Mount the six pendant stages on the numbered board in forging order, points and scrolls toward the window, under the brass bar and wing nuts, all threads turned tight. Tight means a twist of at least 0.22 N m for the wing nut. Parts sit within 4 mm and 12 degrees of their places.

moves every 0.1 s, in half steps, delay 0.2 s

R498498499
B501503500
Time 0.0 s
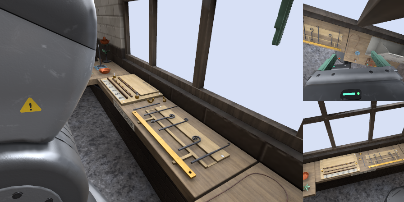C526 R570513326500600500575500434110e487429293

B503510500
B506520500
B509530500
B512540500
B514548500
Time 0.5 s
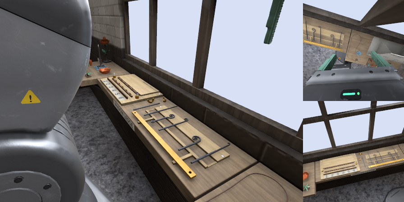C526 R566513332500600500575500434110e483429300

B516554500
B518559499
B520562499
B520564500
B519565500
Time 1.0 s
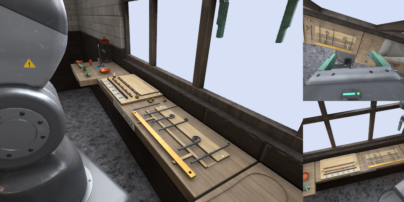C526 R548513362500600500575500434110e467429326

B519564500
B518561500
B517556500
B515549500
B513541500
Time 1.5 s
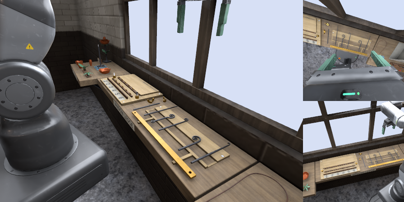C526 R531513388500600500575500434110e448429356

B510533500
B507524500
B504514500
hold
hold
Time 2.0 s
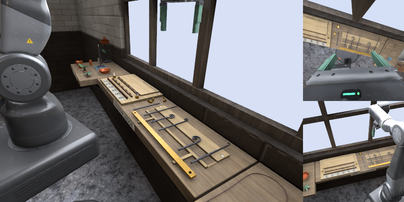C526 R522513403500600500575500434110e439429370

hold
R498500499
hold
hold
hold
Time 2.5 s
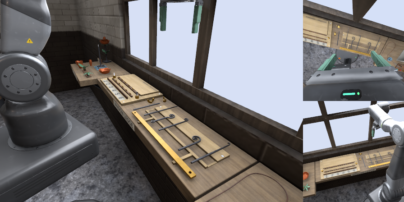C526 R522513402500600500575500434110e439429370

R489518506500502500460
R477540515500506500460
R464560525500508500460
R457574528500512500500
R451582530500514500460
R451586532501516498460
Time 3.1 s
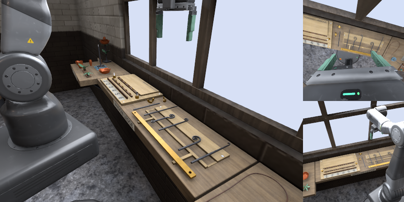C526 R517523406500600500572500431093e439429372

R450586534501516498460
R450588534502516501479
R452588533502516501500
R453588531500516500500
R456588530500516500500
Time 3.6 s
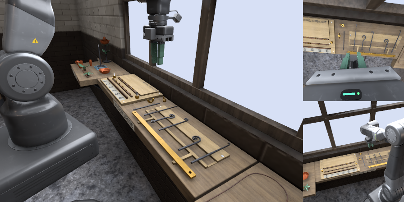C526 R504547415500600500561500421022e442431380

R458590529502516501500
R465592523502512501500
R472590517501510498500
R480580512
R487570506
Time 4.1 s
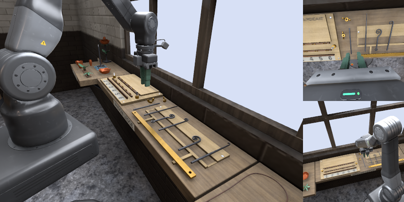C526 R493574423500600499549499413022e450438396

R495556502502500501500
R497542501
R498520499
hold
R499498497
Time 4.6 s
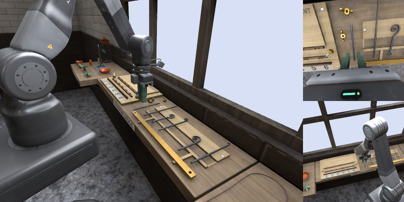C526 R491588424500600500548500412022e456445406

hold
hold
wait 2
R497498497
hold
hold
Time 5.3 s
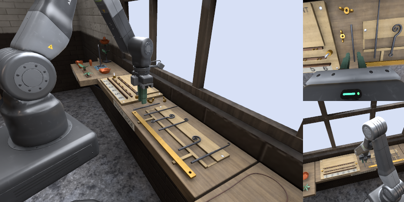C526 R491588424500600500548500412022e456445406

hold
R498514499
R498528499
R500530500
R500524500
R499514497
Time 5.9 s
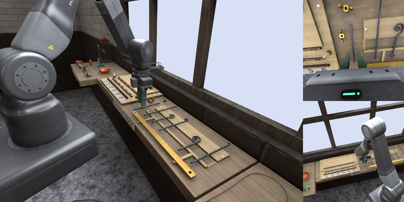C526 R491591424500600500548500412022e459448409

R499508497
hold
hold
R498498499500500500478
hold
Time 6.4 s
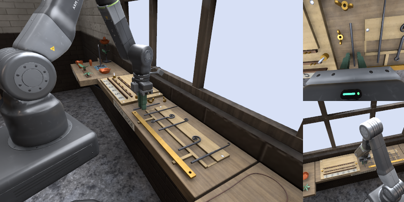C526 R491595424500600500548500412022e460450411

hold
hold
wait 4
R498476499
R495450507
R483434526
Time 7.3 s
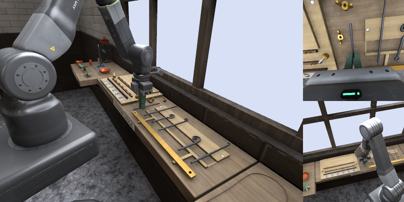C526 R491593424500600500548500412005e459448410

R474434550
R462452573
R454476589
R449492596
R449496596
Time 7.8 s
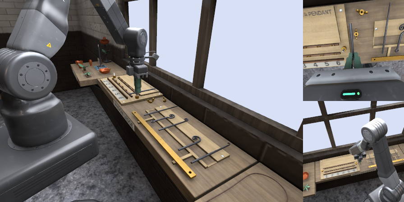C526 R483579439500600499548499412005e447442407

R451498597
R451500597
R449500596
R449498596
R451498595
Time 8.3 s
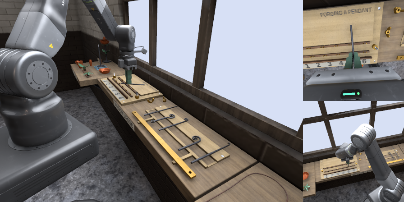C526 R468579468500600499548499412000e438447419

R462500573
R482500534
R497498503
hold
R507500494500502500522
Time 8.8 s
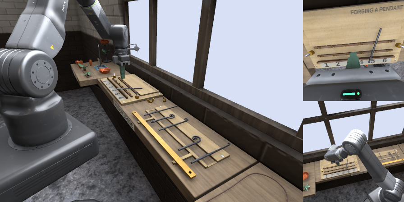C526 R462579481500600499548499412000e434452426

R522500483499510502500
R539500468499518504500
R555498455499526504500
R560500451500530504500
R559502455500528504500
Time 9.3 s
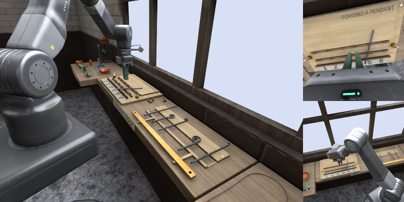C526 R471580474498600499534500406022e439451424

R550506462499522504500
R535512471499512502500
R521514480
R508508490
hold
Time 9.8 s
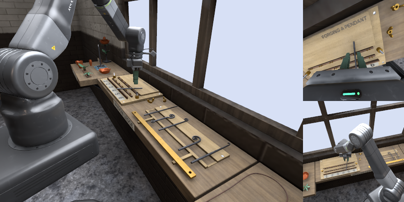C526 R481582467495600499521500402022e447452422

hold
R498514499
R498528499
R498532499
R498524499
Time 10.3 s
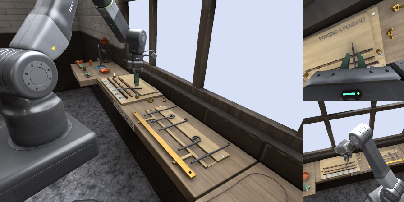C526 R481586467495600499521500402022e448453424

R499512497
hold
hold
R498498499500500500478
hold
hold
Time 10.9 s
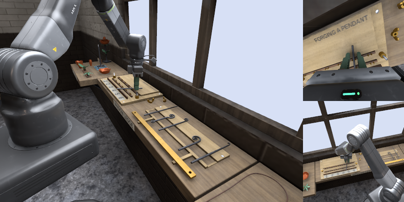C526 R481589466495600499521500402022e448455426

hold
R501498498
hold
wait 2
R496478505
R491458518500498500500
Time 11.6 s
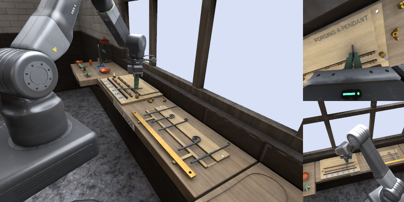C526 R481589466495600499521500402005e448455426

R479456548500494500500
R468470574501488498500
R461484592501484496500
R458492600501482496500
R458498600501482498500
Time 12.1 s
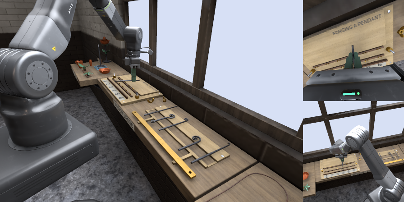C526 R474581484497600499531500405005e442455428

R459498598503482499500
R460500594503482497500
R463502588503484497500
R467506577503486499500
R473512562503490499500
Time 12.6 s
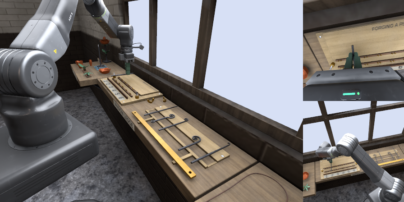C526 R464581508500600499544500410005e435466440

R483520538
R491524518
R498516506
hold
hold
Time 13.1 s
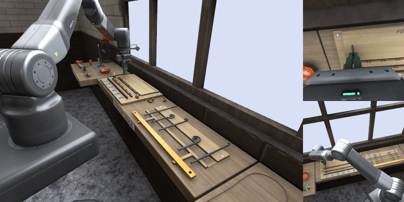C526 R460586518500600500548500412005e433474447

hold
hold
hold
R501496496
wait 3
R500506496
R500514496
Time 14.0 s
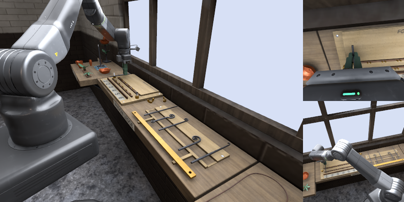C526 R460586518500600500548500412005e433474447

R499516497
R501510498
hold
hold
R499498497
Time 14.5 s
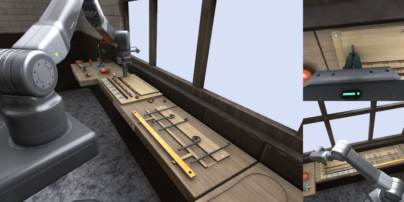C526 R460589518500600500548500412005e433476448

hold
R499500497500500500515
hold
R501498498
hold
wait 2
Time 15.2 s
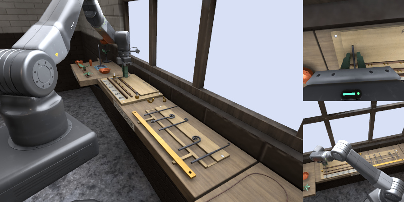C526 R460589518500600500548500412020e433476448

R500494496
R503476488
R509460478
R521460448
R532472420500500500503
R539482403
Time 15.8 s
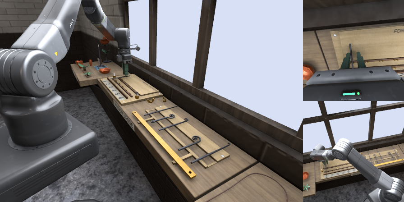C526 R462584513500600500548500412020e434469443

R541492398
R542498396
R540498395
R540498395
R542498396
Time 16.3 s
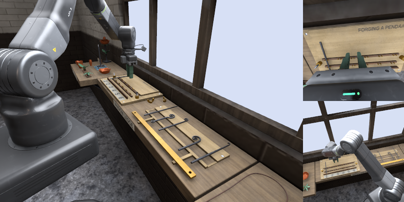C526 R473581486500600501548501412023e440456430

R542498396
R542498396
R542498396
R542500396
R540500395
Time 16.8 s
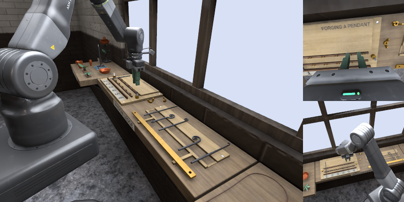C526 R485581455500600501548501412023e447448417

R539498397
R539498397
R541498398
R540500400
R537500403
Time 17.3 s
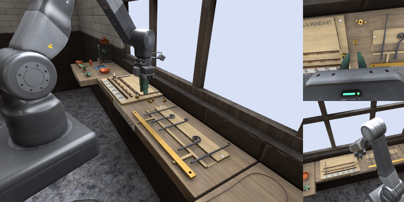C526 R495581431500600501548501412023e455443404

R531504416
R526508429
R519518452
R511524472
R503516488
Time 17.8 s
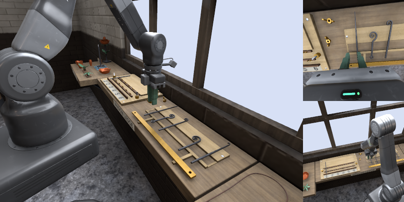C526 R503584410500600501548501412023e463443396

R500504496
hold
hold
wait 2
R497500501
hold
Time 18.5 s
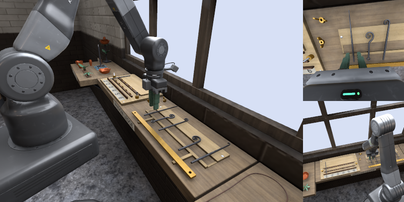C526 R504586409500600500548500412023e465444396

hold
hold
R498514499
R496528500
R497530501
R498524499
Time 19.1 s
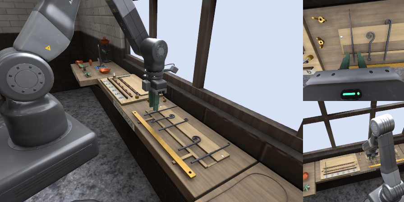C526 R503590409500600500548500412023e467446399

R499514497
R498506499
R498502499
hold
hold
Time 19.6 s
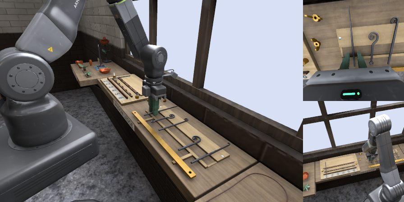C526 R503593409500600500548500412023e469449401

R498498499500500500477
hold
hold
hold
hold
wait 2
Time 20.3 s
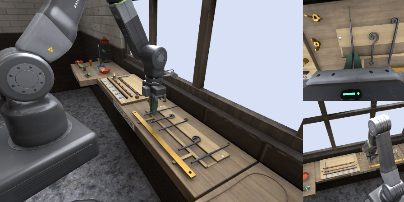C526 R503593409500600500548500412005e469449401

hold
R497476501
R493454506
R480442529
R467446556
R456462579
R448482591
R444494596
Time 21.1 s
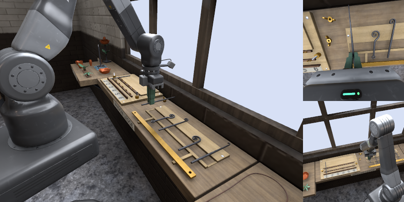C526 R497581420500600500548500412005e456442399

R444498596
R444500596
R446500597
R446500597
R444498596
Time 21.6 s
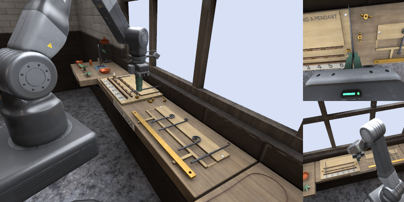C526 R484580444500600500548499412005e446444411

R444500596
R444500596
R445500594
R447498595
R448498593
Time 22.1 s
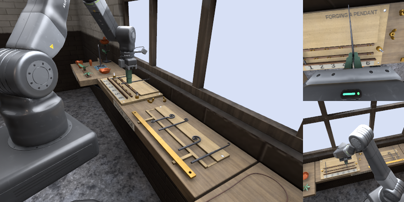C526 R468580473500600500548499412005e437450423

R450502588
R456508577
R463516565
R474526543
R484534524
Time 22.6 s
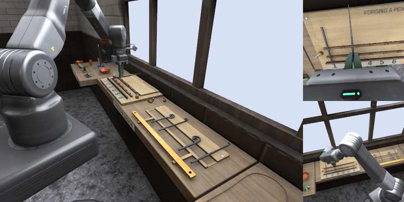C526 R456582494500600500548500412005e430459434

R494532509
R499522502
R501510496
R499504497
hold
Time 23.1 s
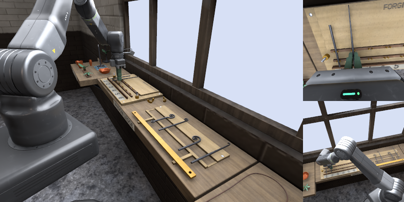C526 R454589499500600500548500412005e430464439

hold
R501498498500500500515
hold
hold
hold
R501496496
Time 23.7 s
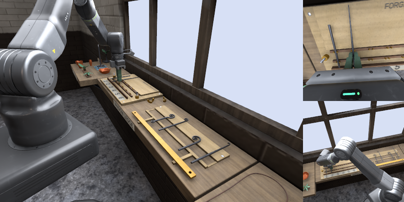C526 R454590499500600500548500412015e429464439

R503476493
R507458481
R523454453
R540466426500500500503
R551480410
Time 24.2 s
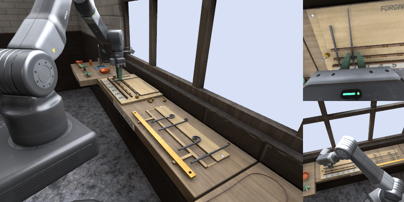C526 R455584497500600500548500412020e430458434

R553492405
R553498400
R553498400
R552498402
R554498403
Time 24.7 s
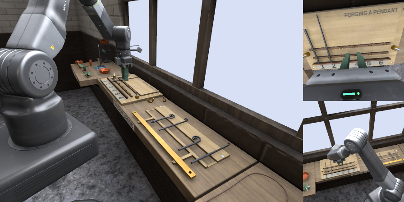C526 R468581472500600500548500412023e438449421

R555498401
R555498401
R552498402
R552500402
R552500402
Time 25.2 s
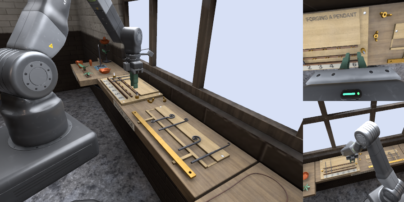C526 R483580446500600501548501412023e448444410

R554498403
R552498402
R552498402
R554498403
R554500403
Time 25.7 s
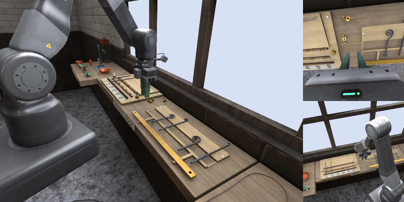C526 R497580420500600501548501412023e457441397

R554500403
R552500402
R553498405
R553498405
R554500403
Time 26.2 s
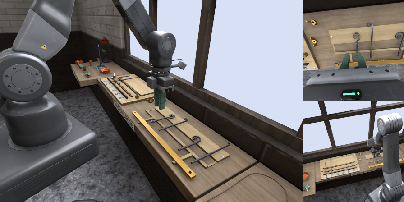C526 R512580394500600501548501412023e468441384

R554500403
R554498403
R553498405
R552500407
R549502410
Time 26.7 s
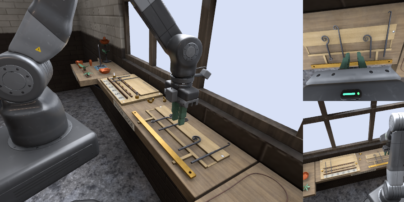C526 R528580366500600501548501412023e477444371

R543506420
R534512436
R523522459
R511526477
R504518491
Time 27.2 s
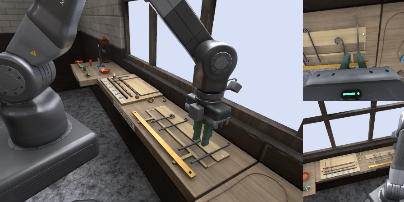C526 R538584347500600501548501412023e486449361

hold
hold
hold
R497512501
R497526501
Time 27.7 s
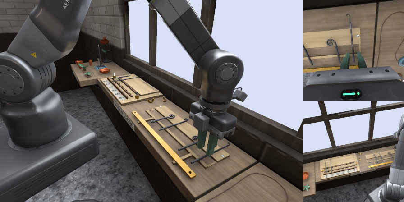C526 R539586345500600500548500412023e488451360

R497530501
R497524501
R497514501
R497506501
hold
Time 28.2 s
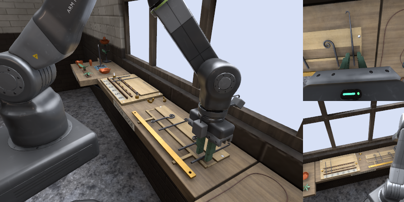C526 R539592345500600500548500412023e492455360

R498500499
R498498499500500500477
hold
hold
hold
hold
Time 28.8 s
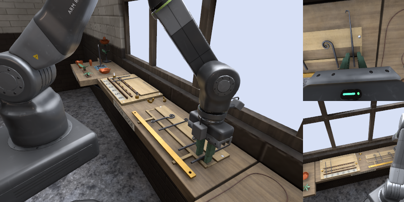C526 R539593345500600500548500412010e493455360

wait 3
R497476503
R493454508
R481442531
R467446556
R454462578
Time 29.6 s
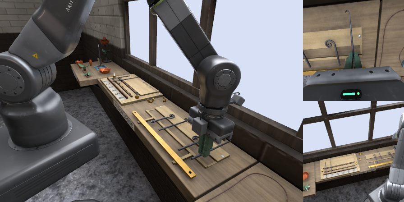C526 R538587347500600500548500412005e486450362

R447482591
R446494597
R446498597
R444498596
R444498596
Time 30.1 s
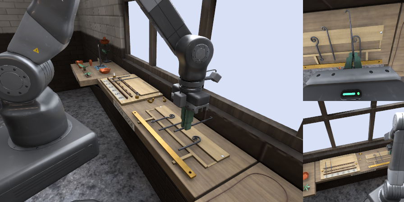C526 R524580372500600500548500412005e475443375

R444500596
R444500598
R445498599
R444498596
R444500596
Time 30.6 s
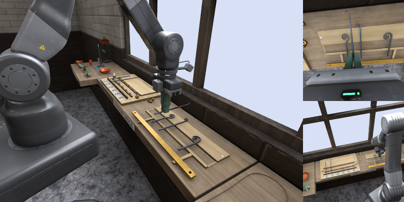C526 R511580396500600500548499412005e464441388

R446500597
R446500597
R446498597
R446498597
R446500597
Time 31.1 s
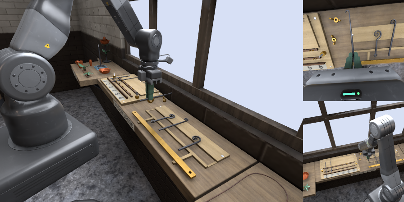C526 R495580424500600499548499412005e454441401

R446500597
R446500597
R446498597
R446498597
R444500596
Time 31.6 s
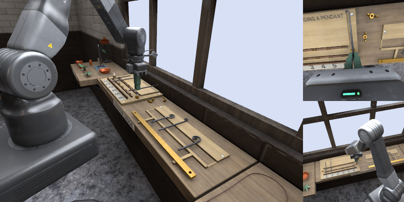C526 R482580448500600499548499412005e445445413

R445500594
R448500591
R452500588
R456508579
R461516564
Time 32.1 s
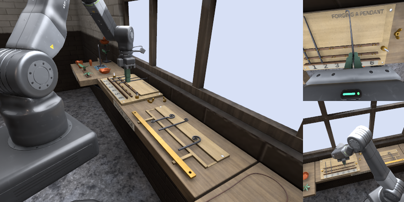C526 R468580474500600500548499412005e436451425

R474526543
R486534525
R494532509
R498522499
R501510498
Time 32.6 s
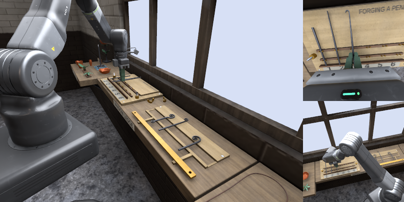C526 R460588487500600500548500412005e433458434

hold
hold
R501498498502500501515
hold
R499498497500500500500
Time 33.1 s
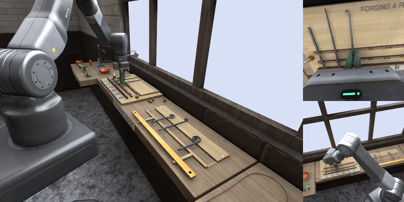C526 R460589487500600500548500412005e434459434

hold
hold
hold
R501496496
R504476491
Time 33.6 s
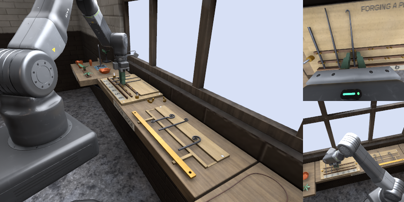C526 R460589487500600500548500412020e433459434

R510458480
R526456452
R540466426500500500503
R552480409
R555492401
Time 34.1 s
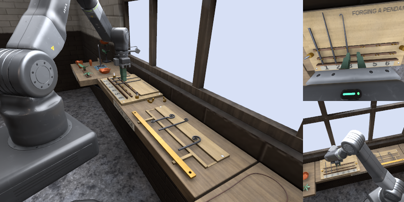C526 R465581478500600500548500412020e436452426

R555498399
R553498400
R553498400
R553500400
R555500401
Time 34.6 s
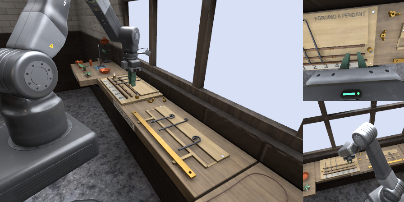C526 R480580452500600500548500412023e445445413

R555498401
R553498400
R553498400
R555500401
R555498401
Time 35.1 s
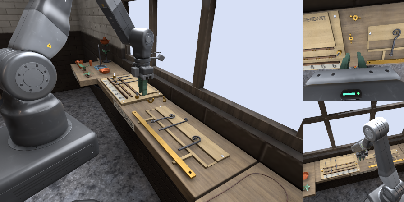C526 R494580425499600500548501412023e454442401

R555498401
R553500400
R551500404
R550502408
R545506419
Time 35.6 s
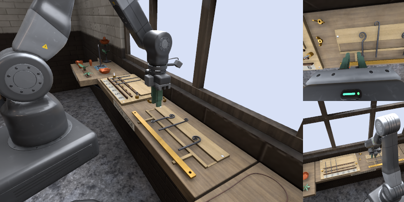C526 R509580399500600501548501412023e465441388

R537512433
R524522456
R514528475
R506518491
hold
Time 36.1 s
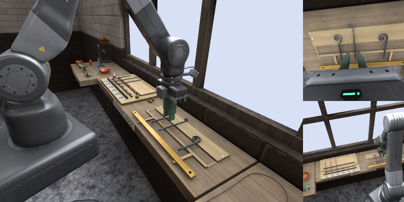C526 R518586384500600500548500412023e474445382

hold
hold
R498500499
R498508499
R496522499
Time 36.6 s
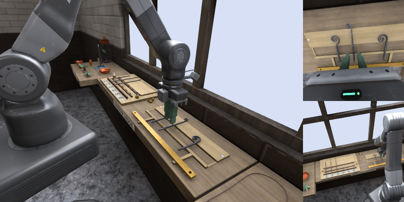C526 R518586384500600500548500412023e475445382

R496528499
R496526499
R497520501
R497512501
hold
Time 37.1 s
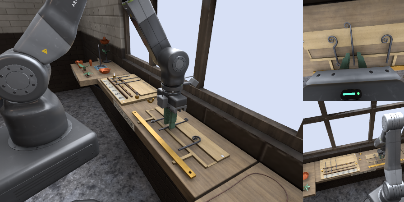C526 R517592383500600500548500412023e480449385

hold
R498498499500500500477
hold
hold
hold
hold
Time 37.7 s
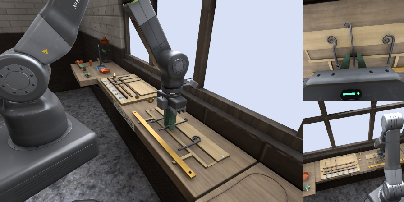C526 R517593384500600500548500412005e480449385

hold
R497476501
R493452508
R478442532
R466446559
R453462580
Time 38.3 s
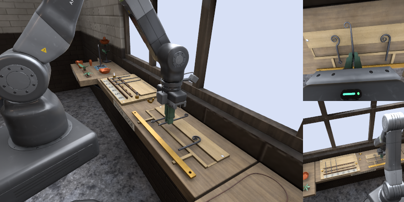C526 R516585386500600500548500412005e473444384

R446482593
R444494598
R443498600
R444500598
R444500598
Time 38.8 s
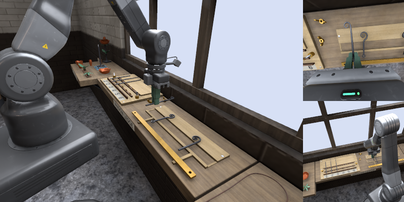C526 R502580411500600499548499412005e459441394

R444500598
R443500600
R443500600
R444500598
R445500599
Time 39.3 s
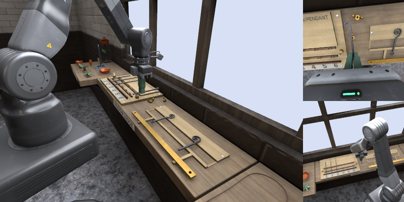C526 R487580438500600499548499412005e449443407

R445500599
R446500597
R448502591
R453508580
R460516568
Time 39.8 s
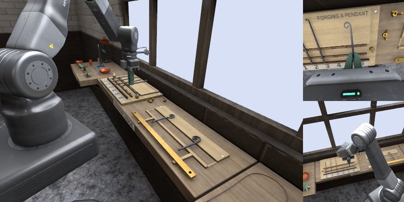C526 R473580464500600499548499412005e440448419

R473528545
R485536526
R494532510
R497522501
R499512497
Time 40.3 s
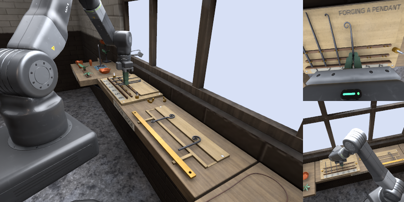C526 R466588476500600499548500412005e438455429

hold
hold
hold
R499498497500500500500
hold
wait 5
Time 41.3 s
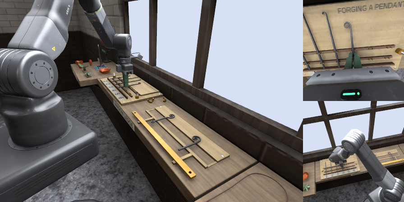C526 R466589475500600499548499412005e438456430

hold
R501498498500500500515
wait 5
R499494497
R503476493503500499500
R509458482
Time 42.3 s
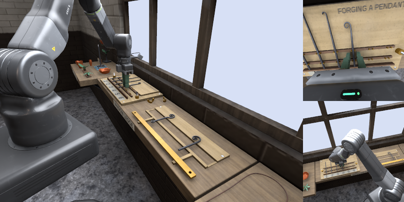C526 R466589475500600499548499412020e438455429

R524456456
R539468429500500500503
R549482414
R552492407
R551498404
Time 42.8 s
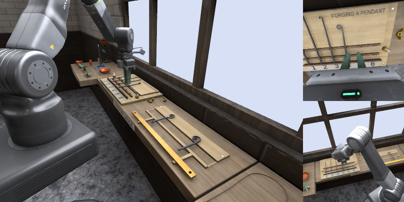C526 R473581465500600501548500412020e441447418

R549498403
R550498406
R550498406
R550498406
R550500406
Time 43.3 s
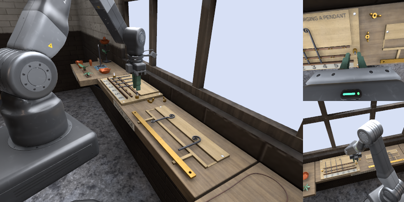C526 R487580439500600501548501412023e450443406

R550500406
R550498406
R550498406
R550500406
R552500407
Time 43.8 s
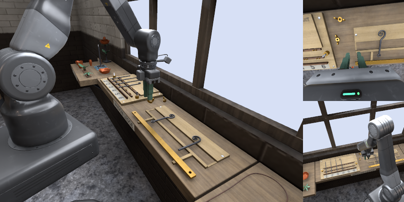C526 R502580412500600501548501412023e459441395

R552498407
R552498407
R550500406
R550500406
R552498409
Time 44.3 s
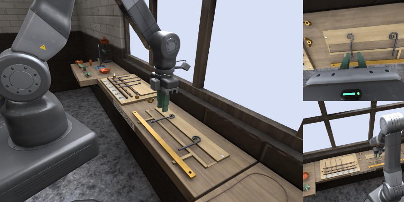C526 R516580387500600501548501412023e469442382

R550500412
R546504417
R540508426
R533512440
R519522462
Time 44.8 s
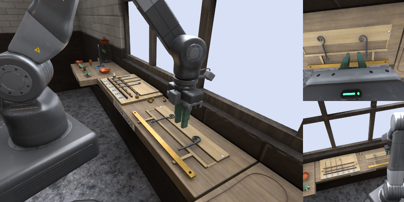C526 R529581364500600501548501412023e479445370

R509526482
R502516494
hold
R498498499
hold
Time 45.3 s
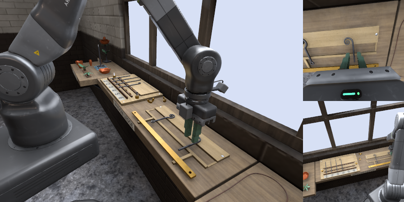C526 R532586358500600500548500412023e484448367

R498502499
R496516500
R496528500
R497528501
R497522501
R497514501
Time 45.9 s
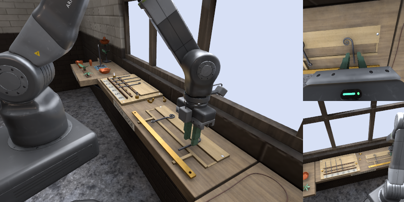C526 R532590358500600500548500412023e487451368

R498506499500500500500
hold
hold
R497498501500500500477
hold
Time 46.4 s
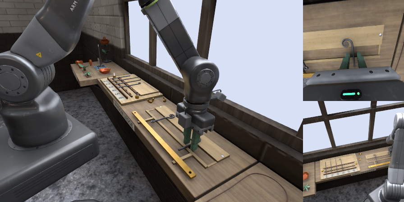C526 R532593358500600500548500412023e489452368

hold
hold
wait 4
R497478501
R493456508
R482442529
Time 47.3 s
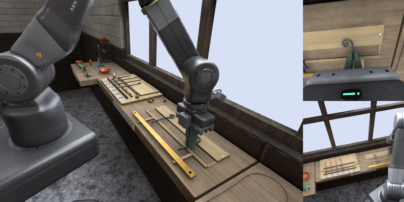C526 R532590358500600500548500412005e488452368

R468444552
R458462574
R451480586
R446492593
R445496594
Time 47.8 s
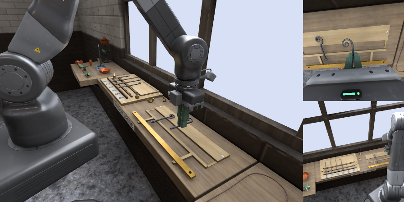C526 R523580373500600500548500412005e474443375

R445500594
R446500593
R448500593
R448500593
R445498594
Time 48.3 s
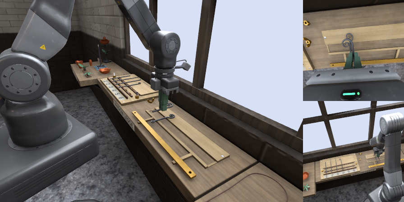C526 R509580399500600500548500412005e464441388

R445498594
R448500593
R448500593
R448500593
R448500593
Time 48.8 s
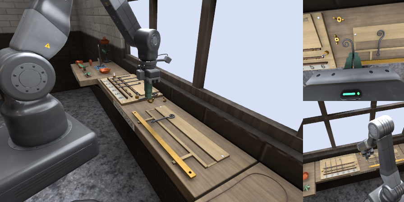C526 R495580424500600500548500412005e454441401

R447498595
R446498593
R449502590
R453504585
R460510574
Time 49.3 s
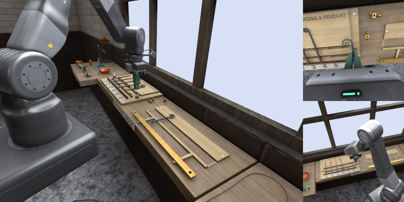C526 R480580451500600500548500412005e445444412

R465518561
R476528540
R487532521
R495530507
R498522499
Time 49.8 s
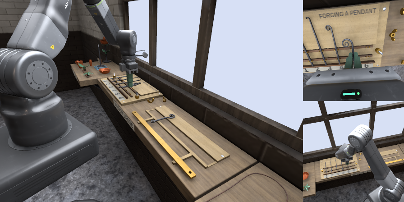C526 R473586463500600500548500412005e442451422

R499512497
hold
hold
R500498500500500500515
hold
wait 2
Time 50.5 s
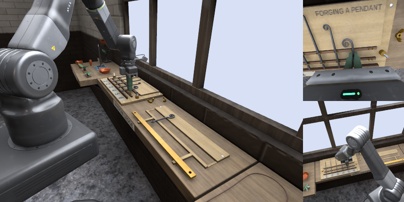C526 R473589464500600500548500412005e442453425

hold
hold
R500496496
R503478493
R509460484
R522456457502500501503
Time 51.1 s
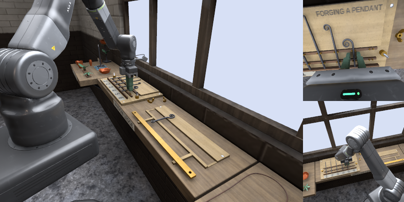C526 R473588463500600500548500412020e442451423

R536466431
R547480413500500500500
R552490409
R552496407
R551498404
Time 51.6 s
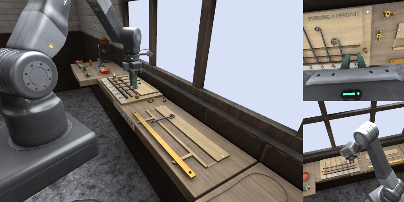C526 R482581448500600501548501412023e447444411

R551500404
R550500406
R550498406
R550498406
R549500410
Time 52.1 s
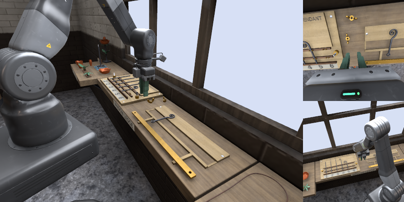C526 R497580421499600501548501412023e456441399

R547504413
R541508424
R533512438
R523520459
R511526478
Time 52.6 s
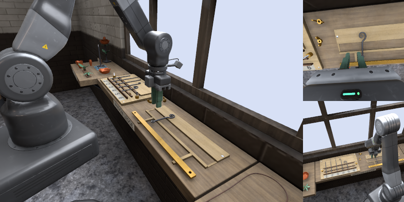C526 R509582399499600501548501412023e466442389

R503518493
R501506498
hold
hold
R496514499
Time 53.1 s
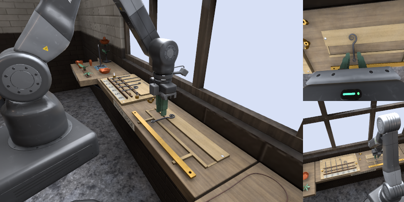C526 R511586396500600500548500412023e470444390

R496528499
R498530499
R500522500
R498514499
R498506499
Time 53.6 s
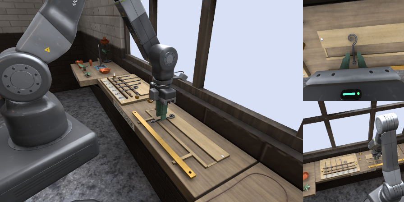C526 R511592396500600500548500412023e474448392

R498502499
hold
R498500499500500500477
hold
hold
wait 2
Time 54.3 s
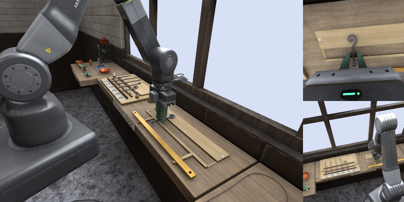C526 R511593396500600500548500412023e475449393

hold
hold
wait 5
R497476501
R493452506
R483436526
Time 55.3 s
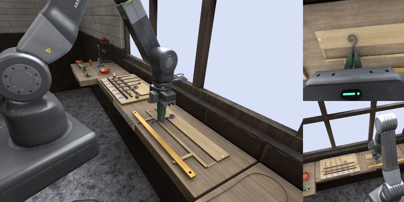C526 R511593396499600500548500412005e474448392

R470436548
R458452572
R450474588
R446490597
R444498598
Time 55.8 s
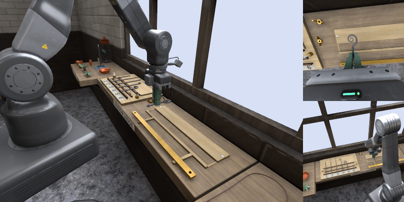C526 R502578411500600500548500412005e458440393

R443500595
R445500594
R448502593
R449508590
R454516578
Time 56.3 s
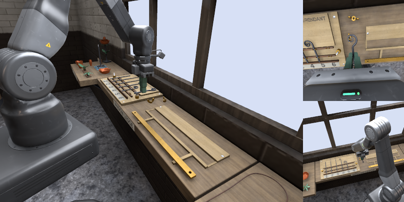C526 R488578437500600500548500412005e449442405

R464526563
R477536541
R488542519
R496536505
R498524499
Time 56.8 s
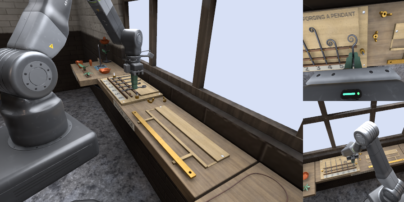C526 R480586452500600500548500412005e446448417

R499512497
hold
hold
hold
R500498500500500500515
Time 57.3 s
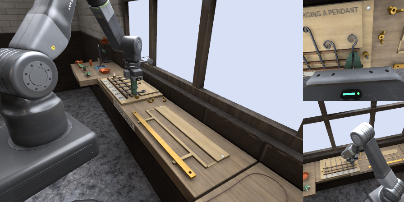C526 R480589452500600500548500412005e447450420

hold
hold
hold
R499486497
R500464496
R503446482503492499514
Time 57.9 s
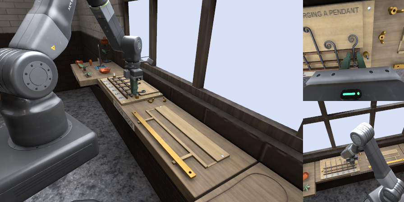C526 R480588452500600500548500412020e447450419

R512440460500480500500
R517448442500470500500
R520466433500464500500
R522484429500464500500
R522494429500464500500
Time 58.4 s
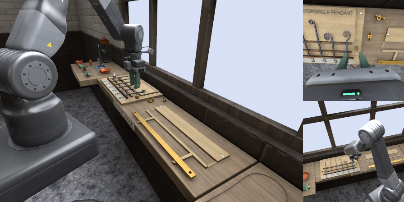C526 R484575439500600501568501426034e445441405

R520498433498464499500
R518498434498464499500
R517498436500464500500
R519498436500464500500
R519500436498464499500
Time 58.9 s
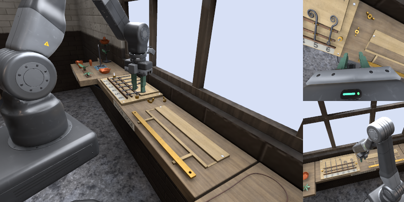C526 R489575422499600501588501453034e448437396

R518500438499464497500
R517500440501464498500
R517498440500466500500
R518498438498466499500
R518500438498464499500
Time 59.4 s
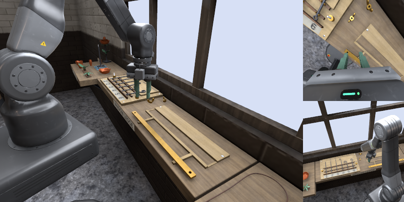C526 R494575407500600501598501481034e452436389

R518500438500464500500
R519498436500464500500
R518498434498464499500
R519500432498464499500
R521504431498464499500
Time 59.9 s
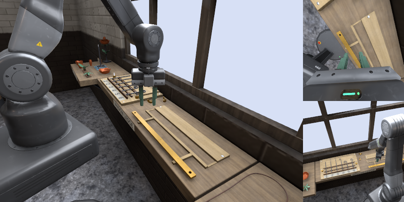C526 R499575388499600500598501518034e455435381

R523510427500464500500
R520522433500466500500
R516536444499470497500
R511544461499480497500
R504542480
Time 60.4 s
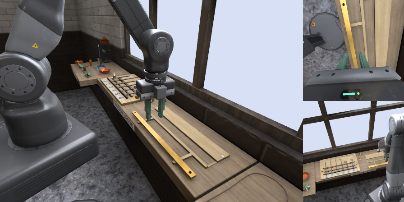C526 R504580372499600501589500545034e465438375

R500530494
R498514499
hold
hold
R497514501
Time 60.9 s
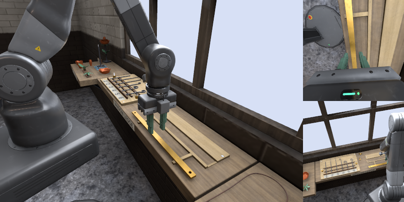C526 R505587369500600500588500548034e472442375

R497530501
R497534501
R498526499
R498514499
hold
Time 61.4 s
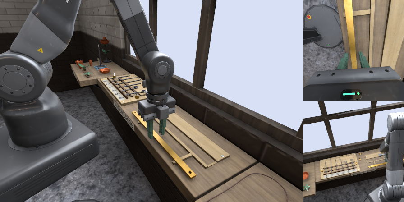C526 R505593370500600500588500548034e478446378

hold
R497498501500498500466
hold
R498498499500500500500
hold
hold
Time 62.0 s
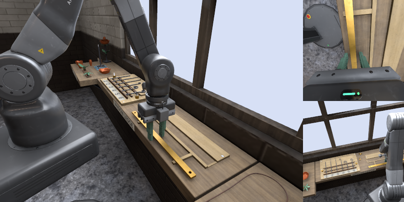C526 R505593370500600500587500549023e479446378

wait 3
R497476503
R494452509
R486436529
R479434554
R468450580
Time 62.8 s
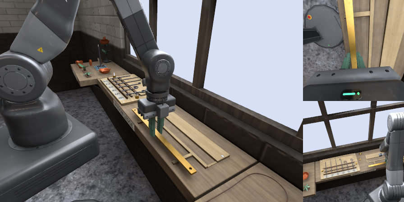C526 R504585372500600500588500548018e470441377

R461474597
R458490604
R460496607
R460498607
R458498606
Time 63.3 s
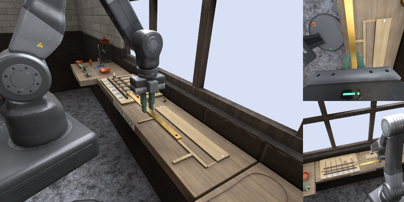C526 R496579394500600499588500548018e455437387

R458498606
R458498606
R458498604
R460498605
R460498607
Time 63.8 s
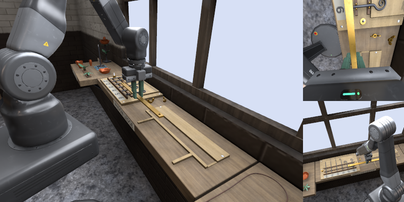C526 R484579426500600499588500548018e447439400

R458500606
R460498607
R460498605
R461498603
R461498598
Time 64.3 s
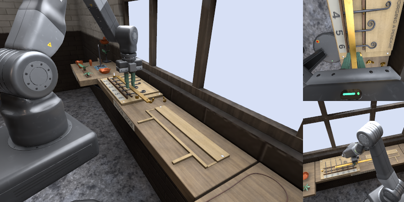C526 R474579451500600499588500548018e440444413

R464498589
R469500578
R476502566
R480504550
R489510528
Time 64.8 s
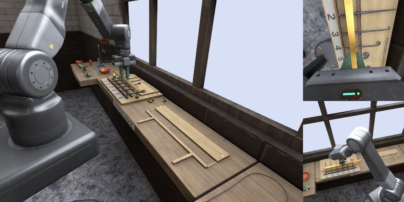C526 R464579477500600500587500548018e435450424

R496516509
R500510500
hold
hold
hold
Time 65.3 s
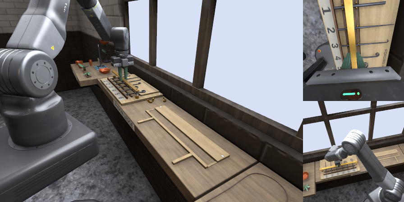C526 R463582481500600500587500548018e434453428

hold
hold
R501496496
hold
hold
R501496498
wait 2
R501500498
R501502498
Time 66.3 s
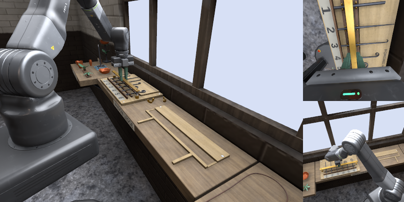C526 R463582481500600500587500548018e434453428

R499506497
R499506497
R499508497
R501508498
R501508496
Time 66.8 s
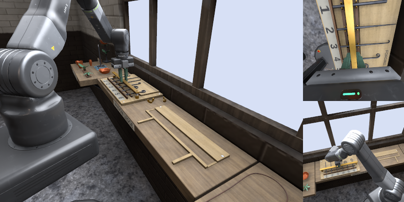C526 R463585481500600500587500548018e435455429

R501508496
R499508497
R499508497
R499504497
hold
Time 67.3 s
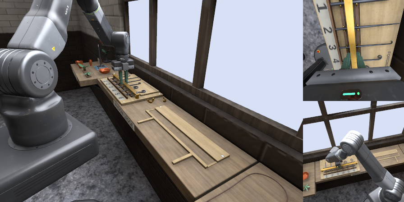C526 R463588481500600500587500548018e435456431

hold
R501500498500500500513
hold
hold
hold
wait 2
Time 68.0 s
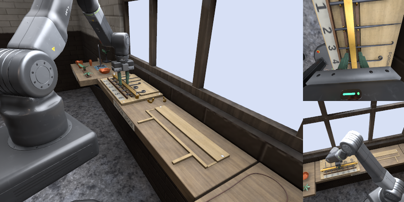C526 R463589481500600500587500548031e435457431

R500494496
R506476491
R514458482500500500520
R534458458
R556468434
R569482420
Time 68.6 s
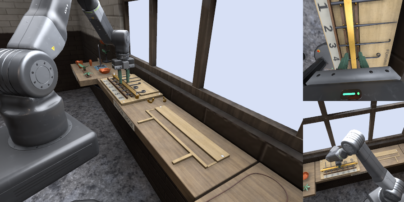C526 R465583479500600500587500549031e437452426

R573494415
R573498413
R573498413
R570500416
R567502419
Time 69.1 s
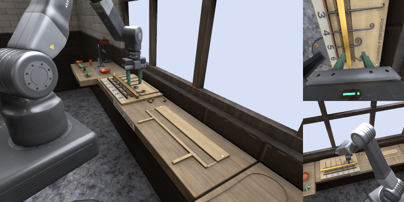C526 R486580455499600500587500548051e448447415

R559510429
R549516442
R532526463
R514530480
R505520493
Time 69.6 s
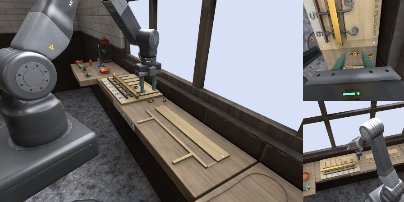C526 R500584438499600500587501548051e458448410

R499506497
hold
hold
hold
hold
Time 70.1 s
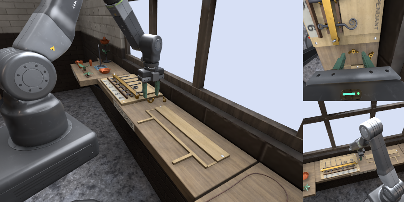C526 R501587438500600500587500548051e460449411

hold
R498500499
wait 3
R500516500
R501532498
R501534498
R499526497
R499514497
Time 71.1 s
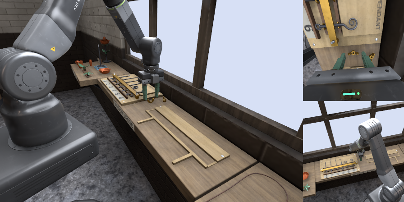C526 R501591438500600500587500548051e462453414

hold
hold
R498498499500500500460
R498500499500500500460
R498500499500500500460
R498498499500500500460
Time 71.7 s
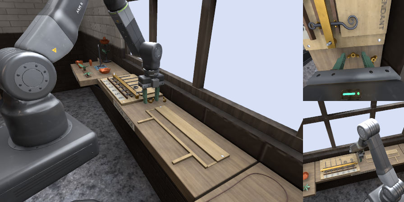C526 R501594438500600500587500548051e463454415

R499498497500500500490
R501498498500500500490
R500498500500500500490
R498498499
hold
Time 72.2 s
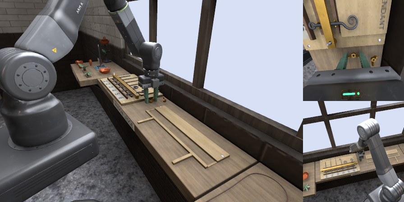C526 R501594438499600500587501548037e463454415

hold
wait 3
R498478499
R494452500
R482430502
R468426504
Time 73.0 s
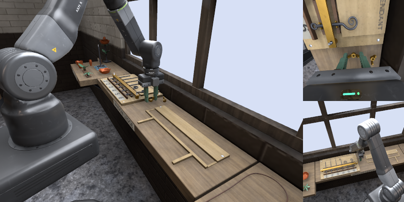C526 R500587438500600500587500548037e461451412

R450444512
R438470520
R440492521
R451504515
R471514508
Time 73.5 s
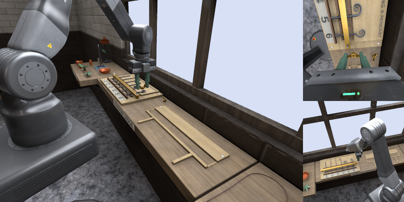C526 R488578442500600499587500548037e448443407

R488518502
R496512499
hold
hold
hold
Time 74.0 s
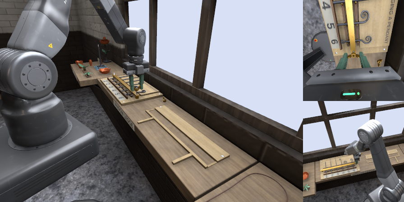C526 R484581443500600500587501548037e447444410

R500500500
R501502498
R499504497
R499508497
R499510497
R499510497
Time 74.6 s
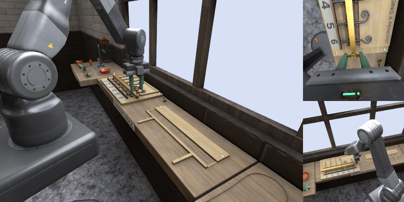C526 R484582443500600500587501548037e448444411

R499510497
R498510499
R500510500
R501508498
hold
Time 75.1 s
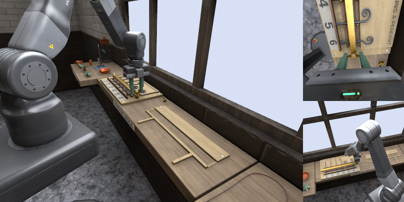C526 R484585443499600499587501548037e449446413

hold
R500498500
hold
hold
hold
R499498497
hold
hold
hold
R499498497500500500512
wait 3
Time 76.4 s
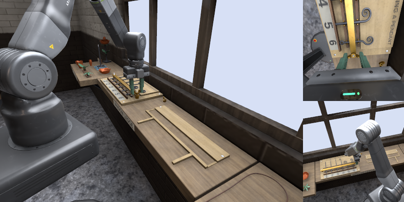C526 R484585443499600499587501549041e449446413

R500500500
R496502505
R493504512
R493502519501500498500
R493500523
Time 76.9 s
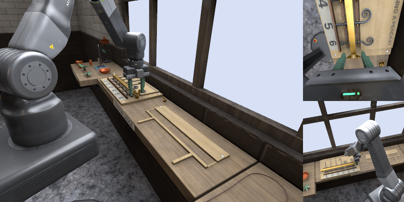C526 R483585444499600499587501548049e449447414

R507500525
R526500526
R540498518502506501500
R546498508502512501500
R541498488500516500500
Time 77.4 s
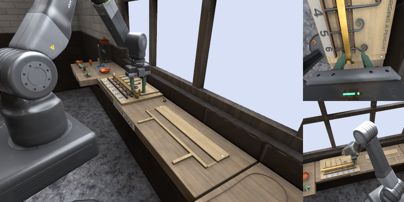C526 R488586451500600500588500547049e451449417

R530498473500516500500
R518498460500516500500
R511498455500516500500
R497498458501516498500
R480498464498516499500
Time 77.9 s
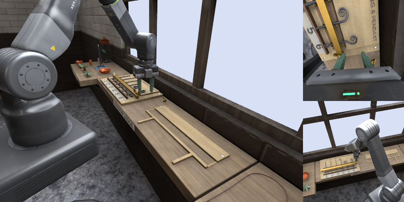C526 R495586444499600500594501533049e456449413

R468500478498516499500
R462500491500516500500
R467500508500516500500
R478498523499516502500
R489498534499516502500
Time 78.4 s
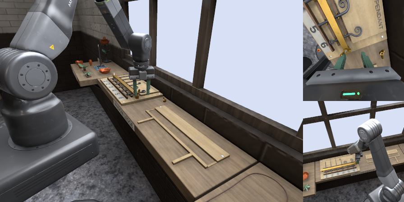C526 R488586440500600500598500518048e452447412

R498498538500516500500
R512500529501516498500
R526500517502516501500
R536498501502516501500
R537498487500516500500
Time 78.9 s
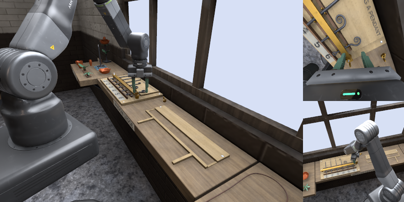C526 R490586448500600500600500503049e452449415

R526498472501516498500
R512498460501516498500
R499498454500516500500
R491498453500516500500
R478498463500516500500
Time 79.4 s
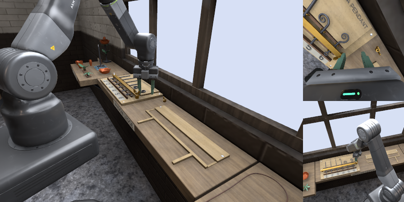C526 R495586440500600500599500486049e456448412

R467498480500516500500
R462500498500516500500
R462500509498516499500
R475500520499516502500
R492498531499516502500
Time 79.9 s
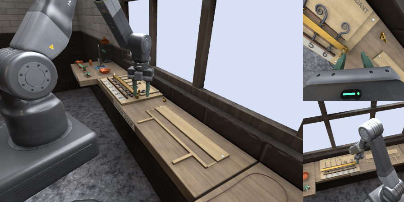C526 R488586437500600500596500472048e452446411

R507498535500516500500
R516498535502516501500
R526500521502516501500
R532500502500516500500
R530498484501516498500
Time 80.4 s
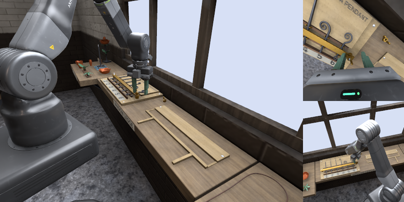C526 R491586445499600500590500457049e453448414

R526498472501516498500
R511498461500516500500
R494498457500516500500
R478498459500516500500
R470498462500516500500
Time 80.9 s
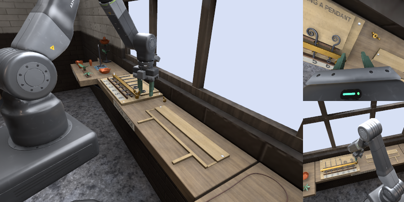C526 R494586437500600500583500444049e455447411

R464500477500516500500
R460500497500516500500
R464500516499516502500
R473498526499514502500
R490498530500514500500
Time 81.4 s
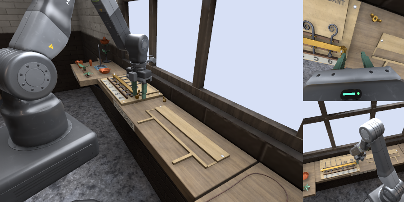C526 R485586435500600500573500431048e451445409

R507498531500516500482
R507500525
R500500522502504501460
R491498512500502500460
R491498505500500500466
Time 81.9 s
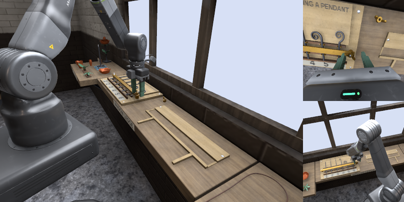C526 R485586442500600500566500425023e450446413

R496498499
hold
hold
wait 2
R497498497500528500500
R497498497500554500500
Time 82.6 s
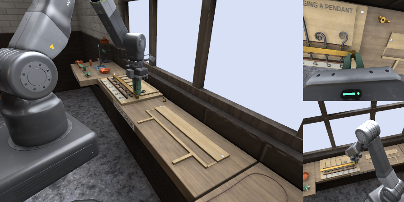C526 R484586443500600500566500425013e449446413

R497498497500564500500
R496498499500566500500
R496498499500562500500
R496498499500554500500
R496498499500552500500
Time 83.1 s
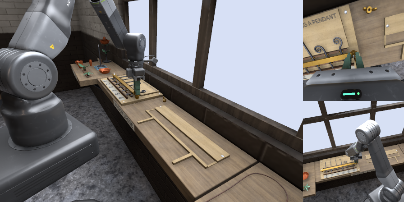C526 R484586443500600500523500403013e449446413

R496498499500552500500
R496498499500552500500
R496498499500554500500
R498498499502554501500
R498498499502554501500
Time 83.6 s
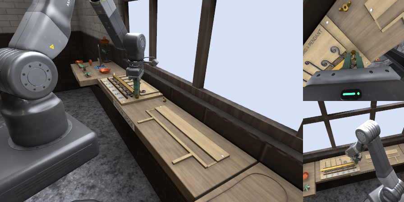C526 R484586443500600500476500403013e449446413

R497498501500554500500
R497498501500552500500
R497498501502540501500
R497498501502528501500
R497498501502522501500
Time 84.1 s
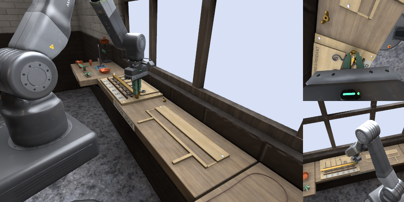C526 R484586443500600499436500424013e449447413

R498498499500496500500
R498498499500490500500
hold
hold
hold
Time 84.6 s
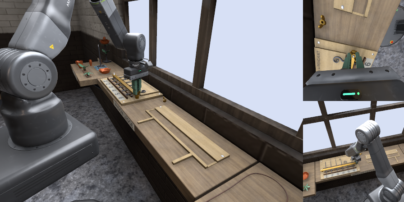C526 R484586443500600499432499427013e449447413

R498498499500500500519
hold
hold
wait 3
R503498497500500500518
R514484497500498500500
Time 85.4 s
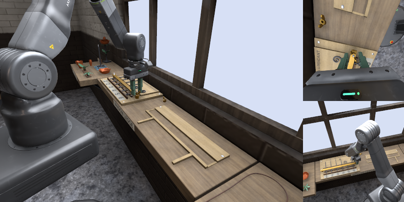C526 R484586443500600499432499427032e449447413

R526472495500494500500
R535478494501482498500
R539490494500470496500
R538496496498464495500
R535496494497462497500
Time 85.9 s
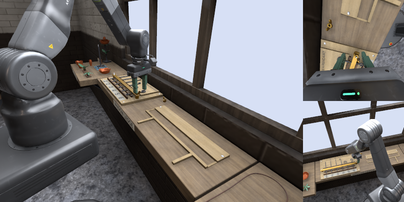C526 R490582442501600499439500421050e451445410

R532496496497462497500
R532498496498462495500
R530500495500462496500
R529498497500462496500
R531498497500462496500
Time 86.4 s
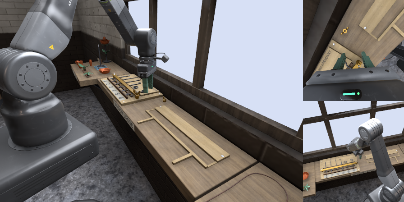C526 R500581441506600498474500403050e455447410

R531500497500462496500
R534500496500464494500
R534502496500464494500
R536504495501464496500
R538508498501466496500
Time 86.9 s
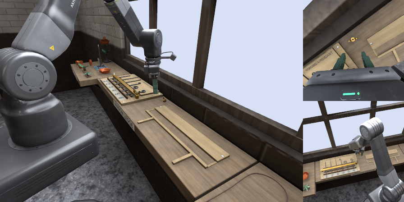C526 R509582441510599501509500400050e459448410

R533518498501478496500
R522524498
R512518498
hold
R499498497
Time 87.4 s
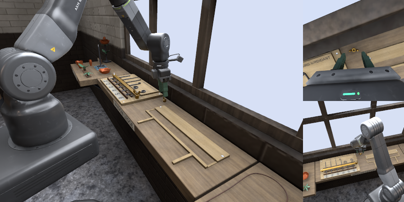C526 R517586441511599503526500403050e465452411

hold
R498502499
R500516500
R502530501500502500500
R503534499
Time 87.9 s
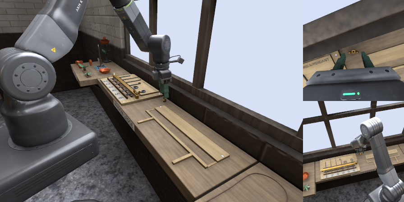C526 R517587441512599504526500403050e466453412

R503526499
R501514498
hold
hold
R498498499500500500460
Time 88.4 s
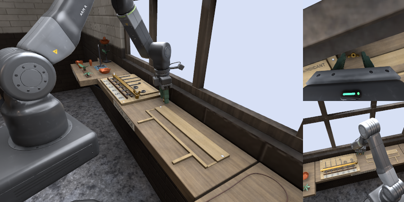C526 R518594441512599503525500403050e469457415

R498500499500500500460
R498500499500500500460
hold
R498498499500500500463
hold
hold
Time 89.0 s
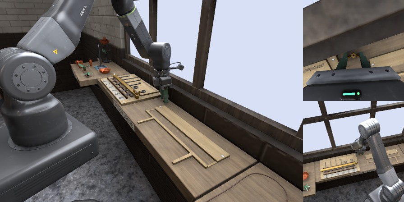C526 R518594441511599503525500403037e469457415

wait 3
R496476499
R493452501500498500500
R480434512500486500500
R468432526500474500500
R458446539500466500500
R450466549500464500500
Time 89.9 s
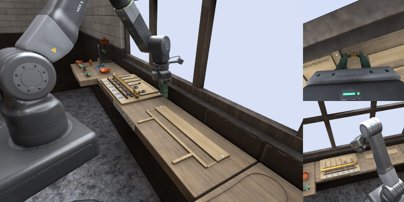C526 R515583443511599504531500405037e461449410

R446484554500462500500
R448492555500462500500
R450496551500462500500
R450498549502464501500
R453498548502464501500
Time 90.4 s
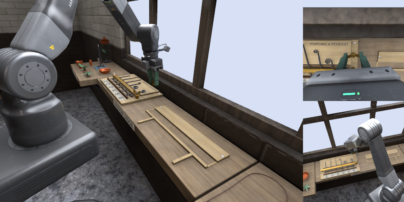C526 R502577456510599507562500421037e452447413

R455498547500462500500
R454498546500462500500
R454500544499464502500
R456498545499464502500
R457498543502462501500
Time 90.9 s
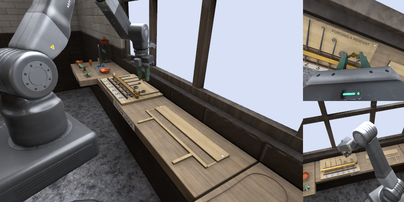C526 R488577471506599510587500450037e446449418

R454498544502462501500
R454500544500464500500
R456498545500464500500
R455498542500462500500
R455498542502462501500
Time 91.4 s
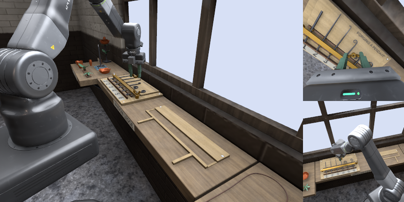C526 R477577482502599511598500479037e440451423

R454498544502464501500
R454498546500464500500
R454498546500464500500
R453498548502462501500
R450498549502462501500
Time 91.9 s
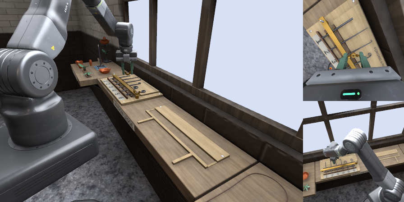C526 R464577496498599511598500518037e435455429

R450500551500464500500
R447498552500464500500
R447500552500464500500
R447500552502468501500
R454502546502476501500
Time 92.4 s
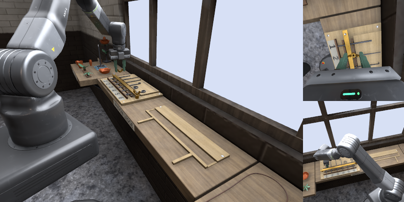C526 R451577509495599510588500547037e429461436

R464504535500486500500
R479512520500494500500
R491516507
R498510499
hold
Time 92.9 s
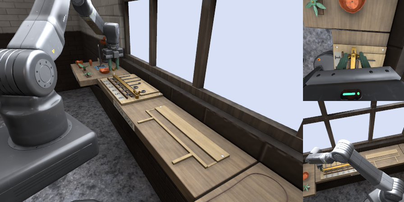C526 R442580519493599509580500561037e425466442

R501498498
hold
hold
R501500496
R501502496
R501506498
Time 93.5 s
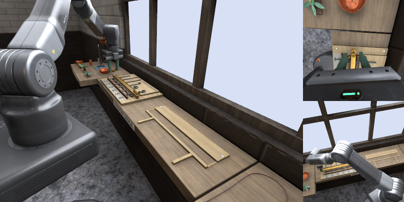C526 R442581519493599509580500560037e425467442

R501508498
R501508498
R501508496
R499510497
R499510497
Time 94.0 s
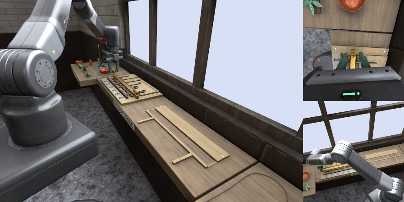C526 R442583519493599509580500560037e425468443

R499510497
hold
hold
R501498498
hold
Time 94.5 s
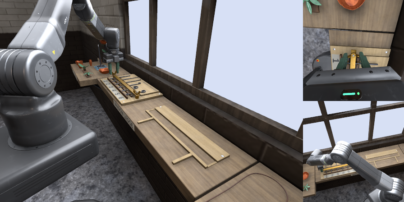C526 R442585519493599509580500560037e425469444

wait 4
R499498497502500501512
hold
hold
hold
R497500501496500499500
R495502507493500495500
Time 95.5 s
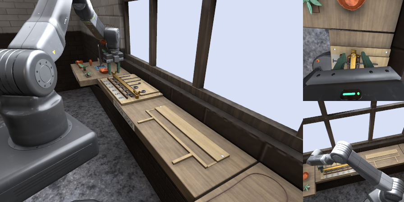C526 R442585519493599510580500560049e425469443

R493504512490500492500
R493502517488500491500
R499500523490500494500
R517498528493500495500
R533498526497502497500
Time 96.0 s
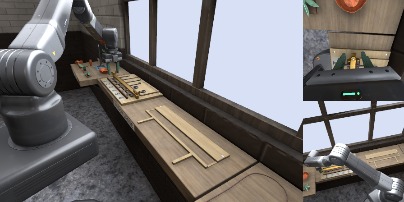C526 R440585523498600502580500560049e422475448

R545498518500510500500
R544498503500516500500
R537498483500516500500
R526498467502516501500
R522498457503516499500
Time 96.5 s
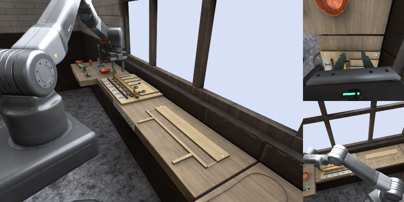C526 R450586527500600499584501554049e427479451

R511498455500516500500
R493496458498516499500
R476498469498518499500
R464498481500518500500
R465498495500516500500
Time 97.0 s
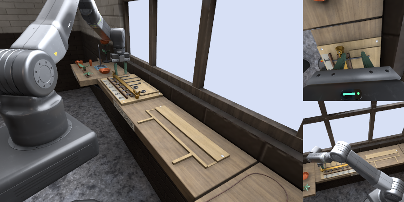C526 R451585518500600500592500538048e428472446

R471498512500516500500
R483498527499516502500
R490498537499516502500
R501498535502516501500
R518498524502516501500
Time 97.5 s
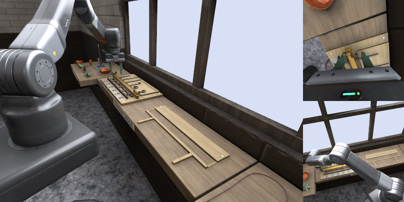C526 R445585520500600499597500525049e425475448

R533498509500518500500
R538498496500518500500
R535498482501518498500
R525498465501516498500
R511496457502516501500
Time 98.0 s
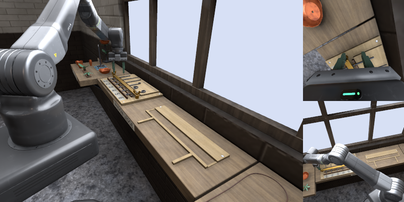C526 R452586524500600499600500507049e428477449

R500496451500516500500
R490496455498516499500
R474498468500516500500
R465498486500516500500
R461500500499516502500
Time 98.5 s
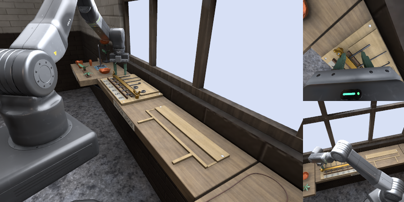C526 R451585514500600500600500492048e428470444

R467498513499516502500
R482498523500516500500
R498498532500516500500
R509498536502516501500
R519498529502518501500
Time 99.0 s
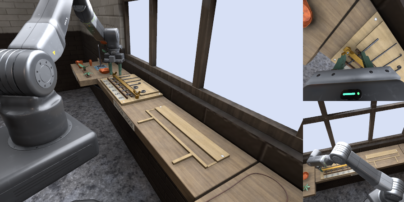C526 R445585518500600500597500476049e425472446

R529498509500518500500
R533498492500516500500
R534498479500516500500
R524498467500518500500
R506496459500518500500
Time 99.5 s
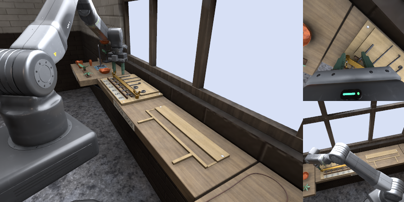C526 R451586521500600500593500463049e428474447

R489496457500516500500
R478498457500516500500
R471498465500516500500
R463498485500516500500
R462498504500516500500
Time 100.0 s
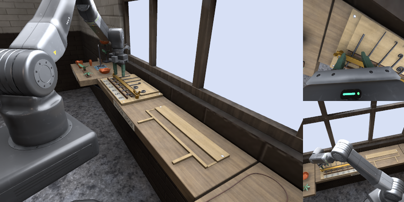C526 R450586511499600500585501448049e427467442

R467498517500516500500
R479498526499516502500
R496498531499516502500
R509500527502512501482
R503498520503506499500
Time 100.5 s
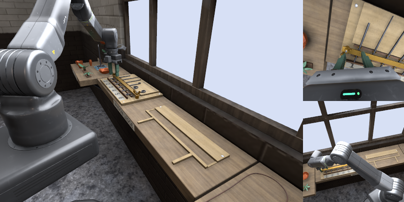C526 R443585515499600499575500434048e424470445

R495498513500502500460
R491498507500500500460
R493498501500500500462
hold
hold
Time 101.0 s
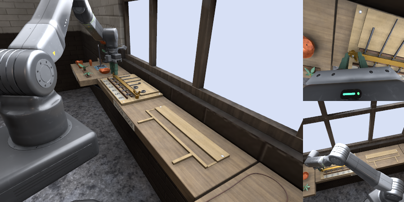C526 R442586519500600500573500432013e423472446

hold
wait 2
R499498497500528500500
R499498497500554500500
R499498497502564501500
R499498497502564501500
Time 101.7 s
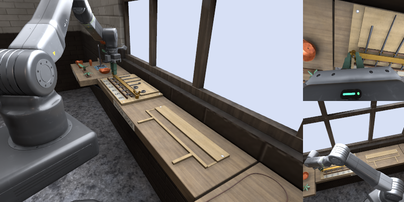C526 R442586519500600500559500419013e423472446

R499498497500560500500
R499498497500556500500
R499498497502552501500
R499498497502552501500
R499498497500552500500
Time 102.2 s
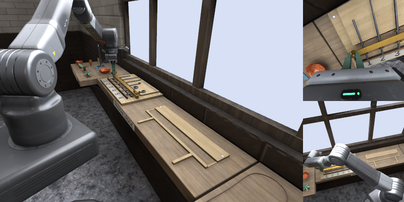C526 R442586519500600500504500400013e423472446

R499498497500552500500
R498498499502552501500
R498498499502554501500
R500498500502554501500
R500498500500554500500
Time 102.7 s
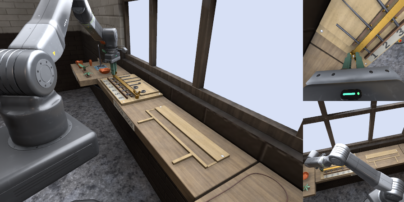C526 R442586519500600500463500407013e423472446

R500498500502554501500
R500498500502552501500
R500498500502542501500
R501498498500490500500
hold
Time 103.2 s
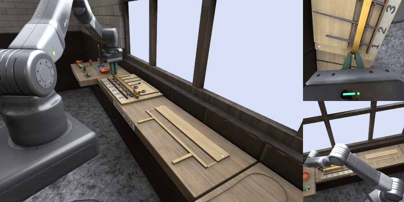C526 R442586519500600499428500430013e423473446

hold
hold
hold
R501498498502498501519
hold
R501498498500500500500
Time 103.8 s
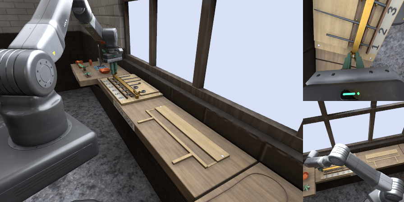C526 R442586519500600500435500424013e423472446

hold
hold
hold
R500494496
R500476496
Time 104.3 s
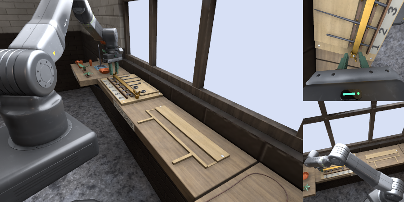C526 R442586519500600499435499424032e423473447

R499456497
R495434496
R490422492
R480414486
R473418483
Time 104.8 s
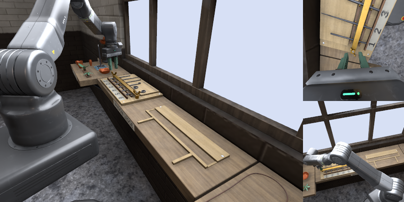C526 R441571518500600500435500424032e422466441

R469426481
R471436482
R474448483
R480460486
R491476490
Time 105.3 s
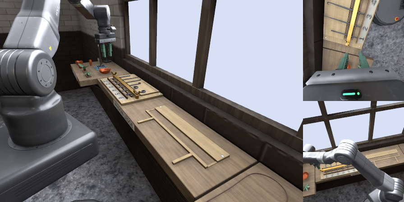C526 R434555514500600500435500424032e418456432

R498492495
hold
hold
hold
hold
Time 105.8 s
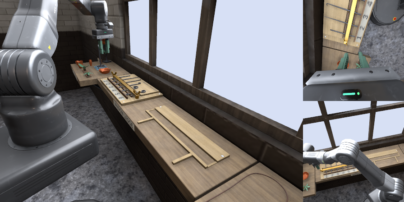C526 R432552513500600499435499424032e418454431

R501498496
hold
R501496496
hold
hold
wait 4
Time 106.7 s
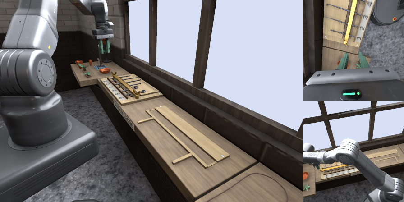C526 R433552513500600499435499424032e418454430

hold
hold
hold
hold
hold
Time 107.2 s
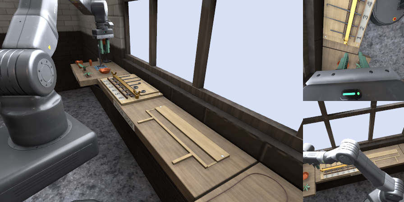C526 R433552513500600499435499424032e418454430

done
